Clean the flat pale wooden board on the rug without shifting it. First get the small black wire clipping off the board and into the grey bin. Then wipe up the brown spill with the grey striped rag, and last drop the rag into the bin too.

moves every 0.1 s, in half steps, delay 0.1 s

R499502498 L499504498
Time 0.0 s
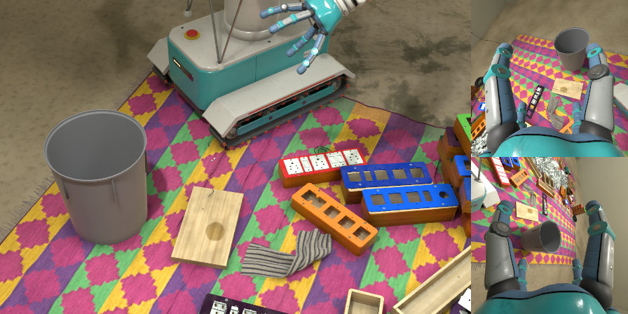C546 R420697605554545429428481434126t500427623i572500623m500572623r428500623e402710704 L526690517420552471449465579126t500573623i573500623m500427623r427500623e602678595

R499510498e488496507 L499510498e496510500
R499522498502500499500e471492518 L499520498502500499500e489528502
R500530500e461494521 L499528498e483540503
R500524500500500500500e462494518 L499526498e484540505
R499510498498500501500e471486513 L500512500498500501500e488526503
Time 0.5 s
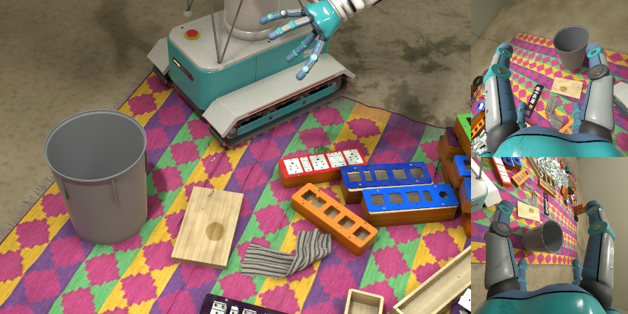C546 R420702605554545429427482434126t500427623i572500623m500572623r428500623e395709708 L526695517420552471449465579126t500573623i573500623m500427623r427500623e599686596

R499500498e484486508 Le494512501
hold
hold
hold
Li504500498r496500498
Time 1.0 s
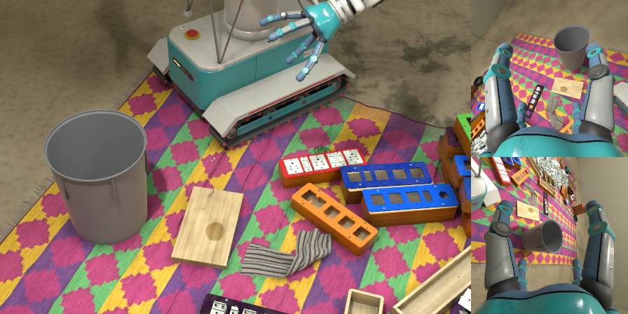C546 R420702605554545429428481434126t500427623i572500623m500572623r428500623e393707709 L526695517420552471449465579126t500573623i573500623m500427623r427500623e598687596

Li511500494r489500494
Li516500491r484500491
Li519500488r481500488
hold
Li509500493r491500493
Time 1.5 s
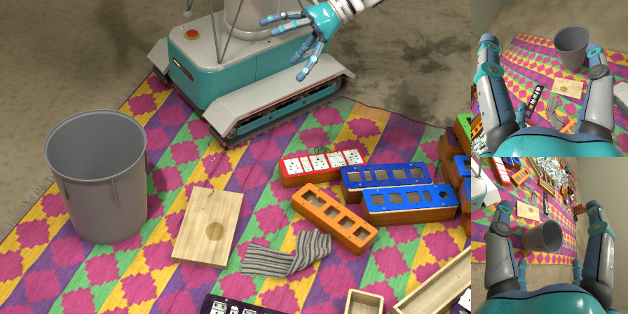C546 R420702605554545429428481434126t500427623i572500623m500572623r428500623e393707709 L526695517420552471449465579126t500573623i592500612m500427623r408500612e598687596

hold
hold
L494518501502500496500t500496500m500504500
L488536503505500492500t500488500m500512500
L483558506507498489500t500488500m500512500
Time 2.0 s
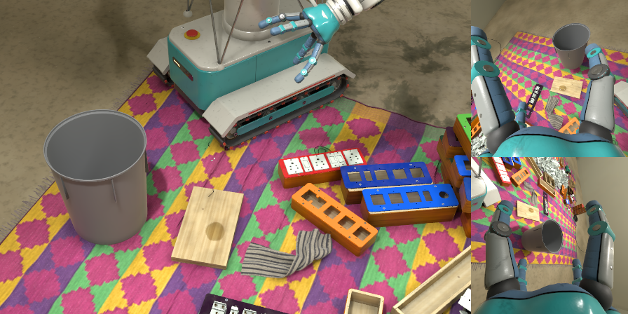C546 R420702605554545429428481434126t500427623i572500623m500572623r428500623e393707709 L525699517421555472448465578122t500568624i596500608m500432624r404500608e598688596

L476576510510498485500t500490500m500511500
L471588510510498482500t500493500m500511500
L470594511512500481500t500495500m500511500
L471596513512500481500t500495500m500511500
L471594513511498479500t500494500m500511500
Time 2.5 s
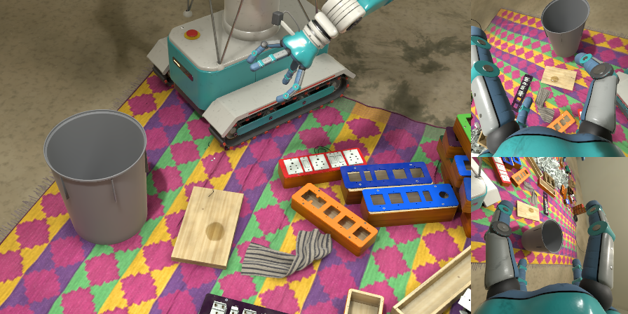C546 R420702605554545429428481434126t500427623i572500623m500572623r428500623e393707709 L518723521431569477442467574092t500555624i596500608m500450623r404500608e594694593

L468594513511498479500t500493499m500511496e469546484
L468596513511498479500t500492500m500512493e465548484
L470596511514498480500t500492500m500512489e462546483
L471596513514498480500t500492498m500512491e460544484
L469596514511498479500t500492495m500511494e457544484
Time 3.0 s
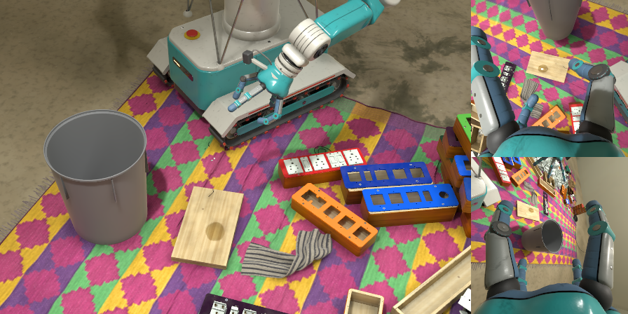C546 R420702605554545429428481434126t500427623i572500623m500572623r428500623e393707709 L510749524446583484434471569062t500543623i596500608m500468614r404500608e584707589

L468596513511498479500t500490492m500511498e456544485
L470594511512500481500t500488490m500512499e452542482
L469596514512500481500t500489493m500508500e450540483
L469596514511498479500t500492496m500506500e447538483
L468594513511498479500t500494499m500504500e445534482
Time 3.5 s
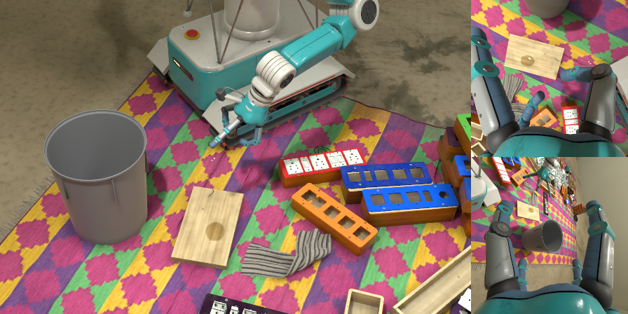C546 R420702605554545429428481434126t500427623i572500623m500572623r428500623e393707709 L502775528463593493428477565033t500527612i596500608m500481612r404500608e571719584

L468594513512498481500t500495499e441532480
L469596514512498481500t500495499e440532478
L469598514511500479500t500493500e436530476
L468594513511500479500t500495500
L471586513510500482500t500495500e446518458
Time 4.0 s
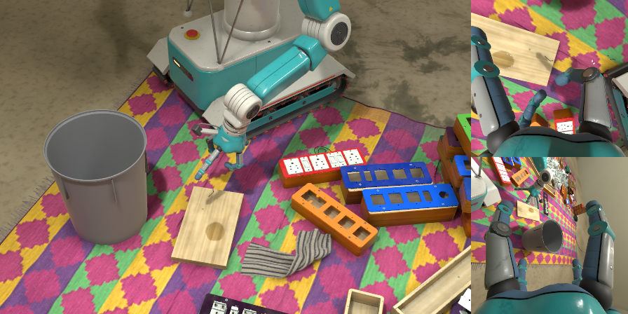C546 R420702605554545429428481434126t500427623i572500623m500572623r428500623e393707709 L494801532481598503424484562021t500519611i596500608m500484611r404500608e554727578

L475578513510498485500t500500499m500503498e461510447
L485558507505498490500t500497498i497500503m500507496r503500503e474504450
L490536503503500493500t500499500i501500500m500499500r499500500e484500463
L495518503502500496500m500498501e493500481
Li501500499r499500499
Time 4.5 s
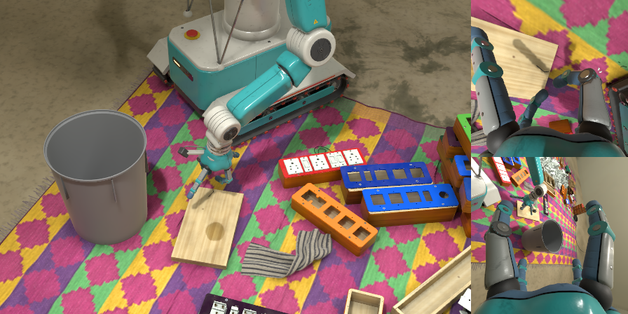C546 R420702605554545429428482434126t500427623i572500623m500572623r428500623e393707709 L490815534490599508422488561017t500516611i596500609m500486610r404500609e547728567

hold
hold
hold
hold
L500506500
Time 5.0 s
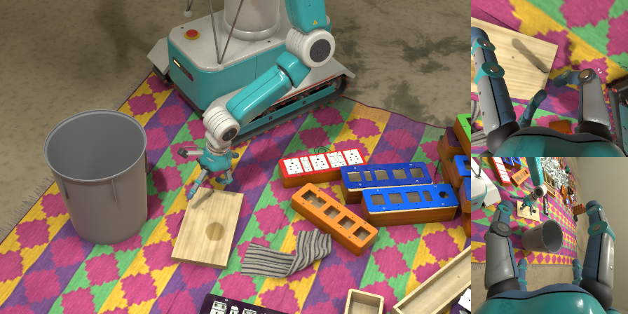C546 R420702605554545429428481434126t500427623i572500623m500572623r428500623e393707709 L490814534490599508421488561018t500516611i595500609m500485611r405500609e547728567

hold
L500504500
hold
hold
L497520495e492498484
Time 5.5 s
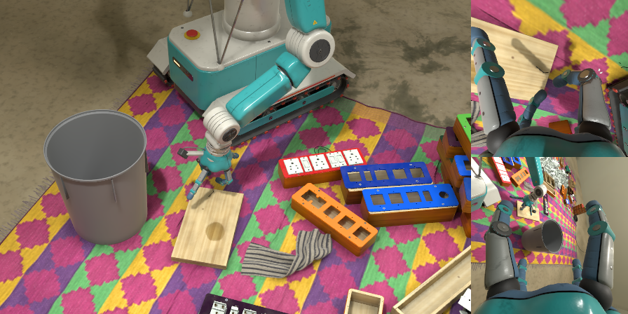C546 R420702605554545429428481434126t500427623i572500623m500572623r428500623e393707709 L490815534490599508421488561018t500516611i595500609m500485611r405500609e547728567

L494536490500498500500e485498467
L492540486e479498461
L493540488500498500500e477498465
L495532489
L499522494
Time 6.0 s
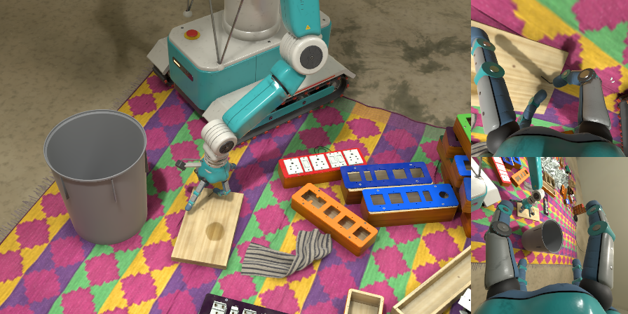C546 R420702605554545429427482434126t500427623i572500623m500572623r428500623e393707709 L488825530490599507421488559018t500516611i595500609m500485611r405500609e541728558

L499518498
L498518501
hold
hold
L500504500
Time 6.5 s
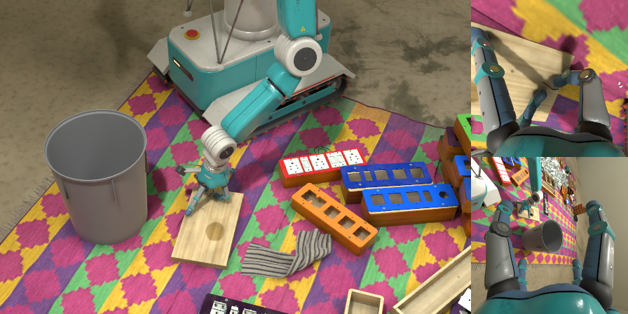C546 R420702605554545429428481434126t500427623i572500623m500572623r428500623e393707709 L488827530490599507421488559018t500516611i595500609m500485611r405500609e539728558

hold
hold
hold
L500506500t500496500i501500499m500504500r499500499
L500508500t500495500
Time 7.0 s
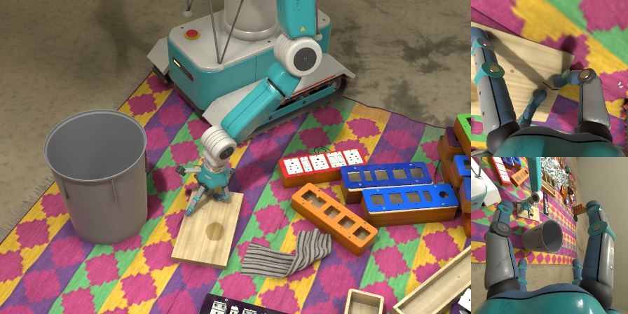C546 R420702605554545429428481434126t500427623i572500623m500572623r428500623e393707709 L488827530490599507421488559017t500515611i595500609m500486610r405500609e538728558

L498508501t500495500m500504501
Lt500495500m500503501
Lt500495500m500503502
Lt500495500m500503501
Lt500495500m500503501
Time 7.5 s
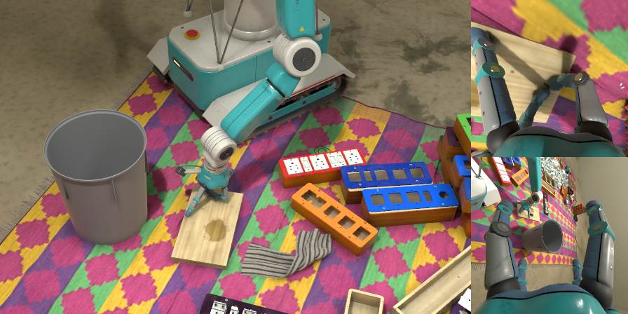C546 R420702605554545429428481434126t500427623i572500623m500572623r428500623e393707709 L488828530490599507421488559002t500507611i595500610m500492610r405500610e538728558

Lt500495500m500503501
Lt500499499m500501500
L501506502t500497497i499500501m500505497r501500501
L501500502t500497496i496500503m500505496r504500503
L501492502t500496497i495500504m500506497r505500504
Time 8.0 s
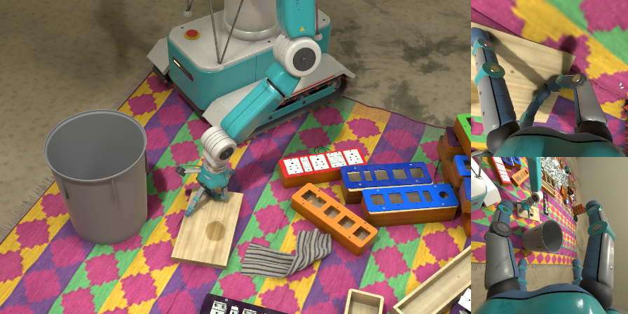C546 R420702605554545429428482434126t500427623i572500623m500572623r428500623e393707709 L488827530490599507420488559000t500506612i594500611m500493610r407500611e539728558

L502486499i495500504r505500504
L502486499t500497498i495500504m500504498r505500504
L500484500i497500502m500503498r503500502
L501480502i500500499r500500499
L506470506
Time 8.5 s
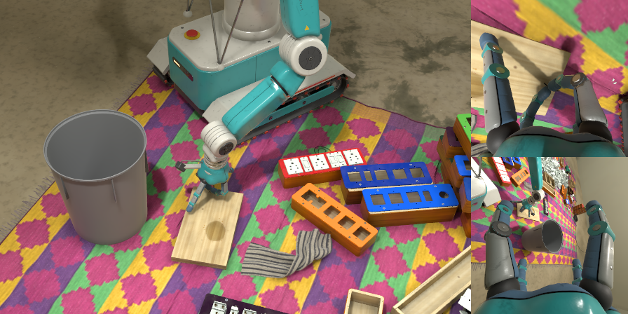C546 R420702605554545429428481434126t500427623i572500623m500572623r428500623e393707709 L488822530490599507421488559000t500506612i586500617m500493611r414500617e543727558

L507460508i504500497r496500497
L507462508e529496513
L506472506
L504486502
hold
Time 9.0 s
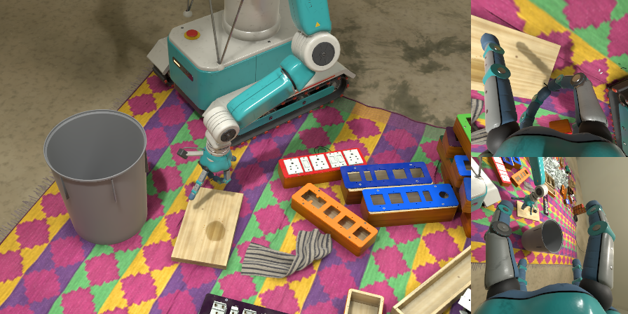C546 R420702605554545429428481434126t500427623i572500623m500572623r428500623e393707709 L490813532490599507421488560000t500506612i588500615m500493611r412500615e550726561

hold
hold
L497486499501496502500
L496468500501488506500
L493446500502480511500
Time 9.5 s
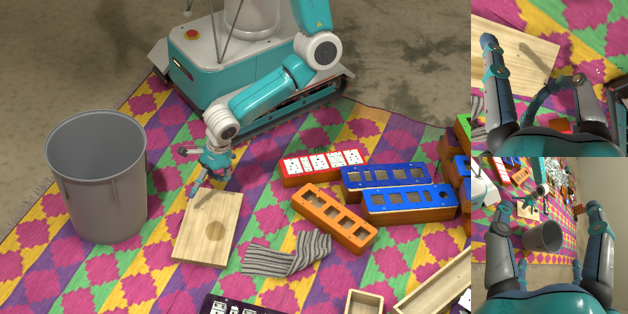C546 R420702605554545429428481434126t500427623i572500623m500572623r428500623e393707709 L489808532486599507418485554000t500506612i588500615m500493611r412500615e552726561

L490426499504476514500
L490414499503472517500e538492531
L488410500504470519500e533494539
L487408498504468519500e525494537
L486410497504468519500m500504497e518494534
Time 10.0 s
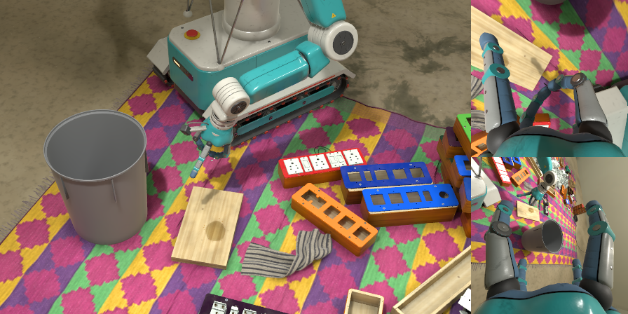C546 R420702605554545429428481434126t500427623i572500623m500572623r428500623e393707709 L486785532470595504410470532000t500506612i588500615m500493611r412500615e561723569

L482416497504470519500t500496497i501500499e510498532
L477424497503470517500m500505497r499500499e499504529
L471432494503470517500e488508526
L466440490504470519500t500497498m500504498e478510525
L459448487504470519500
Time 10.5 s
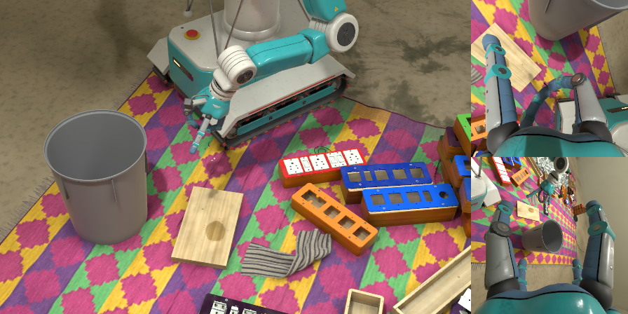C546 R420702605554545429428481434126t500427623i572500623m500572623r428500623e393707709 L478764531454589496411454505000t500506612i586500616m500493611r413500616e560725577

L452454487503472517500i504500497r497500497
L435458481503478512500r496500497
L417464475501484509500
L408480472501488506500e411520472
L401492469502488508500e407516474
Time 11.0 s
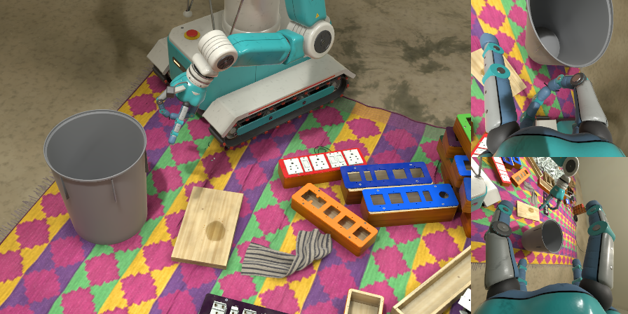C546 R420702605554545429428481434126t500427623i572500623m500572623r428500623e393707709 L459753525445583488418444487000t500506612i588500615m500493611r412500615e542730575

L401504469501488506500e412510474
L403512468501490506500e416502474
L407516470501492506500e431496467
L418516473500492504500e450492453
L441514480499494503500e470492455
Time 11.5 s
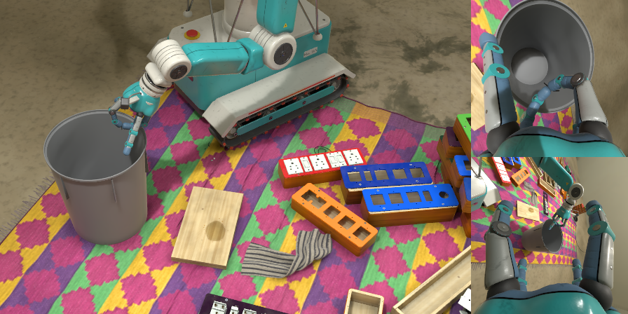C546 R420702605554545429427482434126t500427623i572500623m500572623r428500623e393707709 L433755516442580483423440478000t500506612i589500615m500493611r411500615e521730565

L462510488499496503500e484494470
L482506494e493498485
L496504498
hold
hold
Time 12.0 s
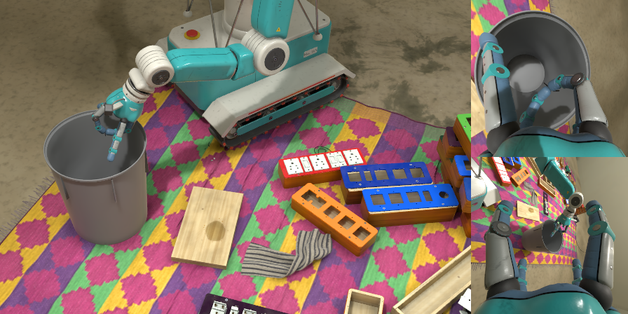C546 R420702605554545429428482434126t500427623i572500623m500572623r428500623e393707709 L428756514441579482424439477000t500506612i589500615m500493611r411500615e519729561

L500502500t500499500i501500499m500501500r499500499
Lt500511508i497500502m500487510r503500502
Lt500536515i491500505m500464516r509500505
Lt500555512i490500505m500447513r510500505
Lt500548504i493500504m500451505r507500504
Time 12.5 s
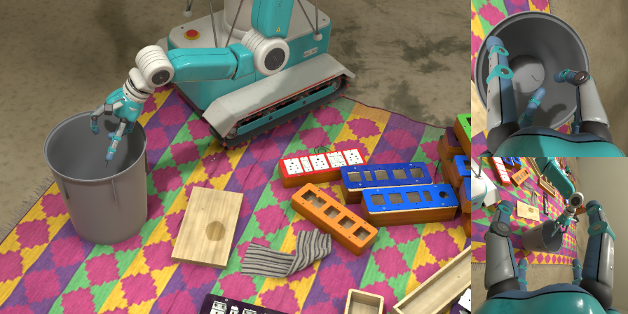C546 R420702605554545429428481434126t500427623i572500623m500572623r428500623e393707709 L428756514441579482424439477060t500538627i579500621m500464627r421500621e519729561

Lt500534497m500464497
Lt500517496i501500499m500480496r499500499
hold
Lt500504498m500496498
L504494500499502498500t500492499i491500499m500507499r509500499
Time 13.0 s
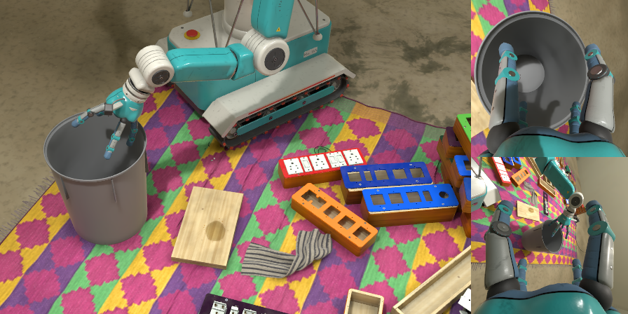C546 R420702605554545429428482434126t500427623i572500623m500572623r428500623e393707709 L428756514441579482424439477126t500572623i572500625m500428624r428500625e519729561

L514482496497504495500t500488500i488500499m500511500r512500499
L532470490493510492500t500488500m500511499
L552460485488516488500t500491500i494500498m500510500r506500498e547488446
L572466480485518483500t500494500i492500499m500510500r508500499e564482436
L589482474484520482500t500495500i492500499m500504500r508500499e573480451
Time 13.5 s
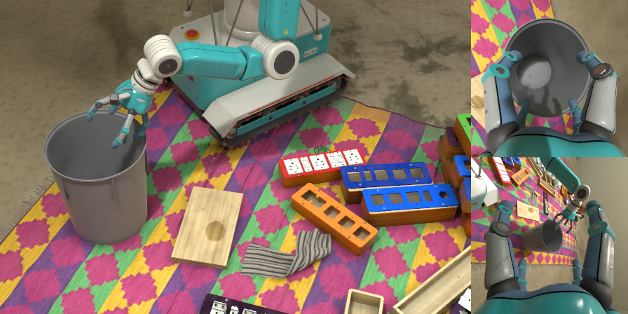C546 R420702605554545429428481434126t500427623i572500623m500572623r428500623e393707709 L439747511447583481417445491100t500557623i558500624m500444624r442500624e528727551

L597498471486522481500t500495500i497500500m500504500r503500500e578480467
L599508470484522482500t500499500m500500499e582478476
L597518471484522482500t500496501i486500500m500515500r514500500
L597524471484522482500t500501500i497500500m500502500r503500500
L596530472483522480500t500494500i490500500m500511500r510500500
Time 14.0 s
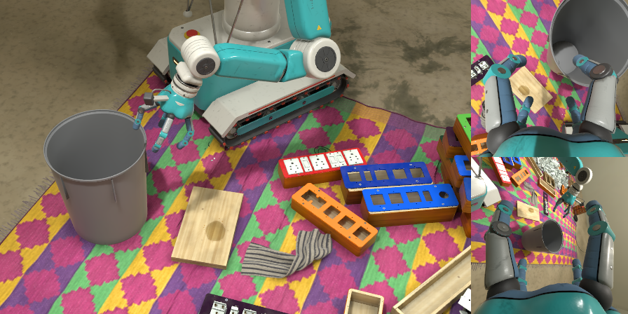C546 R420702605554545429428482434126t500427623i572500623m500572623r428500623e393707709 L466749504459588478409462516085t500552624i547500624m500453624r453500624e552720545

L594538473483522480500t500500499i505500499m500495499r496500499
L590546476484520482500e571468509
L589550477484520482500m500494500e565470514
L585556479484522482500r497500500e557470512
L583562478484522482500i501500500
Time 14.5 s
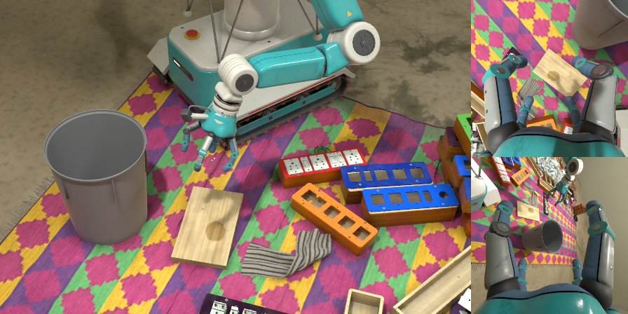C546 R420702605554545429428482434126t500427623i572500623m500572623r428500623e393707709 L491761497470591471410483540090t500552623i551500623m500449623r449500623e571711547

L579566480484520482500
L577570481484520482500
L576572482484520482500
L576572482484520482500e517494520
L574572483484520482500e512500523
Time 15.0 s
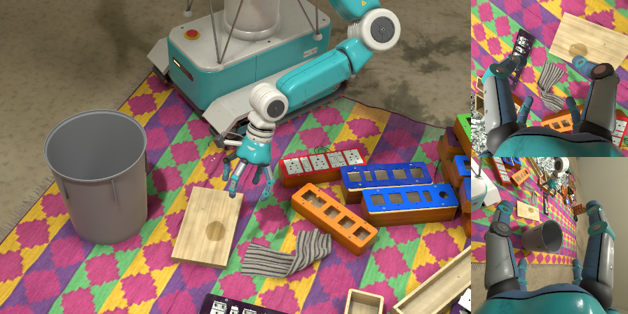C546 R420702605554545429428481434126t500427623i572500623m500572623r428500623e393707709 L513779491480590462419506558090t500552623i552500623m500449623r448500623e580706550

L574572483485520483500e509500515
L574572483485520483500e505500509
L573572481484520482500e490522534
L571568482484520482500e471548564
L564564487486518485500e463550562
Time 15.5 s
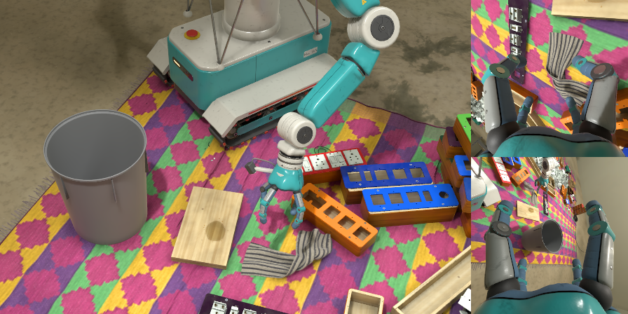C546 R420702605554545429428481434126t500427623i572500623m500572623r428500623e393707709 L534797486487587453435529570090t500552623i552500623m500449623r448500623e578711559

L552552489488514488500e470532535
L534536491492510491500e482516513
L519520496496506493500e490508503
L506508499
hold
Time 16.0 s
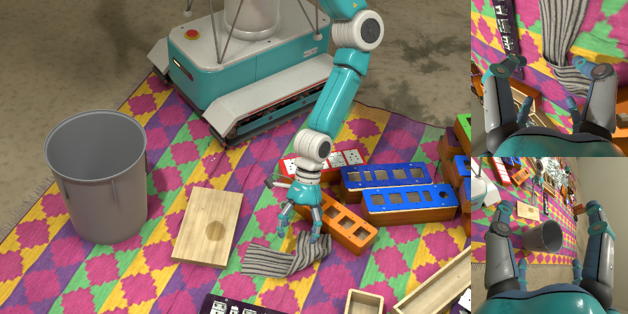C546 R420702605554545429428481434126t500427623i572500623m500572623r428500623e393707709 L543805484489585448443538573090t500552623i552500623m500449623r448500623e573716563

L500504500
hold
L502512496t500494500i494500500m500505500r505500500
L508528493500496500500
L515548491500494500500r505500500
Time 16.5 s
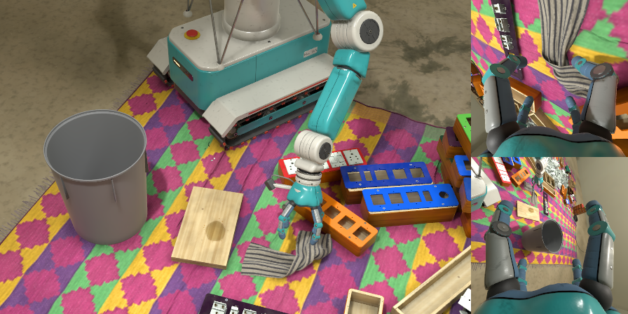C546 R420702605554545429428481434126t500427623i572500623m500572623r428500623e393707709 L544808484490585448442538573083t500548623i548500623m500452623r451500623e571716562

L519566486501492502500i495500500m500505500r505500500e451522473
L518566484500492500500t500498500i495500500m500505500r505500500e444524469
L510556489500496500500t500496500i495500500m500505500r505500500e448518468
L505544492t500495500i495500500m500505500r505500500e455508464
L499538494t500495500i495500500m500505500r505500500e458502458
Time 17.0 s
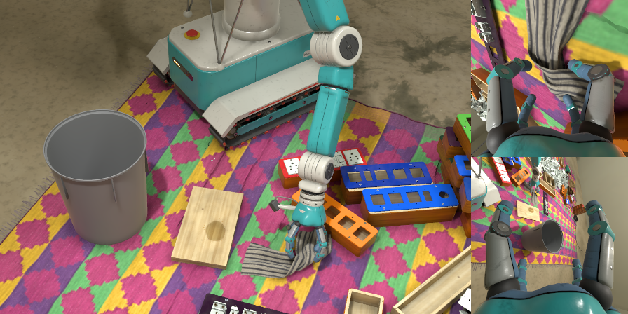C546 R420702605554545429428481434126t500427623i572500623m500572623r428500623e393707709 L548823480492585448439537570072t500543623i542500623m500458623r458500623e558721553

L499528494t500495500i495500500m500505500r505500500e467498461
L501520497t500495500i495500500m500505500r504500501e478498476
L500518500t500496501i495500501m500505500r504500502e483502487
L498518501t500497501i495500500m500505500r503500502e483504492
Lt500497501i495500500m500506500r502500502e486504492
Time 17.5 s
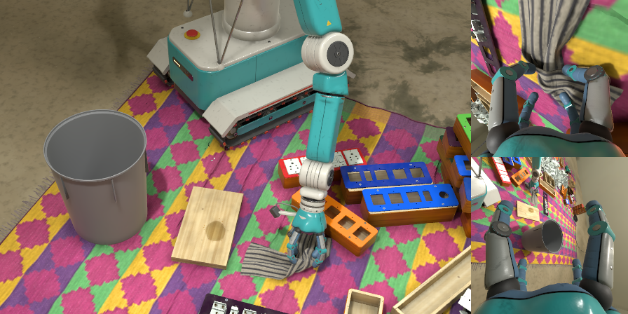C546 R420702605554545429427481434126t500427623i572500623m500572623r428500623e393707709 L548825479492585448438536570055t500533622i535500623m500465623r468500621e554721548

L496516505t500498502i495500500m500506500r502500502
L496516505t500498502i495500500m500506500r502500502
L496516505t500498501i495500500m500506500r502500502
L495516503t500498501i495500500m500506500r502500502
L495516503t500498501i495500500m500506500r501500502
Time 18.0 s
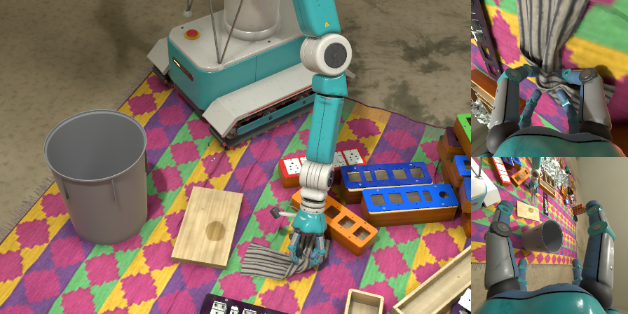C546 R420702605554545429428481434126t500427623i572500623m500572623r428500623e393707709 L549826479492585448439537570038t500525621i528500623m500473623r476500621e553720546

L496516505t500499502i495500500m500506500r501500502
Lt500499502i495500500m500506500r500500502
L494514506t500500502i495500500m500506500r500500503
L493514504t500499502i495500500m500506500r500500503
L493514504t500499502i495500500m500506500r500500503
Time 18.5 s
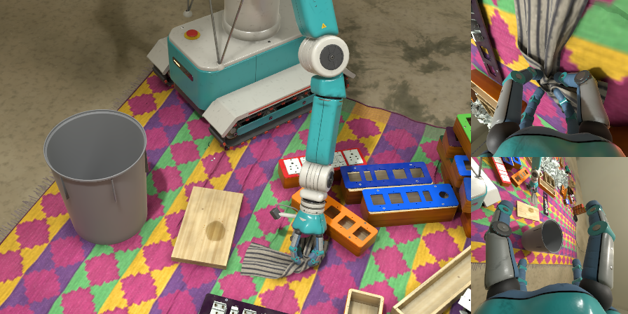C546 R420702605554545429428481434126t500427623i572500623m500572623r428500623e393707709 L549826479492585448439537569023t500517621i521500623m500481624r483500621e552720545

L493514504t500500502i495500500m500506499r500500502
L494514506t500500502i495500499m500507499r500500502
L494514506t500500503i494500500m500507500
L494516506t500500503i495500500m500506500r499500503
Lt500500502i495500500m500506499r499500503
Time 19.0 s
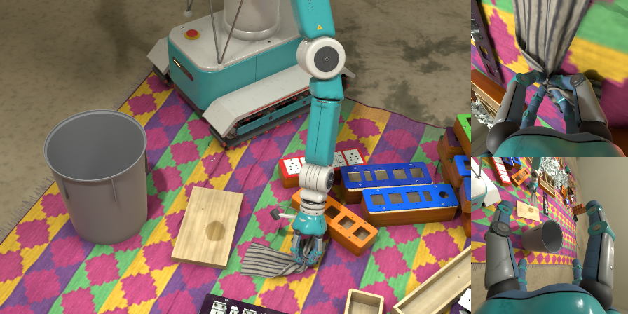C546 R420702605554545429428481434126t500427623i572500623m500572623r428500623e393707709 L549827479492585447439538569009t500510621i515500624m500487625r488500620e549720543

L492516507t500504502i494500499m500508498r494500503
Li493500499m500508498
Li493500499m500504498
L494516509t500505503i492500499m500503498r493500504
Lt500504502i495500497m500507497r494500503
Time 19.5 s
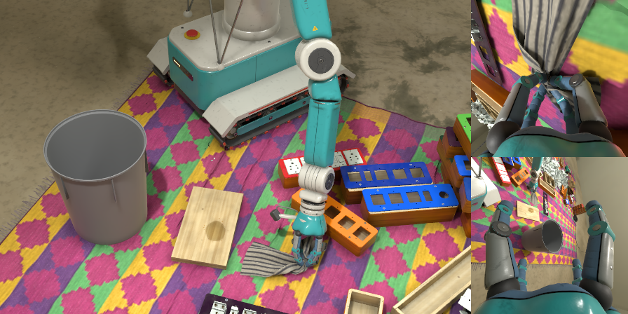C546 R420702605554545429427481434126t500427623i572500623m500572623r428500623e393707709 L549827478492584447439538569009t500510620i512500625m500488625r488500619e548720542

L494516509t500494497i480500487m500523487r509500496
L489516513t500484490i467500473m500536472r523500486
L489508513503500501500t500478483i460500461m500542459r530500476
L490496511t500479484i461500462m500541460r529500477
L499486505i462500463
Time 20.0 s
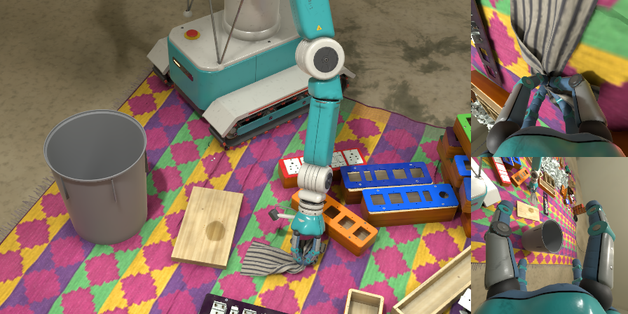C546 R420702605554545429428481434126t500427623i572500623m500572623r428500623e393707709 L547827480492585448438537570003t500508619i509500623m500491623r490500618e552721547

L500468500t500480485i463500464m500539462r527500478
L499452498t500485490i469500474m500534472r521500486
L499438498t500491495i476500483m500526482r514500493
L492434502t500493497i479500486m500523485r510500495
L487434506
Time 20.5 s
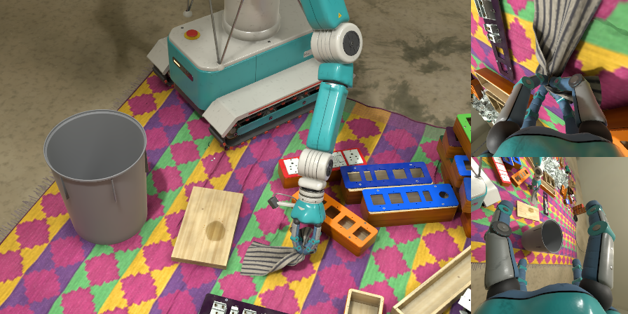C546 R420702605554545429428481434126t500427623i572500623m500572623r428500623e393707709 L546813480492585448439537570004t500509620i509500623m500491624r490500619e563721562

L481432507e522496548
L476432507498498501500e517498543
L478436506e517496532
L483450506e512494521
L486466504e507496512
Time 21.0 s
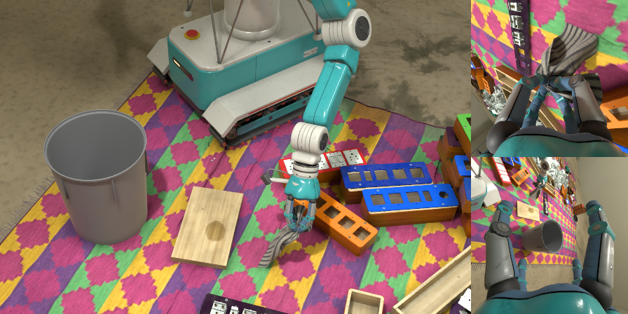C546 R420702605554545429428481434126t500427623i572500623m500572623r428500623e393707709 L541795482492585447438537569004t500509620i510500624m500491624r490500619e569720572

L491484501
hold
L500502500
hold
hold
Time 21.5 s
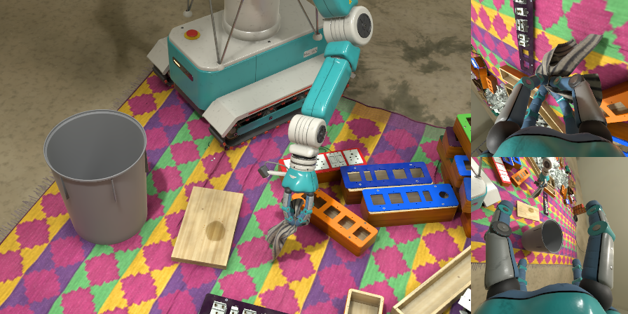C546 R420702605554545429428481434126t500427623i572500623m500572623r428500623e393707709 L540792482492585447438537569004t500509620i510500624m500491624r490500619e569720573

hold
hold
hold
hold
hold
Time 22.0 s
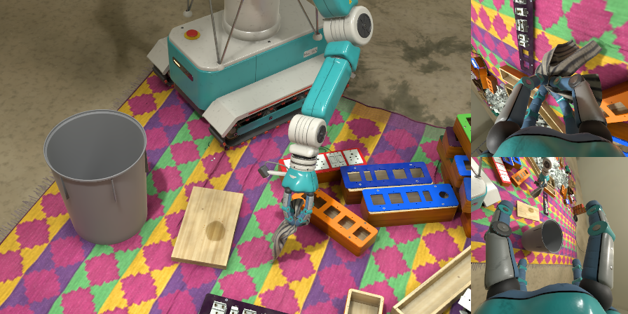C546 R420702605554545429428481434126t500427623i572500623m500572623r428500623e393707709 L540792482492585447438537569004t500509620i510500624m500491624r490500619e569720573

hold
hold
hold
hold
hold
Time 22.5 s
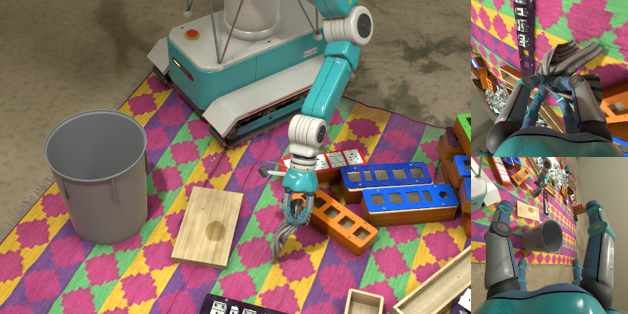C546 R420702605554545429428481434126t500427623i572500623m500572623r428500623e393707709 L540792482492585447438537569004t500509620i510500624m500491624r490500619e569720573

hold
hold
hold
L498504501500502500500
L489510505500508500500
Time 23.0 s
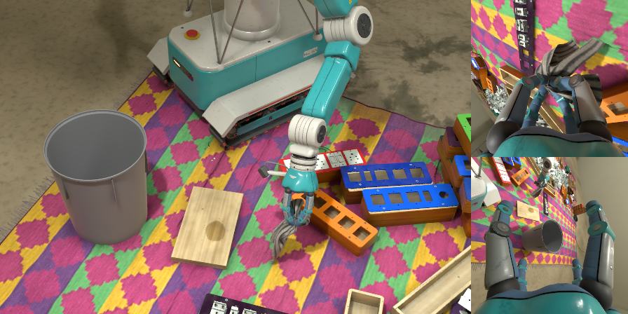C546 R420702605554545429428481434126t500427623i572500623m500572623r428500623e393707709 L540792482492585447438537569004t500509620i510500624m500491624r490500619e569719573

L477518509498514501500
L464526515497522502500
L451534520495530503500
L445538524495536503500
L443538525495536503500
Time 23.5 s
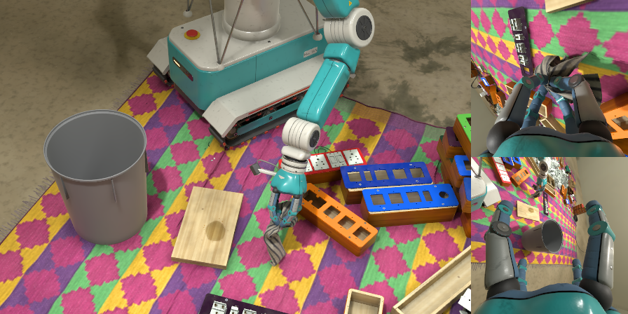C546 R420702605554545429428481434126t500427623i572500623m500572623r428500623e393707709 L528799487478583448456539581004t500509620i510500624m500491624r490500619e570719570

L443540525495536503500
L442540524495536503500
L444540523495536503500e486502466
L448540522495534503500e481502465
L454540521497522502500e475506471
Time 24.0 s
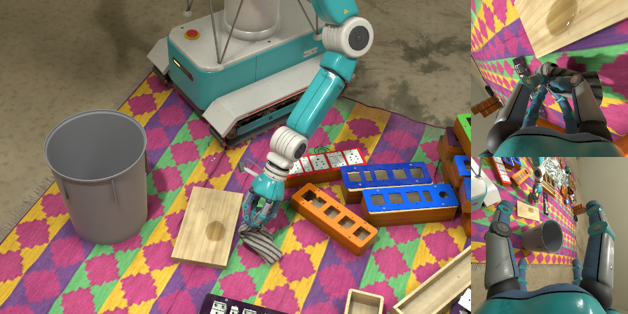C546 R420702605554545429428481434126t500427623i572500623m500572623r428500623e393707709 L511810494459579455485543589005t500509620i509500623m500491624r490500619e566719561

L459540518498512501500e466512483
L461542517
L460542515
L458540516
L454536514
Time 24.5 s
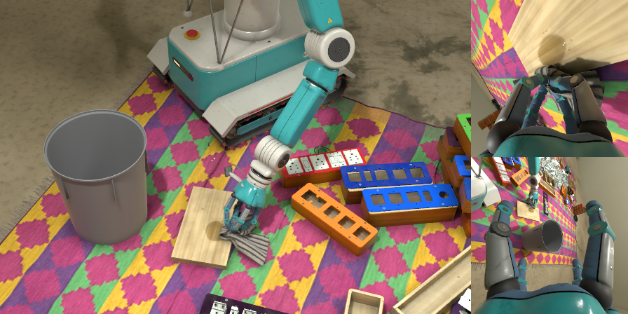C546 R420702605554545429428481434126t500427623i572500623m500572623r428500623e393707709 L501820498457579456488544589005t500509620i509500623m500491624r490500619e554724559

L448524511500500500500
L440510506
L443506495t500491495i477500484m500526483r513500493
L454504481t500488493i473500480m500529479r517500490
L484504465t500485490i470500476m500533474r520500487
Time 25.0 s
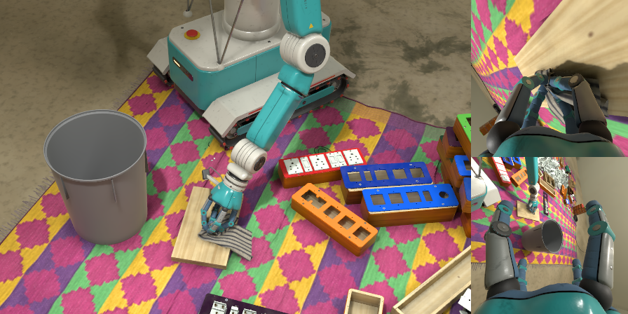C546 R420702605554545429428481434126t500427623i572500623m500572623r428500623e393707709 L487823497457579456488544589004t500509620i509500623m500491624r490500619e541728559

L517506455t500483488i467500471m500536469r524500483
L541506475t500481486i464500467m500538465r526500480
L548504510i465500468m500537466r525500481
L537504541t500486491i470500476m500532474r520500487
L518504557t500483489i467500472m500535470r523500484
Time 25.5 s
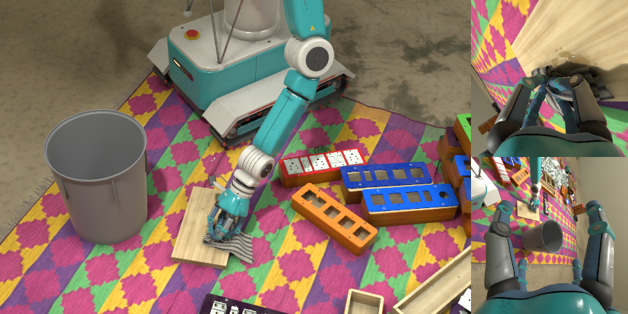C546 R420702605554545429428481434126t500427623i572500623m500572623r428500623e393707709 L495823496457579456488544589004t500508620i509500623m500491624r490500619e547726556

L506502564t500481486i464500467m500538465r526500480
L494502560t500479483i462500462m500540460r529500476
L472502543e480512556
L451502520t500483488i467500471m500535469r523500483e459514537
L446502493t500489493i474500480m500529479r516500490e453510503
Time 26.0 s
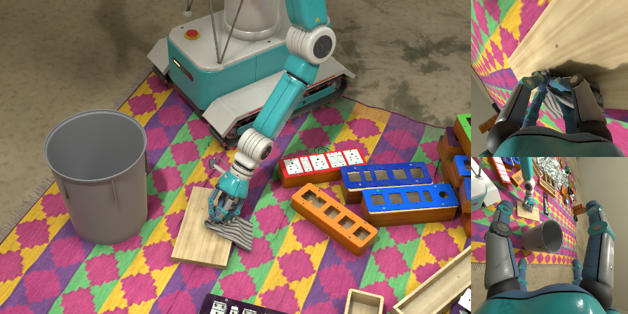C546 R420702605554545429428481434126t500427623i572500623m500572623r428500623e393707709 L490823509457579456488543589003t500508620i509500623m500491624r490500618e545729572

L453504468t500493496i479500486m500523485r511500495e456506473
L467504450
L482504439
L491506435t500491495i477500484m500526483r513500493
L499506437t500492496i478500486m500524484r511500494
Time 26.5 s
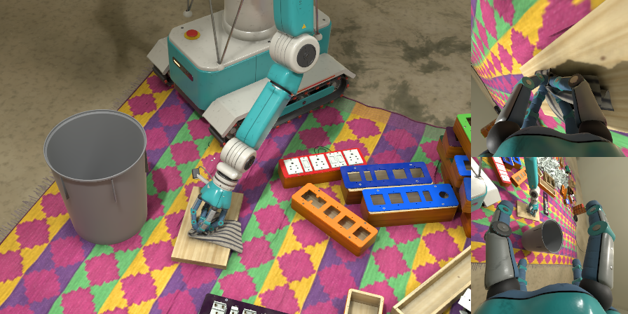C546 R420702605554545429428481434126t500427623i572500623m500572623r428500623e393707709 L482823494457579456488544589004t500509620i509500624m500491624r490500619e536729558

L522506447t500491495i476500484m500526483r513500493
L545506459t500488493i473500480m500530478r517500490
L561506482t500485490i469500475m500533473r521500486
L562506507t500482488i466500471m500536469r524500483
L545504536t500480485i464500466m500539464r527500479
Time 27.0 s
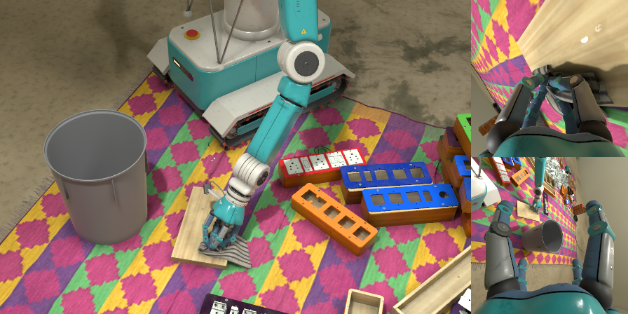C546 R420702605554545429428481434126t500427623i572500623m500572623r428500623e393707709 L494823487457578455488544589004t500508620i509500624m500491624r490500619e542723546

L529504555t500478482i461500461m500541459r529500475
L518504564
L507502561t500478483i462500462
L485502544
L461502524
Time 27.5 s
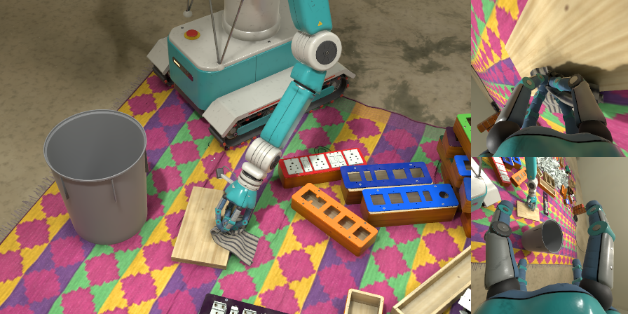C546 R420702605554545429428481434126t500427623i572500623m500572623r428500623e393707709 L497823502457579456488544589003t500508620i509500623m500492624r490500619e549727563

L442502505
L435500493t500480485i464500466m500539464r527500479
L436494487t500486491i470500476m500533474r520500487
L441484487t500491495i477500484m500525483r513500493
L454460490t500492495i478500485m500524484r511500494
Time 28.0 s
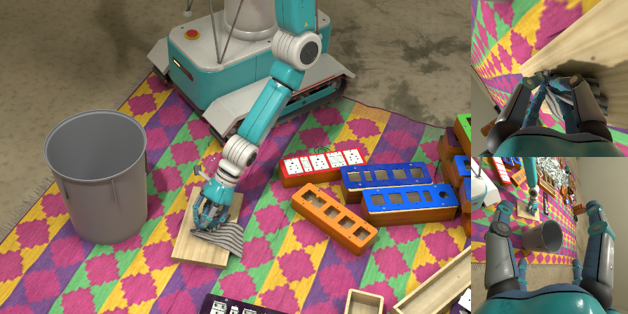C546 R420702605554545429428481434126t500427623i572500623m500572623r428500623e393707709 L481821501457579456488543589004t500508620i509500624m500491624r490500619e536730566

L473438491t500492495e502504538
L492422491i478500485e518500541
L503414489r512500494e519500542
L508408486e510500543
L511404487t500490494i476500483m500526482r514500492e500500542
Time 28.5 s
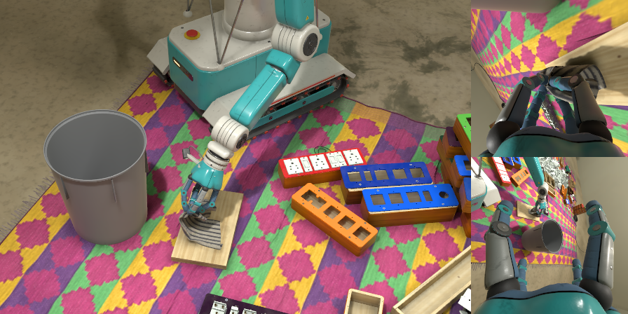C546 R420702605554545429427482434126t500427623i572500623m500572623r428500623e393707709 L478799498457579456488543589004t500509620i509500624m500491624r490500619e539730577

L511402487t500491495i477500485m500525483r512500493e484500540
L512404486498502501500i478500485m500524484r512500494e491500524
L512404486t500489493i474500481m500528480r516500491e528496492
L513404487500500500500t500490494i475500483m500527481r514500492e553492468
L510410489t500491495i478500485m500524484r512500494e549492461
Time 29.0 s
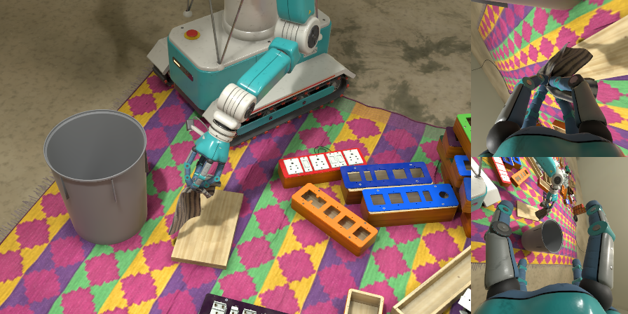C546 R420702605554545429428481434126t500427623i572500623m500572623r428500623e393707709 L482768494457579456488544589004t500509620i509500624m500491624r490500619e543729580

L508420490e530494468
L506444491e513498478
L505466492e504498488
L501486497
hold
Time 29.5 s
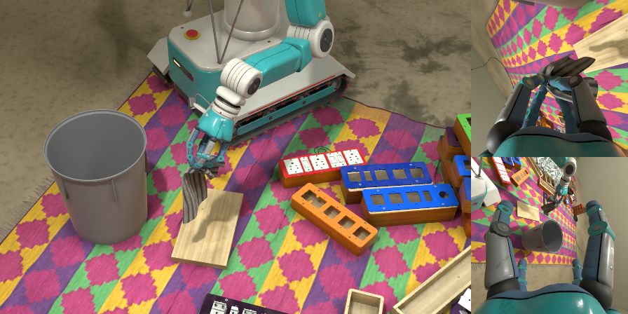C546 R420702605554545429428481434126t500427623i572500623m500572623r428500623e393707709 L483756493457579456488544589004t500509620i509500624m500491624r490500619e547729574

hold
hold
hold
hold
hold
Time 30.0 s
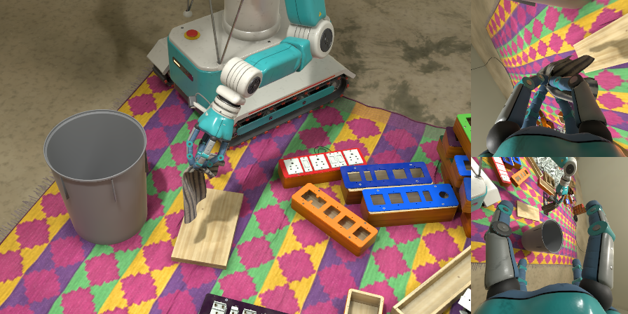C546 R420702605554545429428482434126t500427623i572500623m500572623r428500623e393707709 L483756493457579456488544589004t500509620i509500624m500491624r490500619e547729575

hold
hold
hold
hold
hold
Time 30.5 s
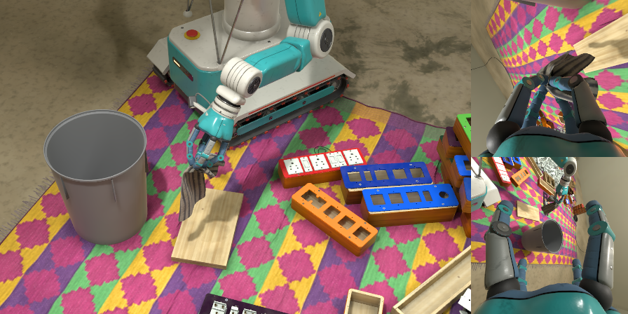C546 R420702605554545429428481434126t500427623i572500623m500572623r428500623e393707709 L483756493457579456488544589004t500509620i509500624m500491624r490500619e547729575

hold
hold
hold
hold
hold
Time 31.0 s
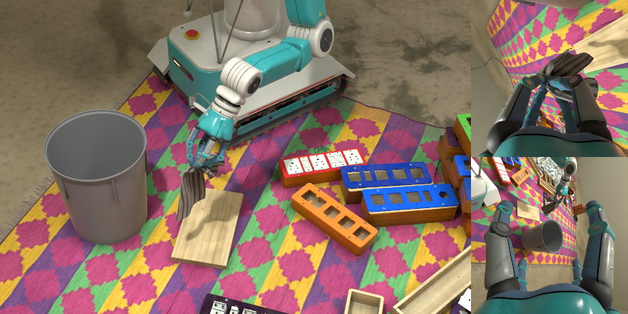C546 R420702605554545429428481434126t500427623i572500623m500572623r428500623e393707709 L483756493457579456488544589004t500509620i509500624m500491624r490500619e547729575

hold
hold
hold
hold
hold
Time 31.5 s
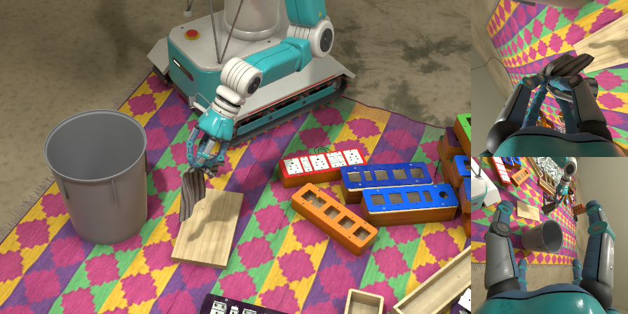C546 R420702605554545429428481434126t500427623i572500623m500572623r428500623e393707709 L483756493457579456488544589004t500509620i509500624m500491624r490500619e547729575

hold
hold
hold
hold
hold
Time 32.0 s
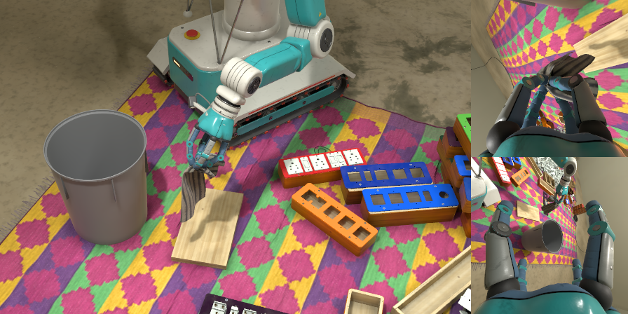C546 R420702605554545429428481434126t500427623i572500623m500572623r428500623e393707709 L483756493457579456488544589004t500509620i509500624m500491624r490500619e547729575

hold
hold
L499486498500504500500
L497464499500506500500
L496438500500510500500e506498471
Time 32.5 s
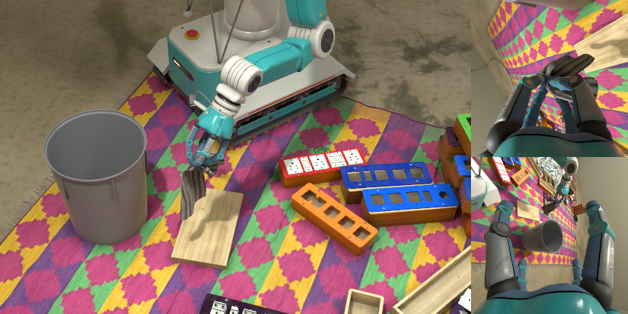C546 R420702605554545429428481434126t500427623i572500623m500572623r428500623e393707709 L482752493456579457490544589004t500509620i509500624m500491624r490500619e548728572

L492418502501514502500m500525484e503496458
L492406502500516500500e502492445
L489402502500516500500e497490434
L481402504498518501500e504480418
L473404509498518501500e509468403
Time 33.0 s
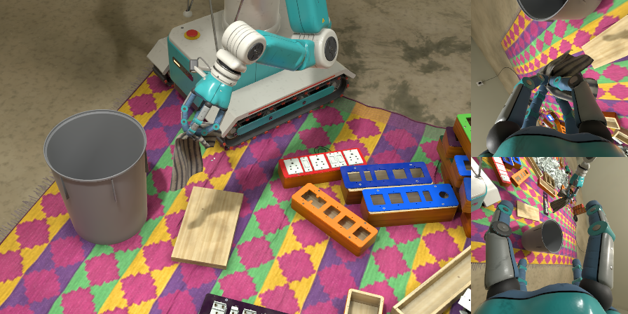C546 R420702605554545429427482434126t500427623i572500623m500572623r428500623e393707709 L479726494449578463503544590004t500509621i509500624m500491625r490500619e549725556

L459414513500520500500e507456393
L443426518501522502500e497448392
L426442524501522502500e468458412
L414460529499522503500e449466428
L407480531499520503500e446470442
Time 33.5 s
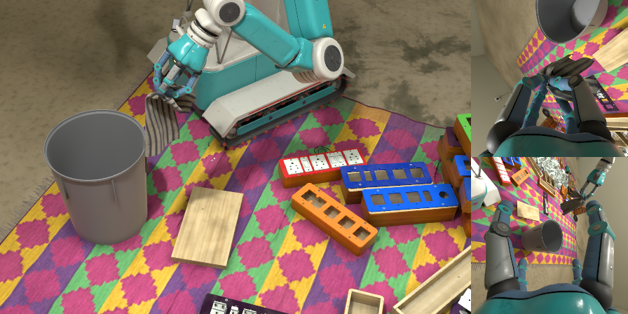C546 R420702605554545429427481434126t500427623i572500623m500572623r428500623e393707709 L461706500442577474520545587004t500509621i509500624m500491625r490500619e544714530

L403496533500518500500t500490494i476500483m500527481r514500492e434482461
L403504533500518500500e422494479
L403512533499518503500t500491495i478500485m500525483r512500493e423502493
L408526533499518503500m500525484e436506502
L417542529499518503500e451508511
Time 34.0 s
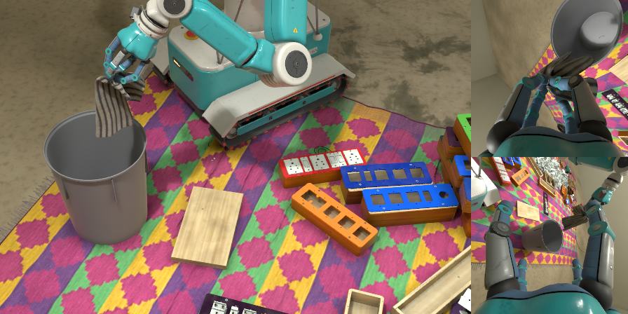C546 R420702605554545429427482434126t500427623i572500623m500572623r428500623e393707709 L434708510438577483534545582004t500509621i509500624m500491625r490500619e524712525

L438560521501512502500e473516521
L460574515t500488492i474500481m500529479r516500490e492522529
L480584510t500489494i475500483m500527481r515500492e510524532
L491586505t500491495i478500485m500525483r512500493e520524530
L498586501e522522529
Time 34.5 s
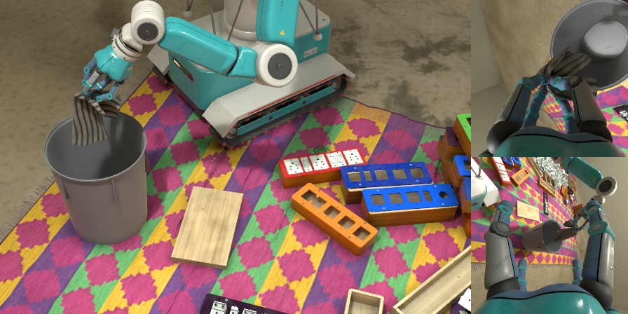C546 R420702605554545429427482434126t500427623i572500623m500572623r428500623e393707709 L424729513437577487538545581004t500509621i509500624m500491625r490500619e523717532

L500580500e518518526
L500562500
L500542500
L500522500
hold
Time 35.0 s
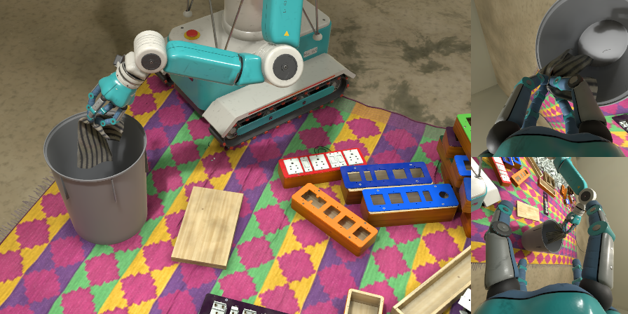C546 R420702605554545429428481434126t500427623i572500623m500572623r428500623e393707709 L424743513437577487538545581004t500509621i509500624m500491625r490500619e526720536

hold
hold
hold
hold
hold
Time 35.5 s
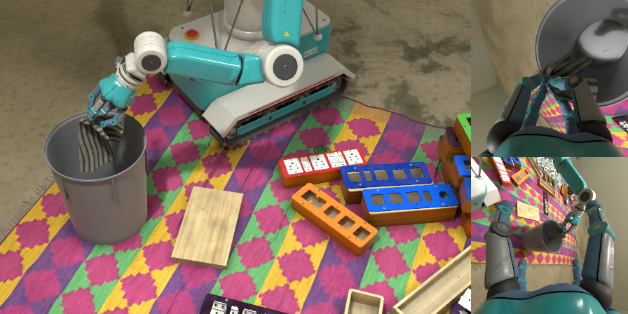C546 R420702605554545429428482434126t500427623i572500623m500572623r428500623e393707709 L424743513437577487538545581004t500509621i509500624m500491625r490500619e526720536

hold
hold
hold
hold
L499502498
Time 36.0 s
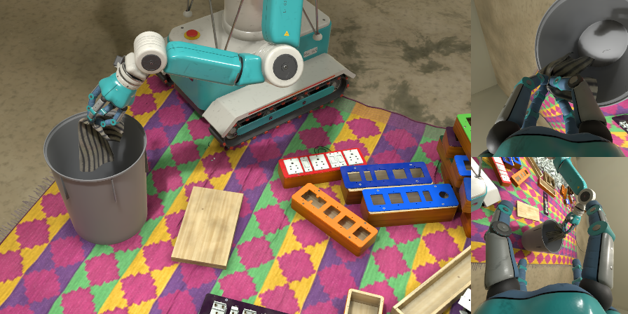C546 R420702605554545429428482434126t500427623i572500623m500572623r428500623e393707709 L424743513437577487538545581004t500509621i509500624m500491625r490500619e526720536

hold
hold
hold
hold
hold
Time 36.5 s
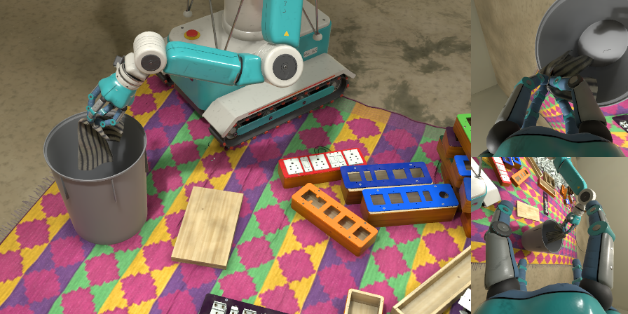C546 R420702605554545429428482434126t500427623i572500623m500572623r428500623e393707709 L424743513437577487538545581004t500509621i509500624m500491625r490500619e525720536

hold
hold
hold
hold
hold
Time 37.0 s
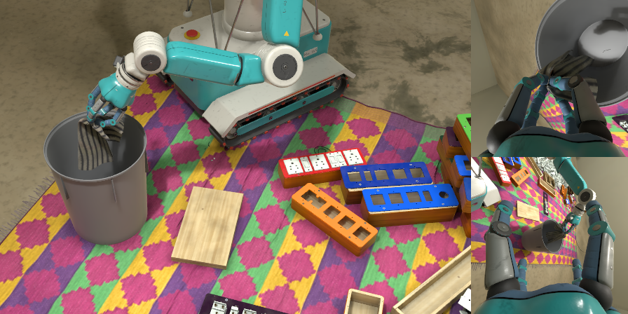C546 R420702605554545429428482434126t500427623i572500623m500572623r428500623e393707709 L424743513437577487538545581004t500509621i509500624m500491625r490500619e525720536

hold
hold
hold
hold
hold
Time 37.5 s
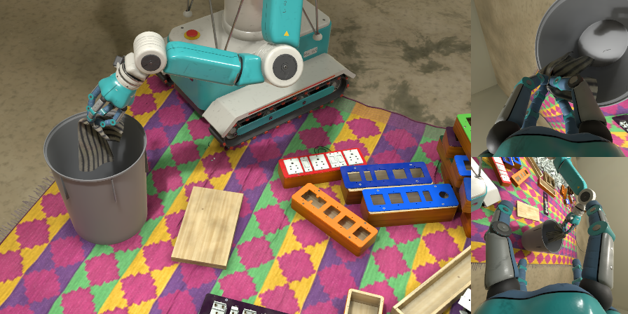C546 R420702605554545429428482434126t500427623i572500623m500572623r428500623e393707709 L424743513437577487538545581004t500509621i509500624m500491625r490500619e525720536

Lt500494496i481500487m500521486r509500495
Lt500512502i503500498m500498497r491500502
Lt500530504i531500501m500469501r468500505
Lt500540503i543500500m500457499r458500504
Lt500533500i541500499m500459499r464500501
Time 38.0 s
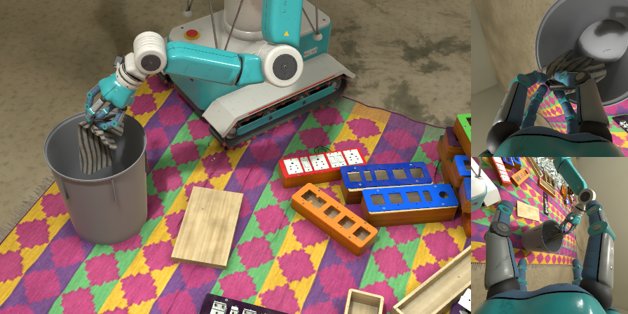C546 R420702605554545429428482434126t500427623i572500623m500572623r428500623e393707709 L424743513437577487538545581051t500534625i530500625m500471626r467500624e525720536

Li523500498m500476498r480500499
Lm500490498
hold
hold
hold
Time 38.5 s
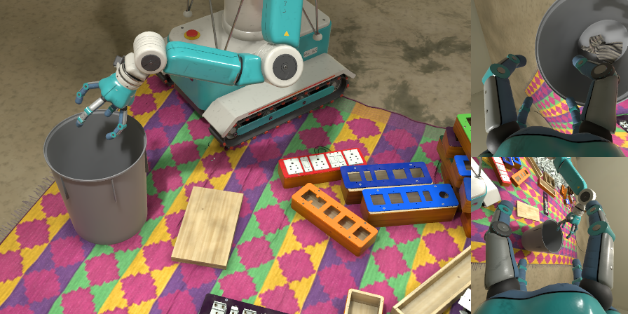C546 R420702605554545429428482434126t500427623i572500623m500572623r428500623e393707709 L424743513437577487538545581092t500553623i553500623m500447623r447500623e525720536

hold
hold
hold
hold
L507498503
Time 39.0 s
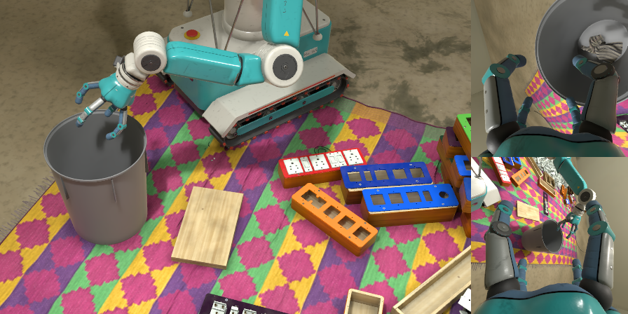C546 R420702605554545429428482434126t500427623i572500623m500572623r428500623e393707709 L424743513437577487538545581092t500553623i553500623m500447623r447500623e525720536

L514488508
L524478513
L532474518
L536470520e527502507
L537468522e526502508
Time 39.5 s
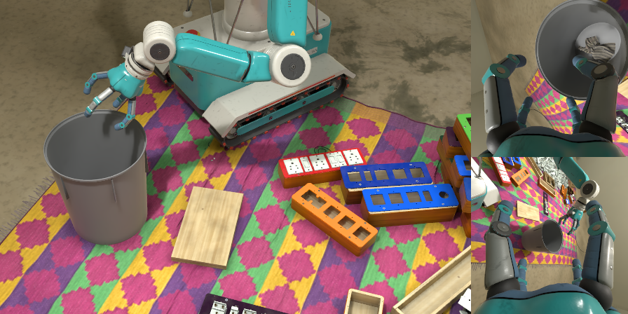C546 R420702605554545429428481434126t500427623i572500623m500572623r428500623e393707709 L431736517437577487538545580092t500553623i553500623m500447623r447500623e531720536

L533470520
L527478514
L517486508
L508496505
hold
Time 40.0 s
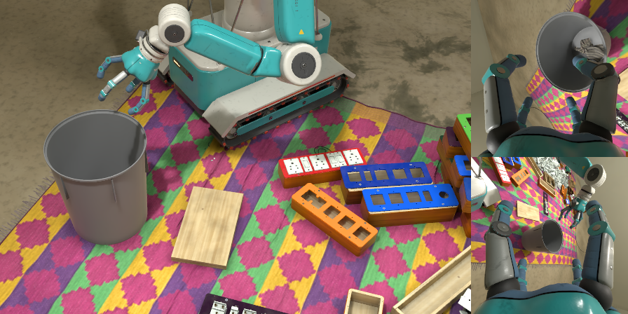C546 R420702605554545429428482434126t500427623i572500623m500572623r428500623e393707709 L437730521437577487538545581092t500553623i553500623m500447623r447500623e536720536

hold
hold
hold
hold
hold
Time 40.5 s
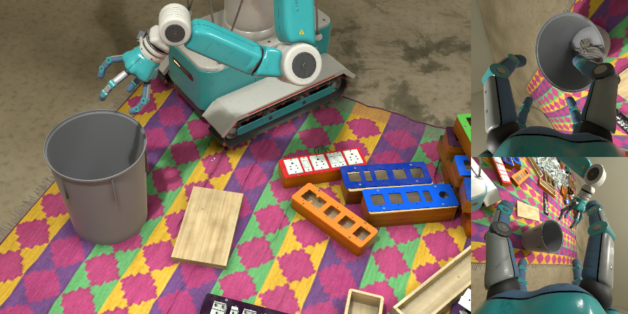C546 R420702605554545429428482434126t500427623i572500623m500572623r428500623e393707709 L437730521437577487538545581092t500553623i553500623m500447623r447500623e536720536

hold
hold
hold
hold
hold
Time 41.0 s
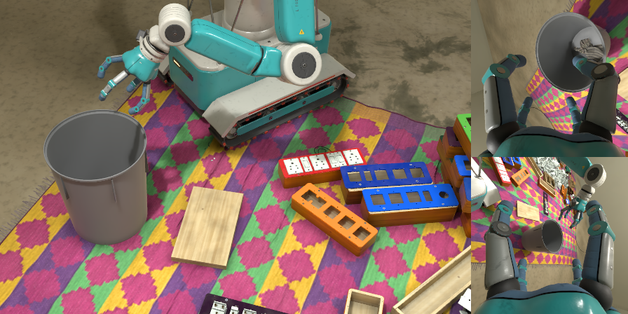C546 R420702605554545429428482434126t500427623i572500623m500572623r428500623e393707709 L437730521437577487538545581092t500553623i553500623m500447623r447500623e536720536

hold
hold
hold
hold
hold
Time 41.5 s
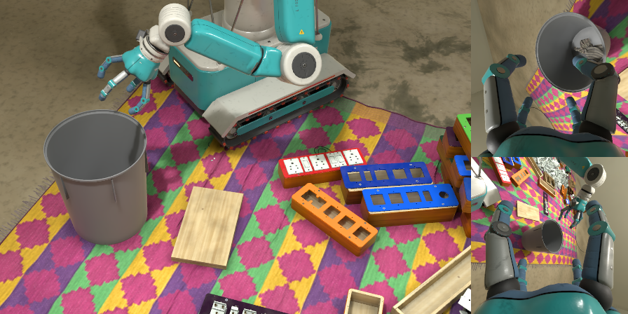C546 R420702605554545429428482434126t500427623i572500623m500572623r428500623e393707709 L437730521437577487538545581092t500553623i553500623m500447623r447500623e536720536

done
